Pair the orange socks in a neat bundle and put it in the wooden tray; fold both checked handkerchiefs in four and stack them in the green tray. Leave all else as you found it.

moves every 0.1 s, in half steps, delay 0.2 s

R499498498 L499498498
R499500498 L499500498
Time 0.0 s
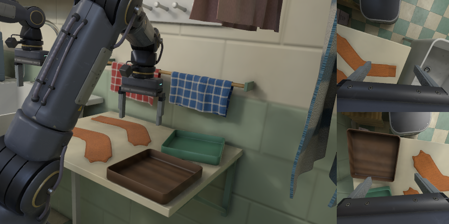C515 R489565455500600500407500536110e479488379 L393557495500600500407500536110e344488435

Re501492504 Le503492503
Re502482506 Le501482504
Re504474507 Le502474506
Re504472510 Le504470507
Re505468512 Le504468507
Re505468512 Le504466510
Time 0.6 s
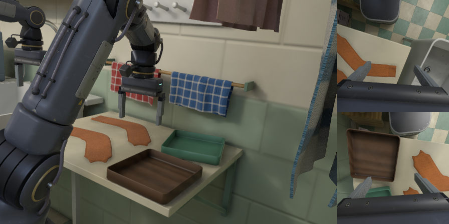C515 R489565455500600500407500536110e480483381 L393557495500600500407500536110e344483436

Re505470512 Le504468510
Re504474510 Le504474507
Re502480509 L499498498e502478506
R499498498 Le502486506
hold
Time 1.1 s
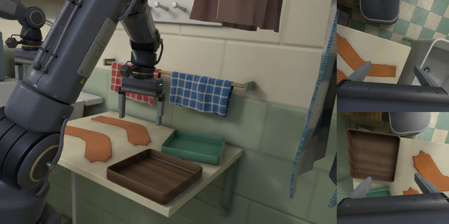C515 R489565455500600500407500536110e481476383 L393557495500600500407500536110e345475438

hold
hold
hold
hold
B501501499
B508505492
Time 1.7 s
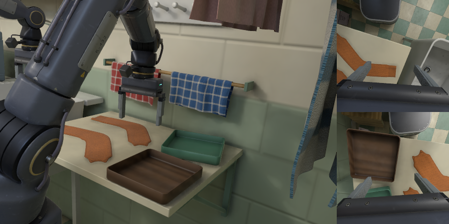C515 R489566455500600500407500536110e481475384 L393557495500600500407500536110e345474438

B520512479
B533519466
B543524457
B546526453
B543524456
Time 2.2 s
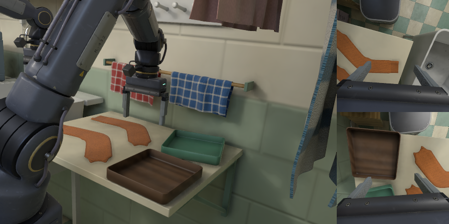C515 R493565459500600500410500543110e480475391 L401557506500600500410500543110e350474457

B536520463
B524514475
B511506488
hold
hold
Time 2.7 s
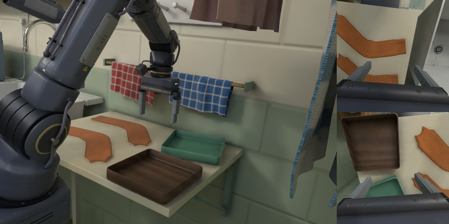C515 R502566467500600500416500555110e479475398 L417557526500600500416500555110e357474480

hold
hold
hold
hold
hold
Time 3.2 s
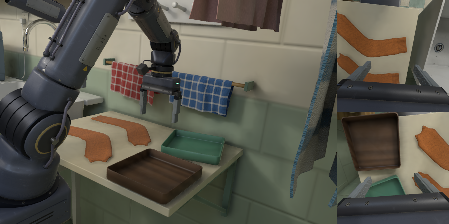C515 R502565467500600500416500555110e480475399 L417557526500600500416500555110e358474480

R482522537500522500460 L518528539504494498460
R465544576500544500460 L536560579508490496460
R461554596500552500460 L542574597508488496460
R458550593501554498460 L544570595509486494460
R457548590501552498460 L543568592509486494460
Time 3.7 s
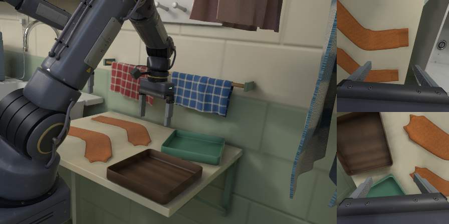C515 R497573481500600499433500574091e481479413 L423568539501600504413499549094e367480489

R457550590500554500463 L543570592509486494460
R460552590502554501500 L545570594511488496500
R463546582503548500500 L540564587511488496500
R477528550501530498500 L523538552
R491508516 L507510518
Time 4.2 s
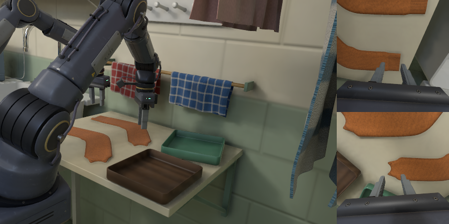C515 R487586503500600499472500596040e476488433 L434585562504599511408499539040e380494501

hold
hold
hold
hold
R500496497 L500498497
R501496496
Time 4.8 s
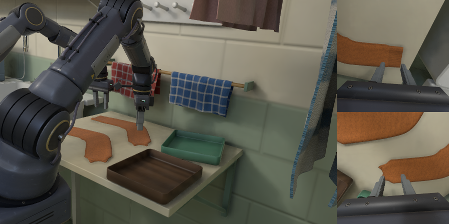C515 R485589508500600500481500598040e474492440 L436588567505599513407500537040e384500505

hold
hold
hold
R501532498 L504532495
R501564498 L506562495
R501566498 L505564496
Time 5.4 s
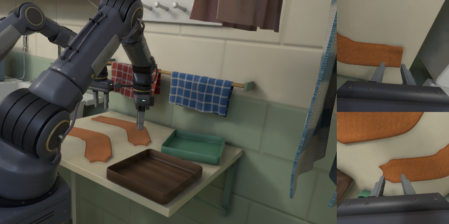C515 R485588507500600500481500598040e474491439 L436588567505599513407500537040e384500505

R498544499 L502542497
R498524499 L500524497
R498512499 L498512499
hold
hold
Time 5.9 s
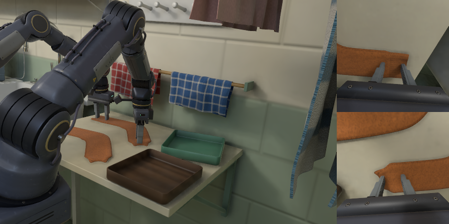C515 R485602507500600500481500598040e475497444 L437602566505599513407500537040e387506508

hold
R500502497500500500490 L498502499500498500490
R500502497500500500490 L498502499500500500490
R500502497500500500490 L498502499500500500490
R500502497500500500490
R500502497500500500490
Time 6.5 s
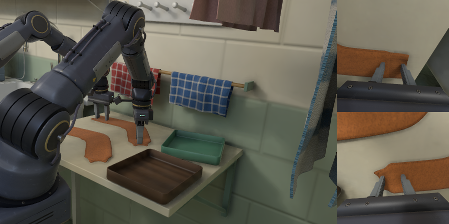C515 R485602507500600500481500598030e475497444 L437602566505599513407500537040e387506508

R500502497500500500490 L500502497500500500490
R500502497498500499490 L500502497500500500490
R500502497497500500490 L500502497500500500490
R500502497499500502490 L498502499500500500490
R500502497500500500490 L497502498500500500495
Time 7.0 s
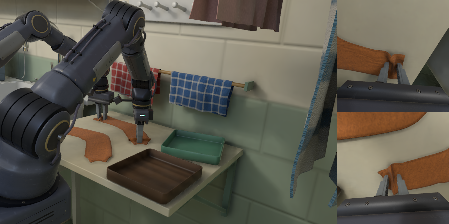C515 R485602507500600500481500598020e475497444 L437602566505599513407500537020e387506508

R500502497500500500490 L497502498500500500495
hold
hold
R500502497498500499494
R500502497498500499495
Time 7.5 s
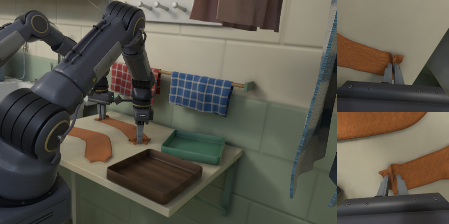C515 R485602508500600500481500598012e475497444 L437602566505599513407500537004e387506508

hold
hold
hold
R498502496500500500490
hold
hold
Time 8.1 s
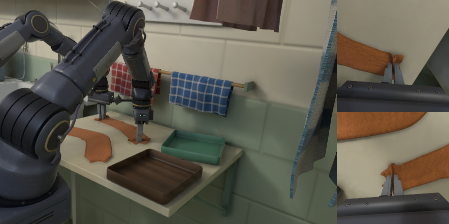C515 R485602508500600500481500598003e475497444 L437602566505599513407500537004e387506508

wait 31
R496490499 L502490491
R492476501 L506474485
R488452506 L509450482
R486436505 L508438479
R490454503 L505454484
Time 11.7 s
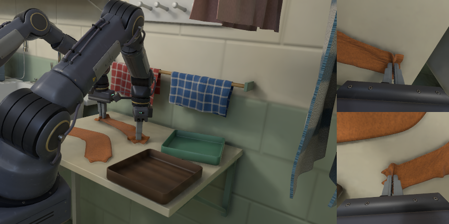C515 R484597508500600500481500598003e474495443 L439596564505599513407500537004e387502505

hold
R500500500
hold
hold
hold
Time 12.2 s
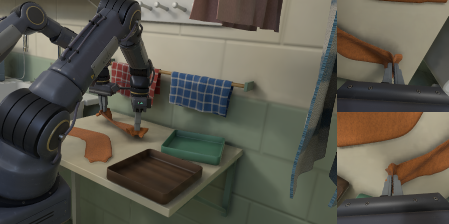C515 R483591509500600500481500598003e473493442 L439591562505599513407500537004e386499503

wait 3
R498492493 L498492493
R491466468500498500500 L491466466493498502500
R486438442 L482438434486496505500
R478428429502496501500 L476428419485496504500
R473440430502496504500 L472440421486496502500
R466462435504498505500 L464464428487496498500
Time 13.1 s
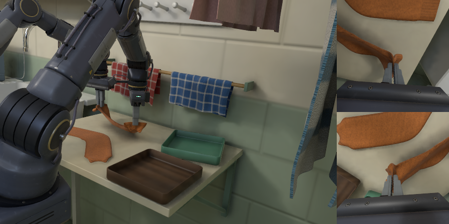C515 R480580499500600501479499598003e471483430 L436580551503600506406501535004e381491498

R458486439506498509500 L455486434486498492500
R449508444510498513500 L449508442485500486500
R448524449512500517500 L448524449488500483500
R452536454516500519500 L451536456487500480500
R456542459516500519500 L456542459486500479500
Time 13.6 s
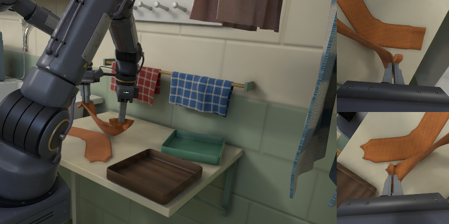C515 R468578483490599509478489597003e471475413 L424578534512599494406513533004e366482491

R461544466517500518500 L460544463487500480500
R466544469515500516500 L464544468489500482500
R472540471514500515500 L470540473490500483500
R475540474512498514500 L475540476492500484500
R480536480509498512500 L480536480492500487500
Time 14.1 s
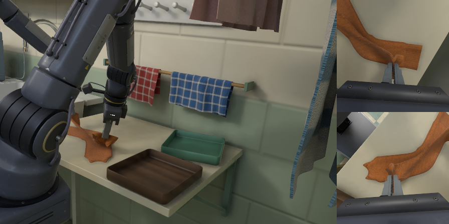C515 R458590474475594522482472594003e478476409 L414590525529594483411533530004e354483494

R482534484508500509531 L480534483493500490530
R488520489 L487520490
L495504496
R500498497502500501500
hold
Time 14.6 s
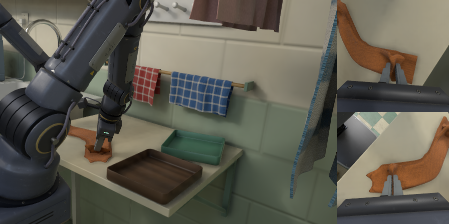C515 R454597471469591528483466593003e483480410 L410597522536591479414541529020e350486497

hold
hold
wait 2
R502468487498498499500 L485466504
R503442480497496498500 L470438510502502501500
R496444495496492492500e474476465 L472432511509504504500
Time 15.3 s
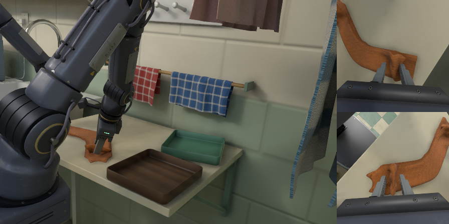C515 R455594470468591527483466592034e483478407 L409594522536591479413541529034e349485495

R491460526495484486536 L481442516516506509500
R483480562490474480500 L491452518522510514500
R474494588486468475500 L497460520527512518500
R470502600486466472500 L499466522528514519500
R469504604486464472500 L501466518530514520500
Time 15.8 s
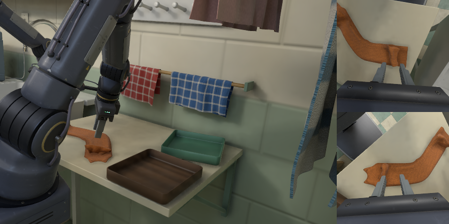C515 R451585481478596515461477589035e474476414 L404579527525596492413526541034e347477484

R468506606487464470500 L501466518532514521500
R470506600489466472500 L504468518530514520500
R483502560493480482500 L502480511517508510500
R494500518
L501498496502500501500
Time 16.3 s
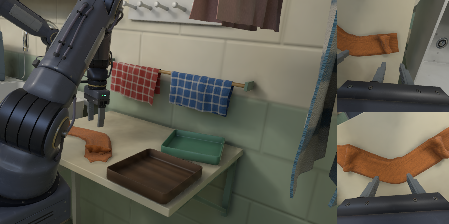C515 R444587506500600499434501575070e460487441 L405572532510599514416501554034e349473478

R502498497502500501500
R501498498
hold
hold
hold
L501498496
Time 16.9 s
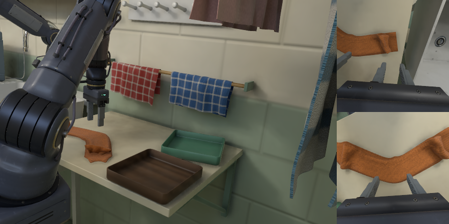C515 R444587506500600500434500575070e460487441 L405572532509598515416500554034e349473478

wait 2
L500500497
hold
R501518498
R502554501
R502570501
R500556500
R500534497
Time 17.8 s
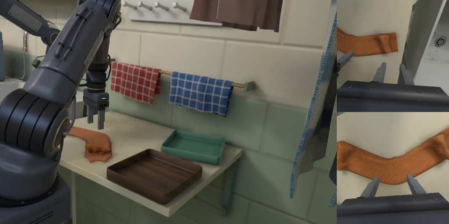C515 R444592507500600500434500575070e460489444 L405572532509598515416500554034e349473478

R500520497
R501506498
hold
R501502498500500500490
R501502498500500500490
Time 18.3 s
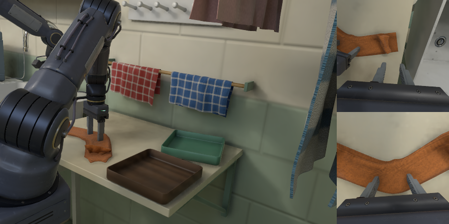C515 R444601507500600500434500575070e459493448 L405572532509598515416500554034e349473478

R500502497500500500490
hold
R500502497500500500490
R500502497500500500490
R500502497500500500490
R500502497500500500490
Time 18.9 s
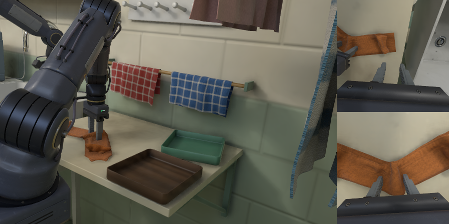C515 R444601507500600500434500575051e459493448 L405572532509598515416500554034e349473478

R500502497500500500490
R500502497500500500490
R500502497500500500490
R500502497500500500490
R500502497500500500490
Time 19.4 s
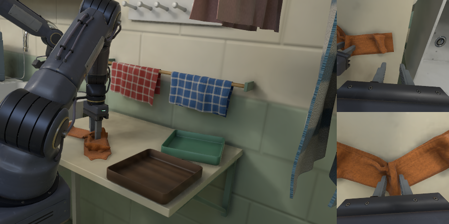C515 R444601507500600500434500575022e459493448 L405572532509598515416500554034e349473478

R500502497500500500490
R500502497500500500494
R501502496500500500494
hold
hold
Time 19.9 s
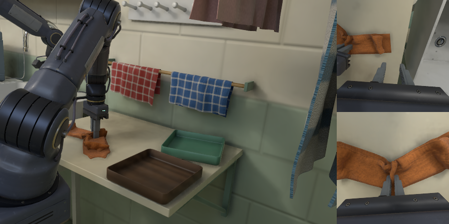C515 R444601507500600500433500575007e459493448 L405572532509598515416500554034e349473478

R501502498
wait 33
R500486497
R500468497
R500446497
R501434498
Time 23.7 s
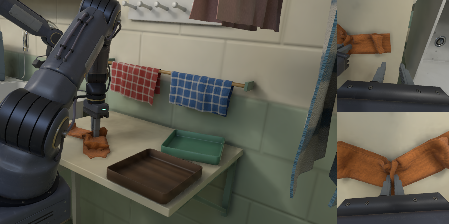C515 R444598507500600500434500575007e459492446 L405572532509598515416500554034e349473478

R500452497
R500484497
hold
hold
hold
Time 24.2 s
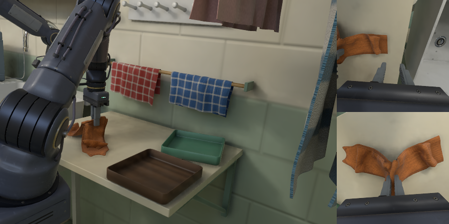C515 R444589507500600500433500575007e459488442 L405572532509598515416500554034e349473478

R518452483504482501500
R536406469509464502500
R545388464510456500500
R546396462510454500500
R549408462510452500500
R551422458510450500500
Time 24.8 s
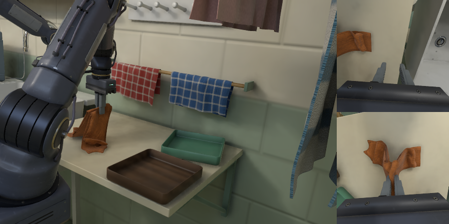C515 R451570501499600507416496555007e467478425 L405572532509598515416500554034e349473478

R556438455512444501500
R559456452513440502500
R563466450514438501500
R563470450514436501500
R563474450514438501500
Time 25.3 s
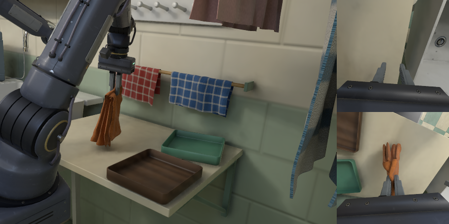C515 R467553489492598516401491505007e476474402 L405572532509598515416500554034e349473478

R567476448514438501500
R566482445513444500500
R569486444510452500500
R572492441508458499500
R573498442508464499500
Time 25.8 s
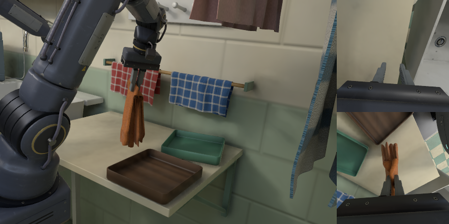C515 R485547475481596522412493452007e478473387 L405572532509598515416500554034e349473478

R574502441507466500500
R572502441507468500500
R566506445507472500500
R560510450506474499500 L498498499
R546522459504480498500
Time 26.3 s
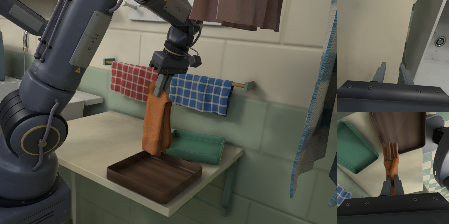C515 R505547460473594522432498427007e480474382 L405572532509598515416500554034e349473478

R527532468503486500500
R504540471500492500500
R487542470
R474540461497500500500
R468538453496500502500
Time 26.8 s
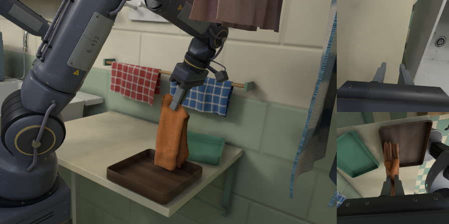C515 R513555450470593520443499418007e481475381 L405572532509598515416500554034e349473478

R464540451496500502500
R463544450496498502500
R462552447495498504500
R466554449495500504500
R471552458494500505500
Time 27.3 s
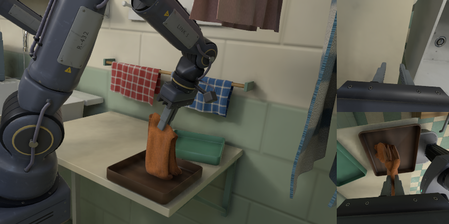C515 R505566439469593517443496418007e477473377 L405572532509598515416500554034e349473478

R479546472488500509500
R493538492480500513500
R507530510475500516500e568536539
R516522522474498518500
R520518527473498520500
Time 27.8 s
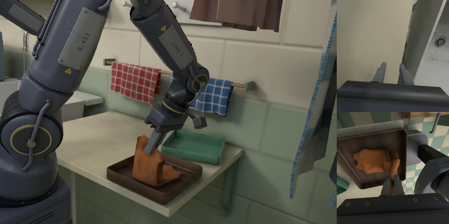C515 R499580431460592506444481420007e486478382 L405572532509598515416500554034e349474478

R520520530474500518500
R520522530475500516500
R518522529479500514500
R517522528480500513500
R518524526480500513500
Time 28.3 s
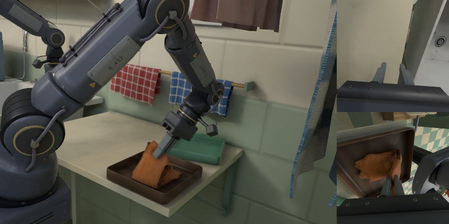C515 R504586438447583486449455427007e500489395 L405572532509598515416500554034e349474478

R516522525483500512529
R509512514490500507500
R504502505496500502500
hold
hold
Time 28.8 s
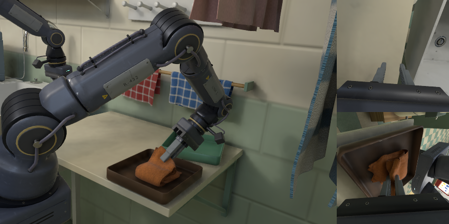C515 R509591445438574473455438435023e509503408 L405572532509598515416500554034e349474478

R498498499
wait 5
R497498498
hold
hold
hold
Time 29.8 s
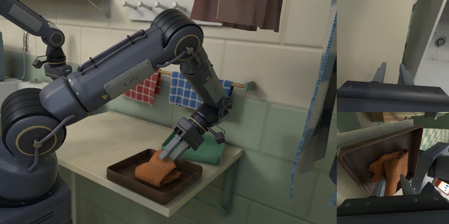C515 R509591444438574473455439435036e508502408 L405572532509598515416500554034e349474478

R511468518 L528488503
R526438539502500497500 L558478506504504501500
R537428550508500489500 L575472506510514503500
R542432554516500482494 L582470507518522506496
R549434562523500472500 L591466508527532510500
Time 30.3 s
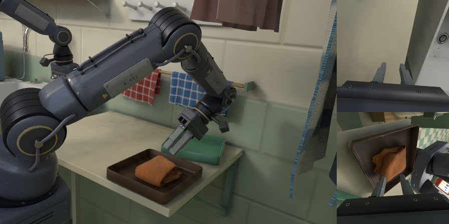C515 R513583450439575475454441434036e508502409 L413569533509598517417498556034e352474479

R556434572529498464500 L602462511535542514500
R561436576534498461500 L604460511539548514500e561508506
R561440576536500459500 L604460511542550514500
R561436576537500458500 L608458509542552514500
R560436573535500456500 L608458506541550516500
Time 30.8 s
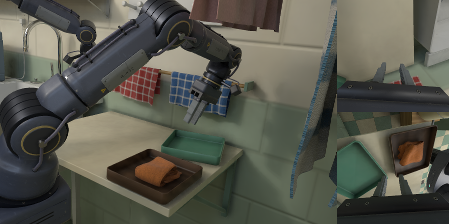C515 R528565469465594496441475423030e502496410 L440559536509591541444470577034e367475481

R556436565534500458500 L610456500539548514500
R549438554533500462500 L608456493538546513500
R544434551533500462500 L612452487539546512500
R541436546530500463500 L610450483536542512500
R539438542529500464500 L610450480534542511500
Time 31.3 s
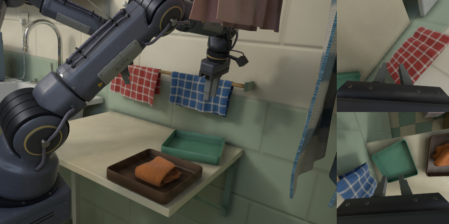C515 R545546488505595530442528423030e496488407 L474546535524570567492433573030e388479478

R539438542529500464500 L611450478534542511500
R538438539529498464500 L607452480533542512500
R535440536528498466500 L602454481532540511500
R520462523518500479500 L561470488521524506500
R504486508 L516488495507508500500
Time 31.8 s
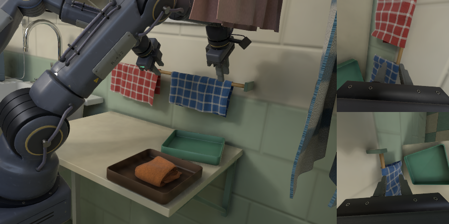C515 R557530500534577554458564435030e492484403 L505533530545552573525415545030e403486474

L497496500
hold
R499504502 L498502506
R508532526 L516522532
R516560549 L532540557
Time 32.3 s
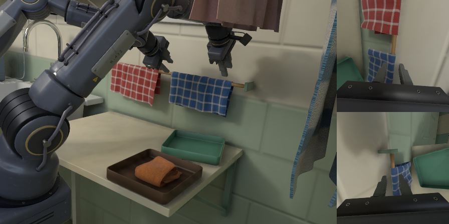C515 R558528501536574556460567437030e492483403 L508532530547550573527413542030e404487474

R517560548 L532542557
R513536532 L521522538
R510506520 L512498521
R508490516 L506486515
R505498516 L506492515
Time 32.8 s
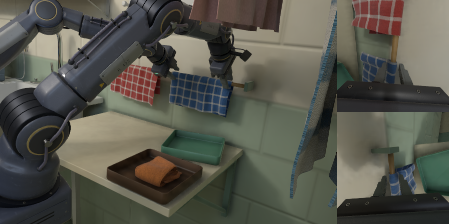C515 R563540511536574556460567437030e497491413 L515539542547550573527413542030e412497479

R505510516 L507504518
R501512506 L502510511
R493510492 L496512499
R488500486 L491506488
R490492487 L491496486
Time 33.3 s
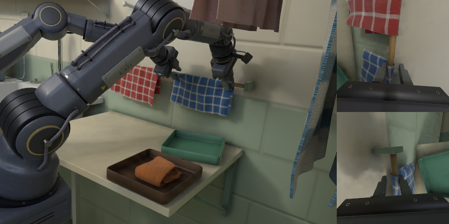C515 R564542513536575556460567437030e498494416 L517541545547550573527414542030e414500480

L492494491
hold
hold
hold
hold
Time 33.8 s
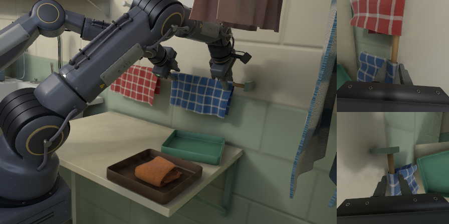C515 R563542512536574556460567437030e497492413 L516541543547550573527413542030e413498479

hold
R496496499 L496496499
L494496501
R496496499
hold
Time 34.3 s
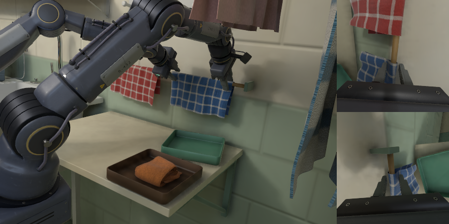C515 R562542511536574556460567437030e497492413 L515541543547550573527413542030e413498479

hold
hold
hold
hold
hold
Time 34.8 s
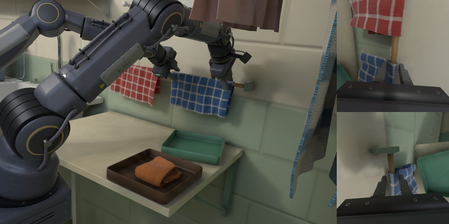C515 R562542511536574556460567437030e497491413 L515541543547550573527413542030e413498480

hold
R496496499500500500470 L498498496500500500470
L498498493
hold
hold
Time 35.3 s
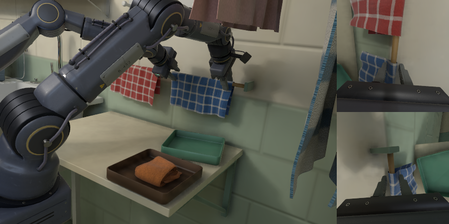C515 R562541511536574556460567437030e497491413 L515541542547550573527413542023e413498479

hold
hold
hold
R497496498
R494492495 L494496495
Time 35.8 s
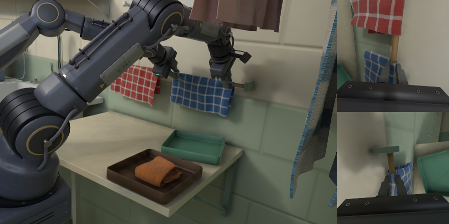C515 R562541511536575556459567438016e497491413 L516541542547550573527413542015e413498479

R492486491 L490494490
R490482487 L486490485
R488478486 L484488481e492492501
R486474482 L482484477
R484470481 L479482474
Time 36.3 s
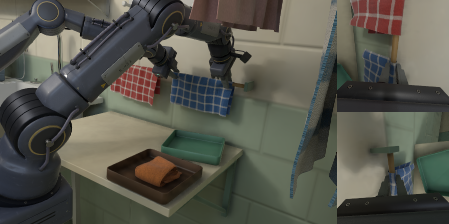C515 R562541511536575556459566437015e496490412 L515541542547550573527413542015e412496479

R484468478 L477480470
R481464476 L477476468
R479452472 L477472470
R489466484 L486476479
R495480494 L490486487
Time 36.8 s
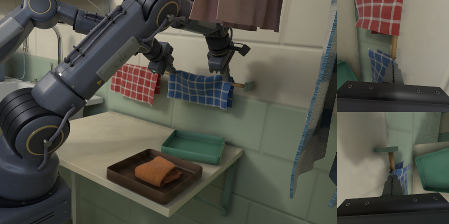C515 R559535506537574556460567438002e494487409 L511536536547549573527413541002e408492477

hold
hold
L498498499
hold
hold
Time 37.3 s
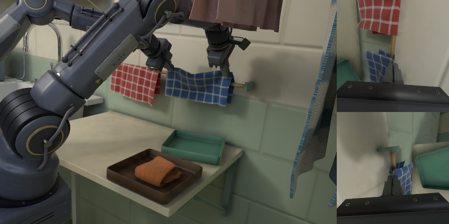C515 R558532505536575556460567437002e493486407 L510534534547550573527413542002e406490476

hold
hold
hold
hold
hold
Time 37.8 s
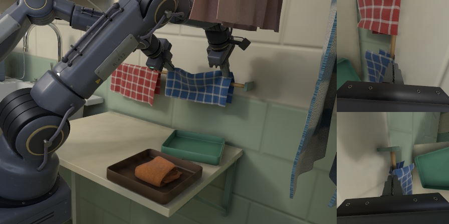C515 R558531505536574556460567437002e493486407 L510534534547550573527413542002e406490476

hold
R477496468 L479492472496500502500
R455494436 L459488444492500504500
R444494425500502500500 L449486434491502506500
R442504434499504502500 L450496450490504507500
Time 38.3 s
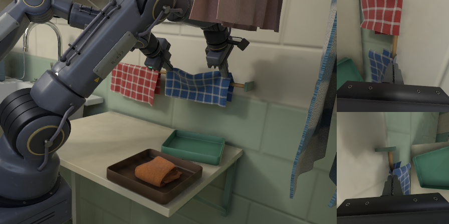C515 R554531499537574556460567438002e489481400 L506533528546553571529415544002e402486474

R433518450498510503500 L448510473488510509500
R420528467497518500500 L442524497491518508500
R405540484497526500500 L439540522491524508500
R395550494499530502500 L437550540491530508500
R393556500499532502500 L437556548491532508500
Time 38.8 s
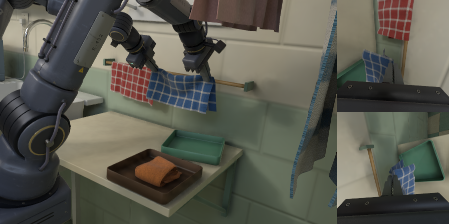C515 R537536487542575551453566441002e479474389 L493536522549561562539421547002e391480475

R396556502499534502500 L440556547491532508500
R401552506499534502500 L442554547491532508500
R403550510500532500500 L448550546494532508500
R408548513502530501500 L453548542495530506500
R410548517502528501500 L457550540497528508500
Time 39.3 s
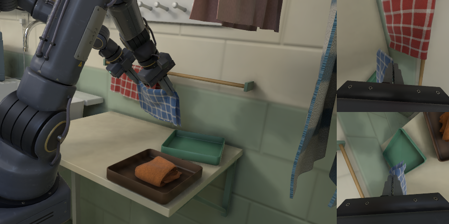C515 R507552488555576535437565458002e471471398 L477552536560570539559429537002e371483492

R411548518500528503500 L460546543497528508500
R414546518500528503500 L462544541498528506500
R416544515499526502500 L460544537498526506500
R418546513500522500500 L459546532498522506500
R422548507502518501500e466526569 L456548522499518504500
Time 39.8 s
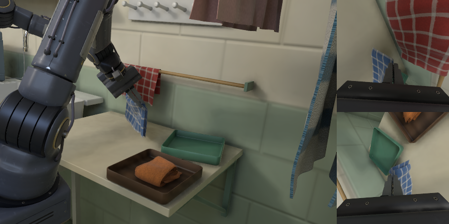C515 R483565493562576520428565476002e463474420 L466565547563575521571433523002e358498509

R432546501500512503500 L453546510500512503500
R436546492500508503500 L448546496500508503500
R441546488 L446544489
R445546486500500500500 L445544486
R445544486 L445546486
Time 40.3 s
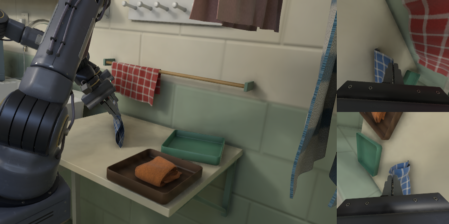C515 R466577494563577513425564484002e455479432 L454577550563576513575435516002e349505514

R445544486 L445546486
R448544486 L448542486
R452540487 L452538487
R454536488 L454536488
R457530488 L456530489
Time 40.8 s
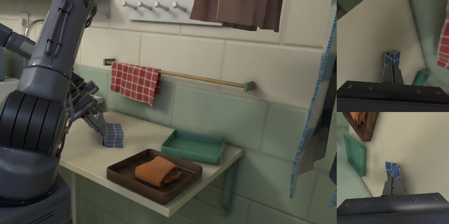C515 R449591490563576513425565484002e443486442 L438591547563576514575435516002e337508513

R461526488500500500522 L461524488500500500522
R476514492 L477512490
L491504496
hold
R501498498
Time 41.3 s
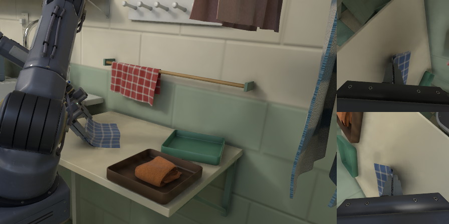C515 R441596488563576513425565484002e437489446 L429596545563576513574435516002e331510512

hold
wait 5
R504498498 L504496498
R505500496 L505496496
hold
hold
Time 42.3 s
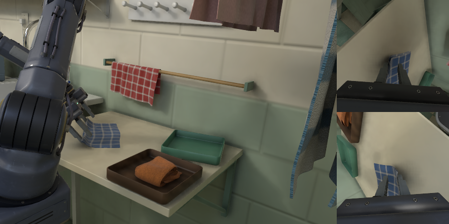C515 R442596488563576513425564484024e437489446 L430596545563576513575435516024e331509512

hold
R482474494500498500500 L479474492
R466450492500496503500 L461450486499496502500
R473446500500486507500 L456448479496486505500
R497460510496476509536 L468460476493478510536
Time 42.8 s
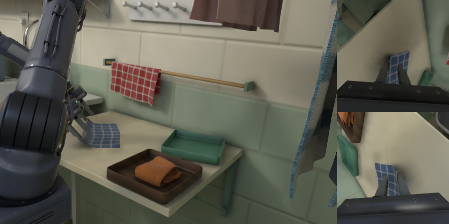C515 R438591488562577514425564483024e437486443 L425591544563577514575436517024e327506508

R525476524494464515500 L478476473489468514500
R542486534493452520500 L484486468485460516500
R551492538492446521500 L491490466482454517500e561436456
R549494542489444522500 L495492464481450516500e560450463
R544496545486444522500 L500496463479448514500e556464472
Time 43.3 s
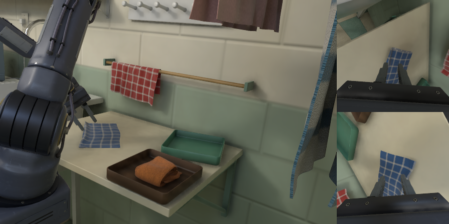C515 R445585495542586529429551452054e455480433 L419585536546586522571449548040e337486494

R538496546486444519500 L509498462477446510500
R534500545484444518500 L516500459476448509500
R528500546481442516500 L520500460475448506500
R520502543480442513500e574562525 L525502464473448502500
R514504541479442512500 L529504464473448500500
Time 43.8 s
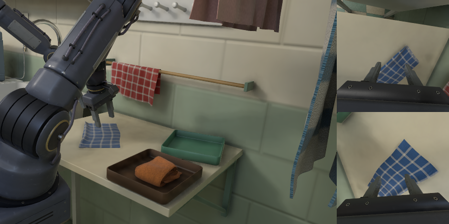C515 R455585508509596528457529414060e478488432 L422584526527594521542469586060e350480489

R510506537477442510500 L537506468474446498500
R505508534477442508500 L539508472474446495500
R503508532476444505500 L539508474473446492500
R503508530476448505500 L541506476476448492500
R500504517486468502500 L526504485486468495500
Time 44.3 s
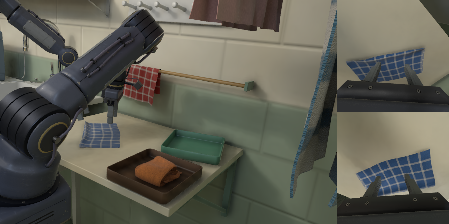C515 R458586519491599505507506400060e487506444 L432587518522597508493493600060e360481492

R498500503497488500500 L508500493
R500498497
hold
hold
hold
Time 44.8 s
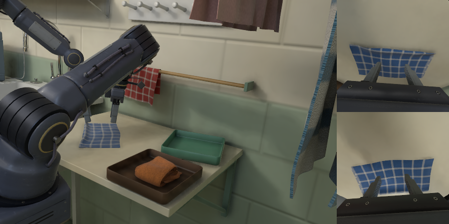C515 R458587521490599498521500402060e485511449 L435587516523597505479500598060e363482493

R500498500
R499498502 L498500499
hold
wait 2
R507536500500494500500 L504536498500496500500
R513570502500490500500 L508568496500490500500
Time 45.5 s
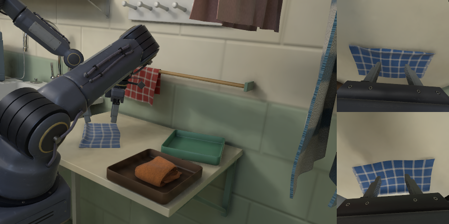C515 R458587521490599498521500402060e485511449 L435587516523597505479500598060e363482493

R513572502 L508568496
R507548500500496500500 L504546495501496498500
R501526498 L500526497
R498510499 L500512497500500500500
hold
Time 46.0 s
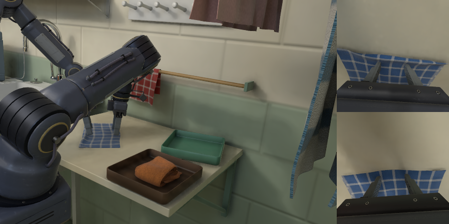C515 R460602522490599497526500403060e486519452 L436601516524597507474500597060e371487497

hold
R500504497500500500500
R500504497500500500490 L498504499500500500490
R500504497500500500490 L498504499500500500490
R500504497500500500490 L498504499500500500490
hold
R500504497500500500490
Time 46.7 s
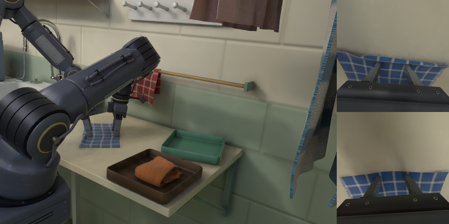C515 R460602522490599497526500403059e486519452 L436601516524597506474500597060e371487497

R498504499500500500490 L500504497500500500490
R498504499500500500490 L500504497500500500490
R500504497500500500490 L498504499499500502490
R500504497500500500490 L498504499499500502490
R500504497500500500490 L498504499500500500490
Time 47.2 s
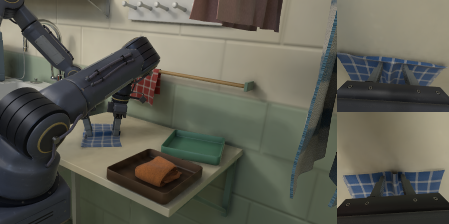C515 R460602522490599498526500403030e486519452 L437601516524597506474500597040e371487497

R500504497500500500490 L498504496500500500490
R498504496500500500490 L498504496500500500490
R498504496500500500490 L498504499500500500490
R500504497500500500494 L498504499500500500490
R500504497499500502495 L498504499499500502490
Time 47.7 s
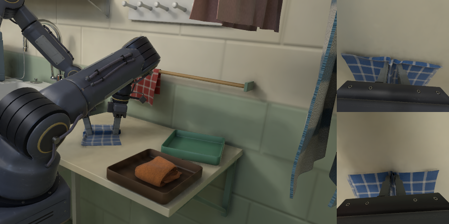C515 R460602522490600498526500403011e486518452 L437601516524597507474500597020e371487497

L497504498499500502494
L498504499500500500495
hold
hold
hold
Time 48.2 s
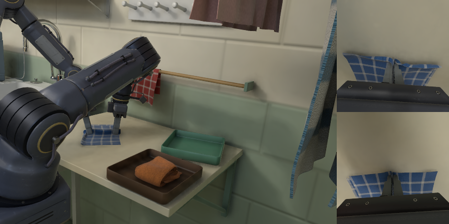C515 R460602522490599497526500403003e486519452 L437601516524597506474500597003e371487497

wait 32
R500488497 L497490498
R500472497 L497472498
R498446499 L497448498
R498434499 L498436499
R500454497 L498454499
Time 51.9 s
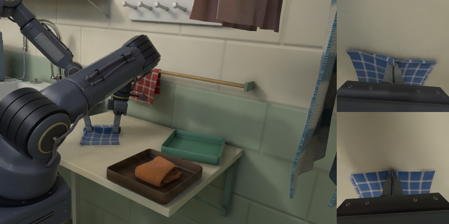C515 R460596522489599497526500403003e486516451 L436596516524597506474500597003e368485495

R500484497
L501498498
hold
hold
hold
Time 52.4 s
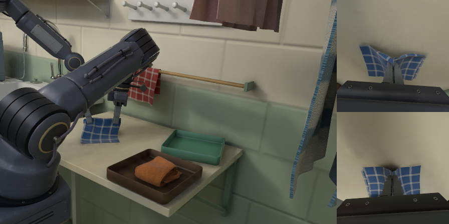C515 R460590522490599497526500403003e485513450 L436590516524597506474500597003e365483493

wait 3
R519452492506502499500e515482476 L516454495506502502500
R541408486512506501500 L539410492512506504500
R560402477518510503500 L558402486518510503500
R574424475522514504500 L571426486522514504500
R592444471528518503500 L590446487528518503500
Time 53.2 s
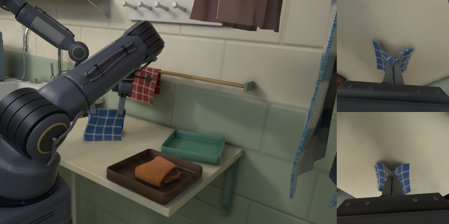C515 R467576520489599506522508403003e490505440 L444576515522597513478492597003e366479487

R605458466533520502500 L602458484533520502500
R610466463535522504500 L609464482536522502500
R609468464535522504500 L609468482536522502500e586516479
R608474466530520503500 L608476483532520501500
R605480466527518500500 L606480482527520500500
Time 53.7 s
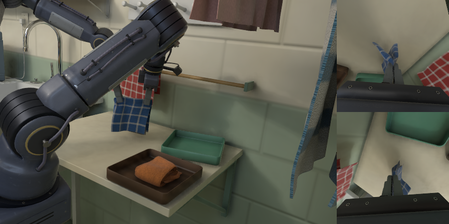C515 R496564511490592537503537407003e502496412 L471564511524590537497463593003e385480481

R601488468523516500500e524510435 L602488484523518500500
R597492470518516499500 L599494484518514499500
R596498472514514498500 L599500484515514496500
R596498472512514497500 L598500483515514496500
R593500472512514497500 L594500485515514496500
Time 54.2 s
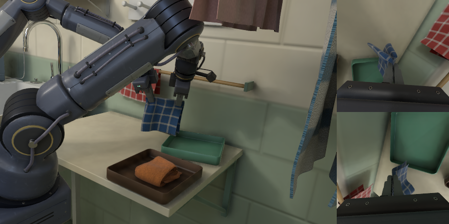C515 R524561502497583556489555417003e507497395 L501561506531581550511445583003e407490474

R595500474514514498500 L595502486512514497500
R584504488514510498500 L587506498512512497500
R574508505512508497500 L575510514512510497500
R554516528510506497500 L554516535512506497500
R538526546510504497500 L539526552511504496500
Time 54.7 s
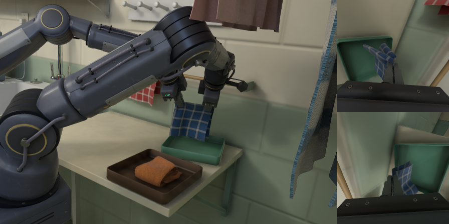C515 R547562498504576565482564425003e512503389 L523562503538575555518436575003e422502468

R521532548508502496500 L522534554508502496500
R511536538 L510536543
R500534513503502500500 L499536514
R494534485 L492536487
R487530460500500500500 L486532462
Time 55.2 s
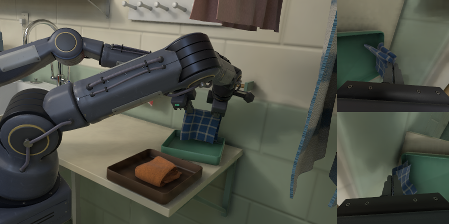C515 R555572508507572569481569430003e518514398 L532572515540570559519431570003e431518469

R484530448498500499500 L483532450497500500500
R484530445494500501500 L482532447496500502500
R484536448492500501500 L482534447493500502500
R485538454490500503500 L483538452489500502500
R487538458488500503500 L486540459488500503500e502508504
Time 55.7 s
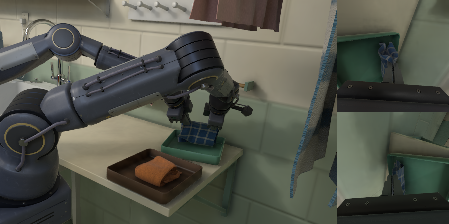C515 R552581496507574567481567428003e517512388 L528581502540572557519433572003e430514465

R489540462488500503500 L488540463488500503500e504514508
R488542466488500503500 L488542466488500503500
R489540472488500503500 L489540472486500505500
R492536477488500503500 L490536477488500503500
R495520486492500501500 L494520488
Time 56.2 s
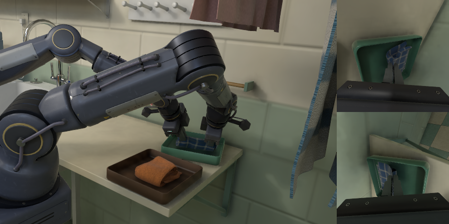C515 R549592487505580559479559422003e517512386 L526592493538579549521441578003e430515466

R496506495 L495506494497500500500
hold
L497498500
hold
hold
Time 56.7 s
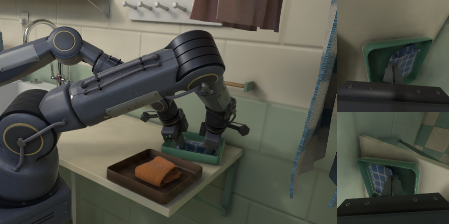C515 R548596484504583555479555419003e517512387 L525596491537581545522445581003e431517467

hold
R497496500 L496496499
hold
R497496500
hold
hold
R497498500500500500523 L497498500500500500523
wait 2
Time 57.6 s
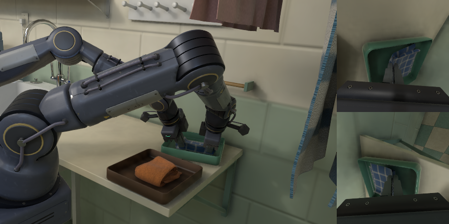C515 R548595484504583555479555419003e517512387 L525595491537581545522445581003e431517467

hold
hold
hold
R493482490 L493482490
R486456472 L485456474
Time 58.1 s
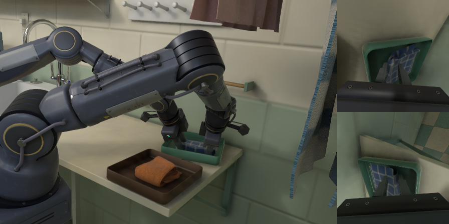C515 R548595485504583555479555419026e517512387 L525595491537581545522445581026e431517467

R480440470500502500500 L474440475
R474440488501504498500 L466438499502502501500
R468442519502506497504 L456442532503502502504
R462446544502508497500 L446448562505504504500
R458450559502508497500 L439450582506504502500
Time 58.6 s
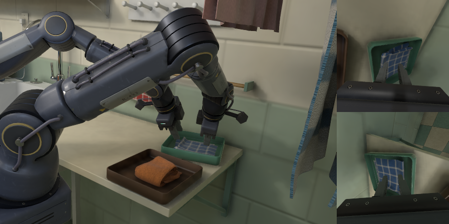C515 R544583481506583556477555420026e512504382 L519583489537581545523445580026e426507466

R456450565502508497500 L437452588506504502500
R457448568502510497500e478474549 L436450592506504505500
R458450566504510495500e477478548 L437452590506504505500
R457452568504510495500e474480551 L436452589506504502500
R455450566504510495500 L436450589506504502500
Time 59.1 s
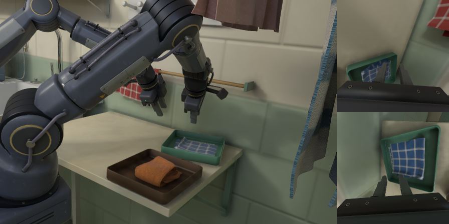C515 R532569499514581557472558424030e504493395 L502569514536579549528441576030e407493479

R455450564502510497500 L437450588506504502500
R453450562502510497500 L432450587505504504500
R451452558504510495500 L429450582505504504500
R445448556504510495500 L421448578506504502500e431486528
R442448554502510497500 L418448573506502502500
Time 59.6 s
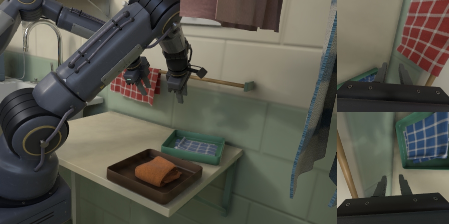C515 R520556517522579557467561428030e495488409 L484555538536578551533438571030e390486488

R440448553502508497500 L415448574506502502500
R441450548502508497500 L418448569505504504500
R441448548504508495500 L418448569505504504500
R441448548504508495500 L417448570506504502500
R442448547502508497500 L417450568506504502500
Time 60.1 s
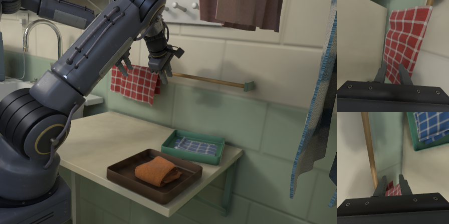C515 R504542532530577557463564433030e485486420 L461541558536576554537435567030e371483492

R440448550502508497500 L414448571505504504500
R441448548502510497500 L417448570505502504500
R455460536504508498500 L435458554504502501500
R478480516 L468478523
R497494500 L494494501502500501500
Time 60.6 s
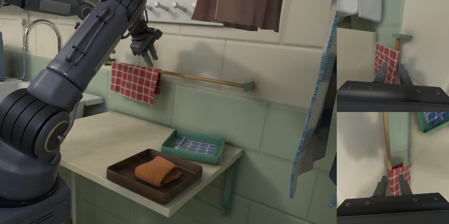C515 R489529545536575556460567437030e474487433 L440529577537574556540433563030e358482493

L504498495
hold
hold
hold
R501500496 L502500497
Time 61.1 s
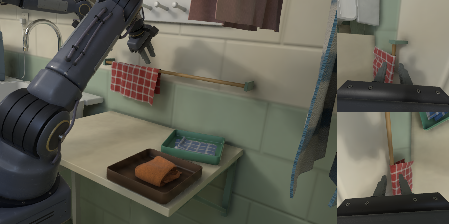C515 R489528545536574556460567438030e474487434 L439528577536574556540433562030e358482493

hold
L501498496
hold
hold
hold
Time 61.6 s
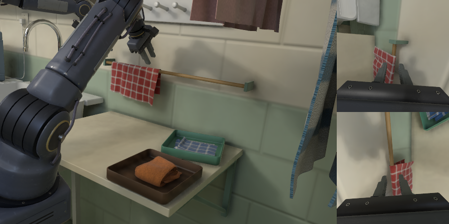C515 R489528545536574556460567438030e474487433 L439528577536574556540433562030e358482493

hold
R519530522 L520532523
R535560544 L536562545
R535562546 L536564545
R521540528 L521538528
R503522502 L507512510
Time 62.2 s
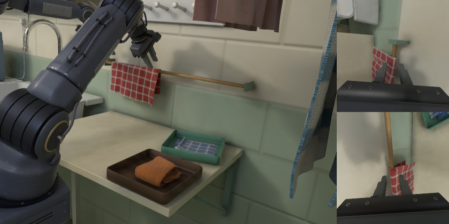C515 R493535550536574556460567438030e475491438 L443535582536574556540433563030e363486498

R494518488 L502504501
R498514493
R503518502
R505522506497500500500
R504522508497500500497
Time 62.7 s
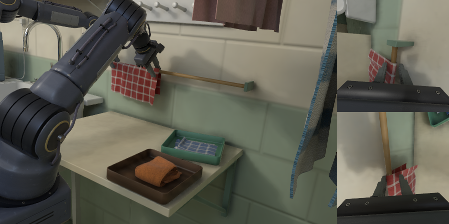C515 R495542553536573557460568438031e476494441 L446541586536574556540433562030e366490501

R506510509497500500496
R507494508497500500508
R501482498500500500490 L502500501
R494478488502500501503 L503504502
R493482490
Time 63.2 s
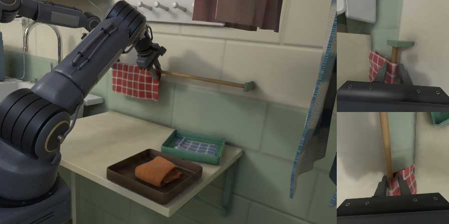C515 R497544556537574556460567437027e475498444 L447541586536574556540433562030e366490501

hold
R500498497
hold
hold
hold
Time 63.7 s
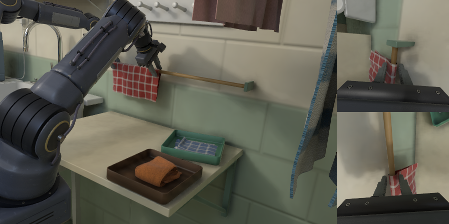C515 R496542555536574556460567438030e475496443 L447541587536574556540433562030e367491502

hold
hold
hold
hold
hold
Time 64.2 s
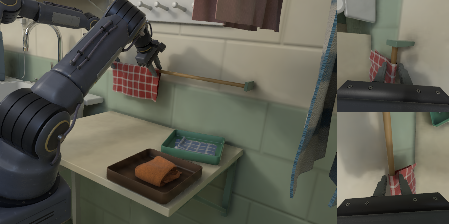C515 R496542555536574556460567438030e475496443 L447541587536574556540433562030e367491502

hold
R498496496500500500470 L500498497500500500470
Re505506504
hold
hold
R500498497
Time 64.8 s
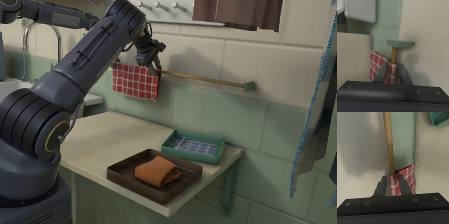C515 R496541555536574556460567438030e476496443 L447541587536574556540433562020e367491502

hold
hold
L498498496
R496494495 L496494492
R494488491 L493488490
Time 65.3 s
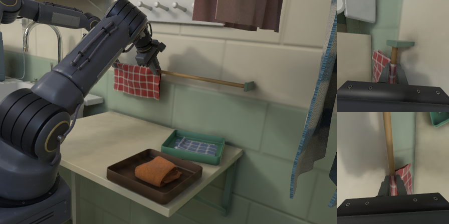C515 R496541555536574556460567438016e476496443 L447541587536574556540433562016e367491502

R492484487 L492484487
R490480483 L490480483
R489476482 L487476480
R487472478 L487472478
R484466475 L486468475
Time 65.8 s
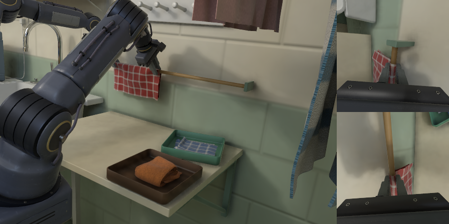C515 R496541555536575556459567437015e476495442 L447541587536574556540433563015e365489500

R483462472 L483464472
R478452469 L481452468
R489466482 L489466482
R496482495 L498480493
R500492497 L501490496
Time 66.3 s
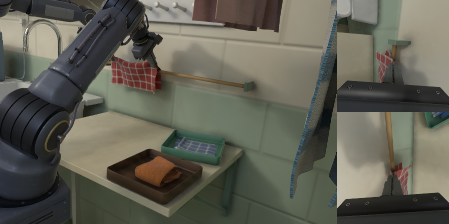C515 R492533549536574557460567438002e475490437 L443533581536574557540433562002e362485496

hold
hold
hold
hold
hold
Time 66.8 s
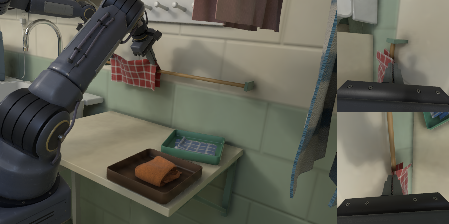C515 R492531549536574556460567438002e475490437 L443531581536574556540433562002e362485496

hold
hold
hold
hold
hold
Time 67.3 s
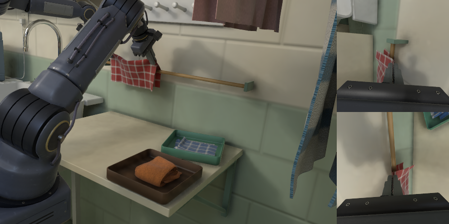C515 R492531549536574556460567438002e475490437 L443531581536574556540433562002e362485496

R478496469 L482494467
R458494439 L464492435
R450492423500502500500 L460492423500504500500
R455504424497508500500 L470504430499508502500
R464524425496516502500 L489524444498514503500
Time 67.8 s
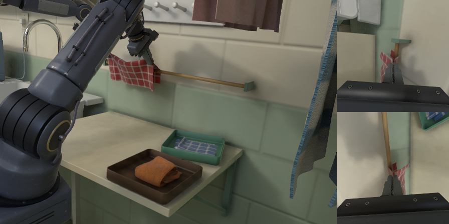C515 R486531540536574557460567438002e474483427 L438530572536574557540433562002e354479488

R472540421498524503500e489476464 L506540455497524500500
R482558417499534502500e488482476 L526558465497534500500e486516525
R486572415497540500500 L542570471499540502500
R488578419497544500500 L551578476499544502500
R491576426499544502500 L554576478500544500500
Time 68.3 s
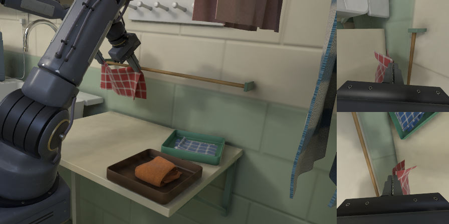C515 R478541519547575546446566447002e469476419 L439541559547576546554434553002e349480490

R490576433499544502500 L558574479500542500500
R490574440499542502500 L560572480500542500500
R486570449500538503500 L553570480500538500500
R479566454500534503500 L537566480500532500500
R472562461499526502500 L514562481500524500500
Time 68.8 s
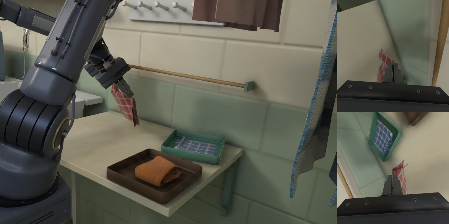C515 R475562501560576524430565471002e464477425 L455562554560576524571435528002e353495507

R462554471500516500500 L489554484502516501500
R451550478 L468548483
R446546485 L452546484500502500500
R445546486 L444546485
R445546486 L444544488
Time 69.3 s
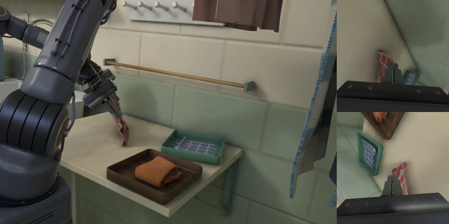C515 R465578493563576514426565484002e456482435 L453578550563576514575435516002e349503512

R445544486 L447542488
R450540487 L450540487
R452538487 L452538487
R456534489 L457532488
R458530489 L457530488
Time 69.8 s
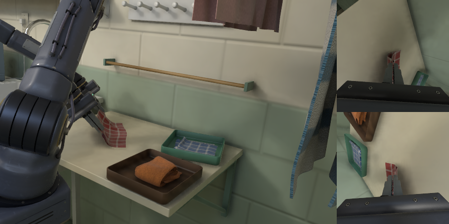C515 R452589490563576514426565484002e449486442 L440589547563576514575435516002e341505512

R461524488500500500522 L461524488500500500522
R478512493 L478512493
R492502497
hold
hold
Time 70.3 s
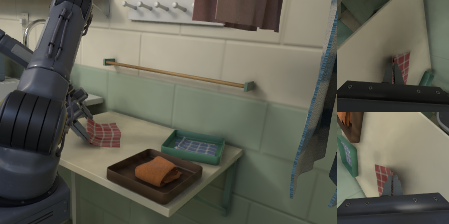C515 R442596488563576514426565484008e441490447 L430596545563576514574435516018e333507511

L500496497
hold
L500498497
hold
hold
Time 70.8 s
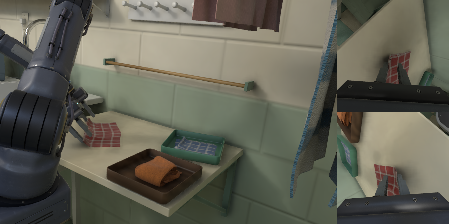C515 R442596488563576514426565484024e441490447 L430596545563576514575435516024e333507511

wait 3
L502498497
hold
L501498498
hold
R497494498e509502502 L497494498
R482474494499500502500e506490492 L480472493499500502500
R469454492500496503500e501478478 L462452487499496502500
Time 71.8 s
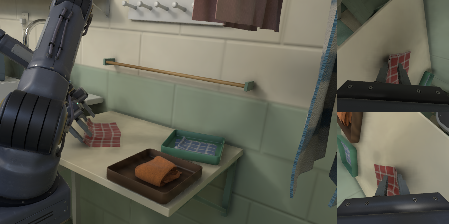C515 R442596488563576514426565484024e441490447 L430596545563576514575435516024e333507511

R476450499498486506500 L458448479496488505500
R497460510496476509536 L466462475493478510536
R525474524494464515500 L479476472488468513500
R542486534493452520500 L485486466485458516500
R551492538492446521500 L491490466482452517500
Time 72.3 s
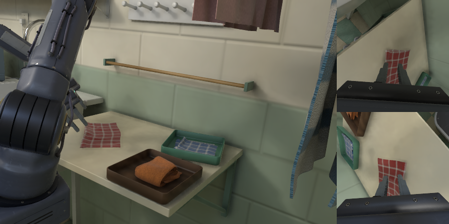C515 R438586490556580520425560472024e445485442 L421586540557580518575440528024e330496501

R549494542490446523500 L495490464482450514500
R542496544487446520500 L500496463480450513500
R536498545486444519500 L508498463478450513500
R532498547482442517500 L514500461476448509500
R528500546481442516500 L521500458474446505500
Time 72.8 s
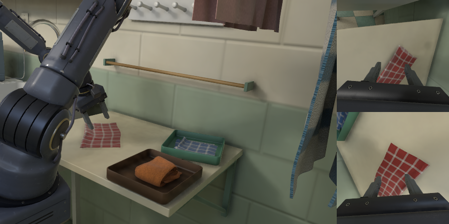C515 R450584501525591531439540432060e468483432 L419584531536590524560458568060e346480488

R520502543479442514500 L526502462473448502500
R516504542478442513500 L531504466473446500500
R510508537478442509500 L536506469474446498500
R505508534478442506500 L540508470474446495500
R503508532475442506500e503576560 L543508472473446492500
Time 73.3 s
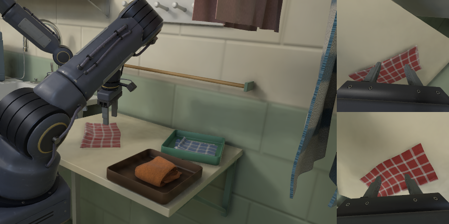C515 R457585514498598518480517404060e486496435 L426585522522596515519481596060e358478487

R503508530476446505500 L541506476476448492500
R500506517486468502500 L524504485486468495500
R499500504497488500500 L508500493
hold
hold
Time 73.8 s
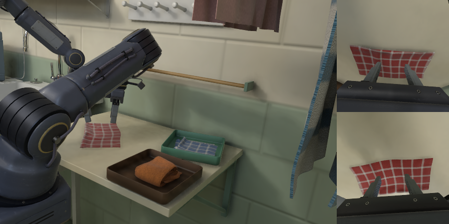C515 R457587521489599497521500402060e486513449 L435587516523597506479499598060e366480489

hold
hold
R500498500 L498498499
L497500500
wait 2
L500498497
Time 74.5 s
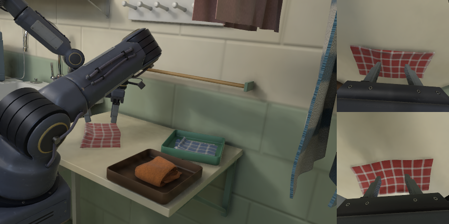C515 R458587521490599498521500402060e486513449 L435587517523597506479499598060e366480489

hold
R504518501500498500500 L504518498500498500500
R511554506500492500500 L511554498500492500500
R515570506500492500500 L516570499500490500500
R509558504500494500500 L511556498
R504536501 L504536498
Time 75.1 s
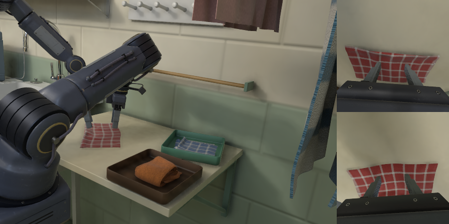C515 R459595522490599497525500403060e487516450 L437595517523597506475500597060e370482491

R501518498 L500518497
R500506497
L498504499500498500500
hold
R500504497500500500490 L498504499500500500490
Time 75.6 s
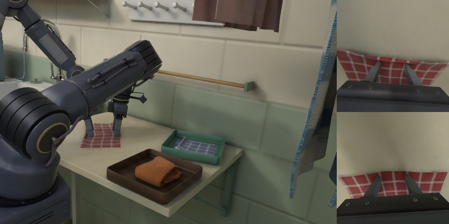C515 R460602523490599498526500404060e487521452 L438601517523597507474500597060e376485494

R500504497500500500490 L498504499500500500490
R500504497500500500490 L498504499500500500490
hold
R500504497500500500490
R498504499500500500490 L500504497502500501490
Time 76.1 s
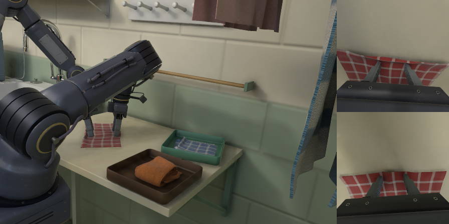C515 R460602523490599498526500404050e487521452 L438601517524597506474500597051e376486494

R498504499500500500490 L500504497502500501490
R500504497499500502490 L498504499500500500490
R500504497499500502490
R500504497500500500490
R498504496500500500490 L497504498500500503490
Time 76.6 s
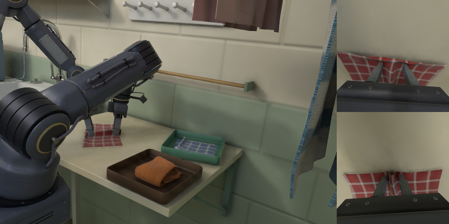C515 R460602523490599497527500404024e487521452 L438601517524597507474500597043e376485494

R498504496500500500490 L498504499499500502490
R500504497500500500493 L498504499500500500490
R498504499500500500494 L498504499500500500490
L498504496500500500490
L498504496500500500490
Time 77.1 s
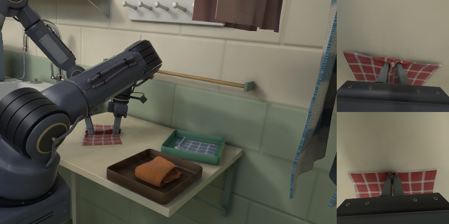C515 R460602523490599498527501404003e487521452 L438601517524597507474500597021e376486494

L497504498502500501494
L497504498500500503494
L497504498499500502500
hold
hold
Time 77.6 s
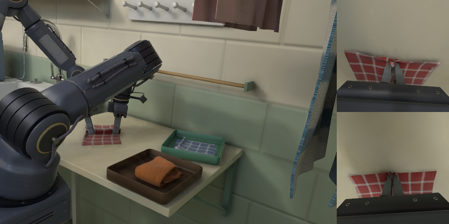C515 R460602523490599498527501404003e487521452 L438601517523597507474499597007e376485494

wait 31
R500488497 L497490498
R500472497 L497472498
R498448499 L500448497
R498434499 L498436496
R500454497 L497456498
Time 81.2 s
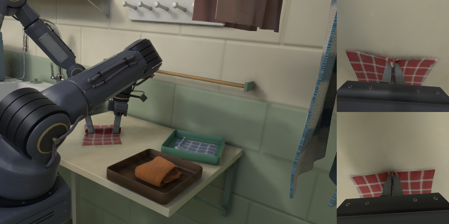C515 R460599523490599498527500404003e487519452 L438599517523597507474500596006e374484493

hold
L500498500
hold
hold
R519452492504504501500e516484479 L518452496506502502500
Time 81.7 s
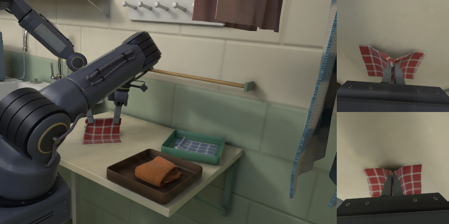C515 R460590523490599498527500404003e486515450 L438590517523597506474500597006e370481490

R541408486510508503500 L539410492512506501500
R560402477518510503500 L559404484518512503500
R575422474523514502500 L574424485522514504500
R593442470529518504500 L592444484529518504500
R604458465532520504500 L603458482535520504500
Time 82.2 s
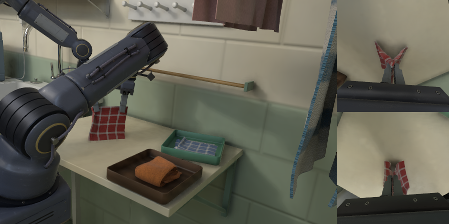C515 R470574520489599508521510403003e494505436 L447573515522596515480490597006e372477482

R610466463535522504500 L609466482536522502500e576512475
R612468464536522502500 L610468483536522502500
R609474464532522501500 L608474483532522501500
R605480466526520502500e526502419 L604480481527520500500
R600486470522516501500 L600488483523516500500
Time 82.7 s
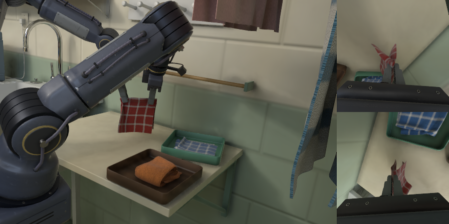C515 R499563510491591540501541409003e505497407 L476563510525588540499459591006e393480474

R600494470518514499500 L602494481517514498500
R597496470515514496500 L599496482515514496500
R594496471512514497500 L596498482515514496500
R596498472512514497500 L598498483514514495500
R594500475514512498500 L594500485512514497500
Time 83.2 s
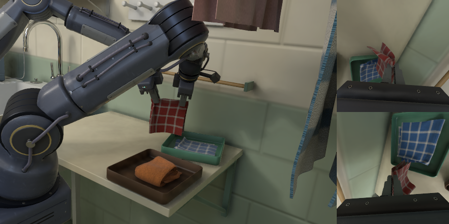C515 R527561502498582557488556418003e510500392 L505561505532580551512443582003e413492467

R583504490514512498500 L586504499512512497500
R570508510512510497500 L571508516512510497500
R550516533511506496500 L550516540512506497500
R533524550510502497500 L532524554511504496500
R520532547507502498500 L520532550
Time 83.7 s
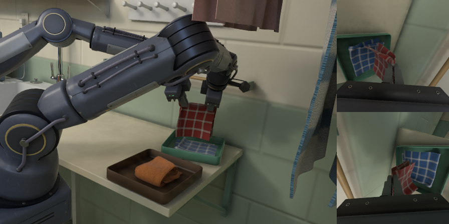C515 R549562499506575565481565427003e514507390 L526562505538574556519435574003e426506464

R508534533 L509536534504500498500
R498534503 L498536506
R491532478 L490534480
R487532458 L485530456
R484530448499500502500 L482530447497500500500
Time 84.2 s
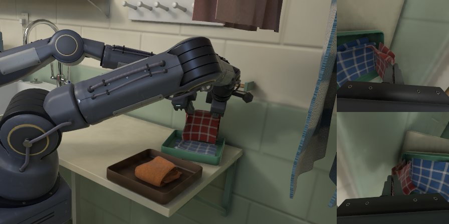C515 R554572507508572569481569430003e518515395 L532572514540570559519431569003e431517465

R482530444496500502500e502502457 L482532444494500501500
R482530447493500502500 L482532447492500501500
R484536451489500502500 L484536451490500503500
R486538455488500503500 L485538456488500503500
R487540460488500503500 L486540459486500505500
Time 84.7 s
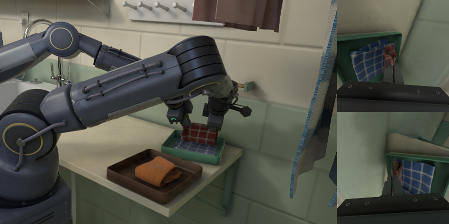C515 R551581494507575566480566428003e518514385 L528581500540573556519434572003e431512460

R489540464488500503500 L486540465488500503500
R492538471488500503500 L489540472488500503500
R490536477488498503500 L492536477488500503500
R494522485 L495522486
R496504495497500500500 L495504496497500500500
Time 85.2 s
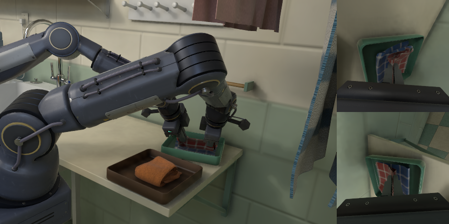C515 R548592484504582557479557420003e518514384 L526593490537580547521443580003e432514460

hold
hold
hold
hold
hold
hold
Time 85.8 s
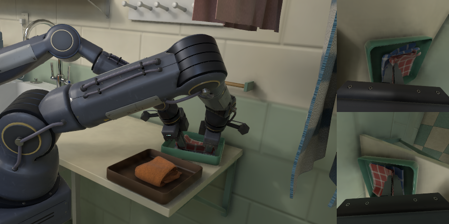C515 R548594483504583555479555419003e518514384 L525594489537581545521445581003e432514461

hold
R497498500500500500523 L496496499500500500523
hold
L497498500
hold
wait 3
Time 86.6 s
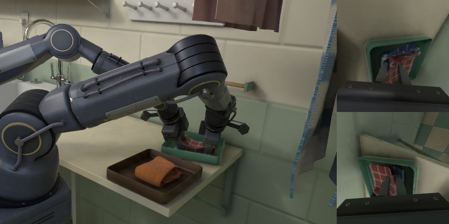C515 R548594483504583555479554419022e518514384 L525594489536581545522445581026e432514461

hold
R493484490 L493484490
R486460472497500500500 L486458472500502500500
R478450473492500501500 L472440467498504503500
R466458495482500504500 L460440480494508505500
R455474526471500508540 L447446508488514509500
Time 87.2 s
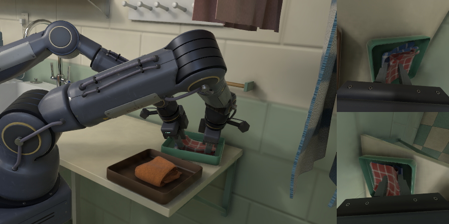C515 R546589479503584554478553418026e515508381 L523589486537582545523446581026e428508459

R445486554460500510540 L432452531485518514500e440452573
R440498570454500511540 L422454544482522517500
R441506576453500512540 L420454550481522518500
R448518563460500510540 L424456548481520518500
R458528546470500507540 L432460541481514518500
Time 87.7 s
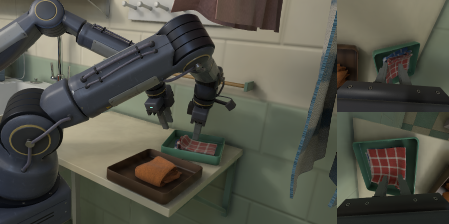C515 R533585491495597523475521406030e512508410 L507575491533590528541459582026e411495477

R473536530479500504528 L443468532484508518500
R486542515 L458478523489504514500
R496540502 L475488514494500508500
R498536496 L488492506
R498526499500500500500 L496498499499500502500
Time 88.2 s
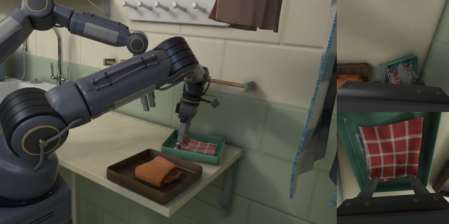C515 R525594501490599503475500403080e510518426 L492566501521597513553478582026e403493486

hold
R497500500 L497500500
hold
hold
hold
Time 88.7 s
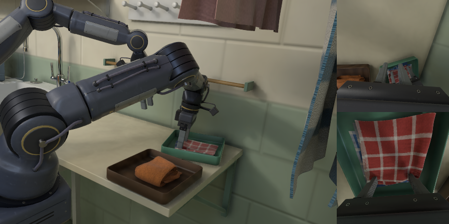C515 R525599501490599502475500403080e510519427 L491566501520597512553479582026e403493486

R497466498e499492494
R496434495501502498500e495474486
R494420485505508496500e494454468
R489422472508514496500
R485424454514522495500
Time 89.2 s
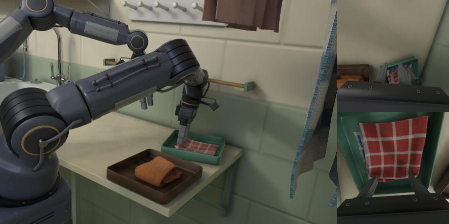C515 R525590500491599504473501404080e509513423 L491566501520597512553479582026e403493486

R479424442518528493500
R475424434519532492500
R476432435519532492500
R483460460512520497500
R492486487
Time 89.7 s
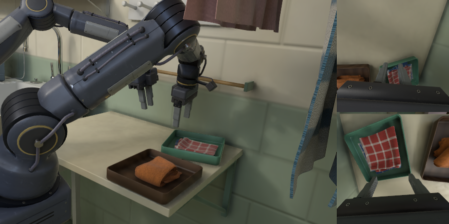C515 R521570486500598520451517414080e501491397 L491566501520597512553479582026e403493486

hold
hold
hold
hold
hold
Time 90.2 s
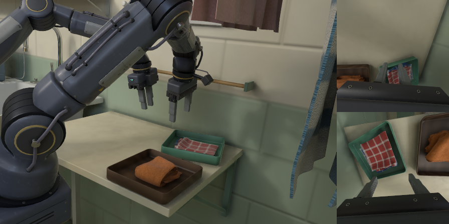C515 R519566482502597523447521418080e500489395 L491566501520597512553479582026e403493486

hold
hold
hold
hold
hold
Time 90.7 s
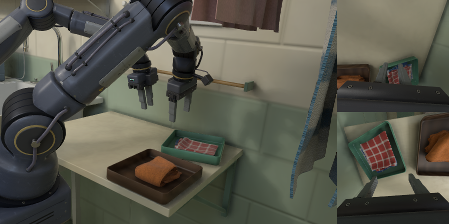C515 R519566482502597523447521418080e500489395 L491566501520597512553479582026e403493486

hold
hold
hold
hold
hold
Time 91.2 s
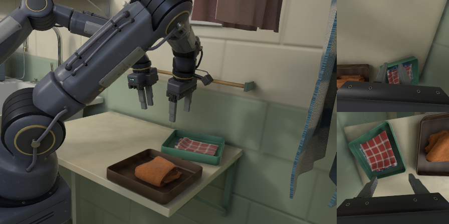C515 R519566482502597523447521418080e500489395 L491566501520597512553479582026e403493486

done
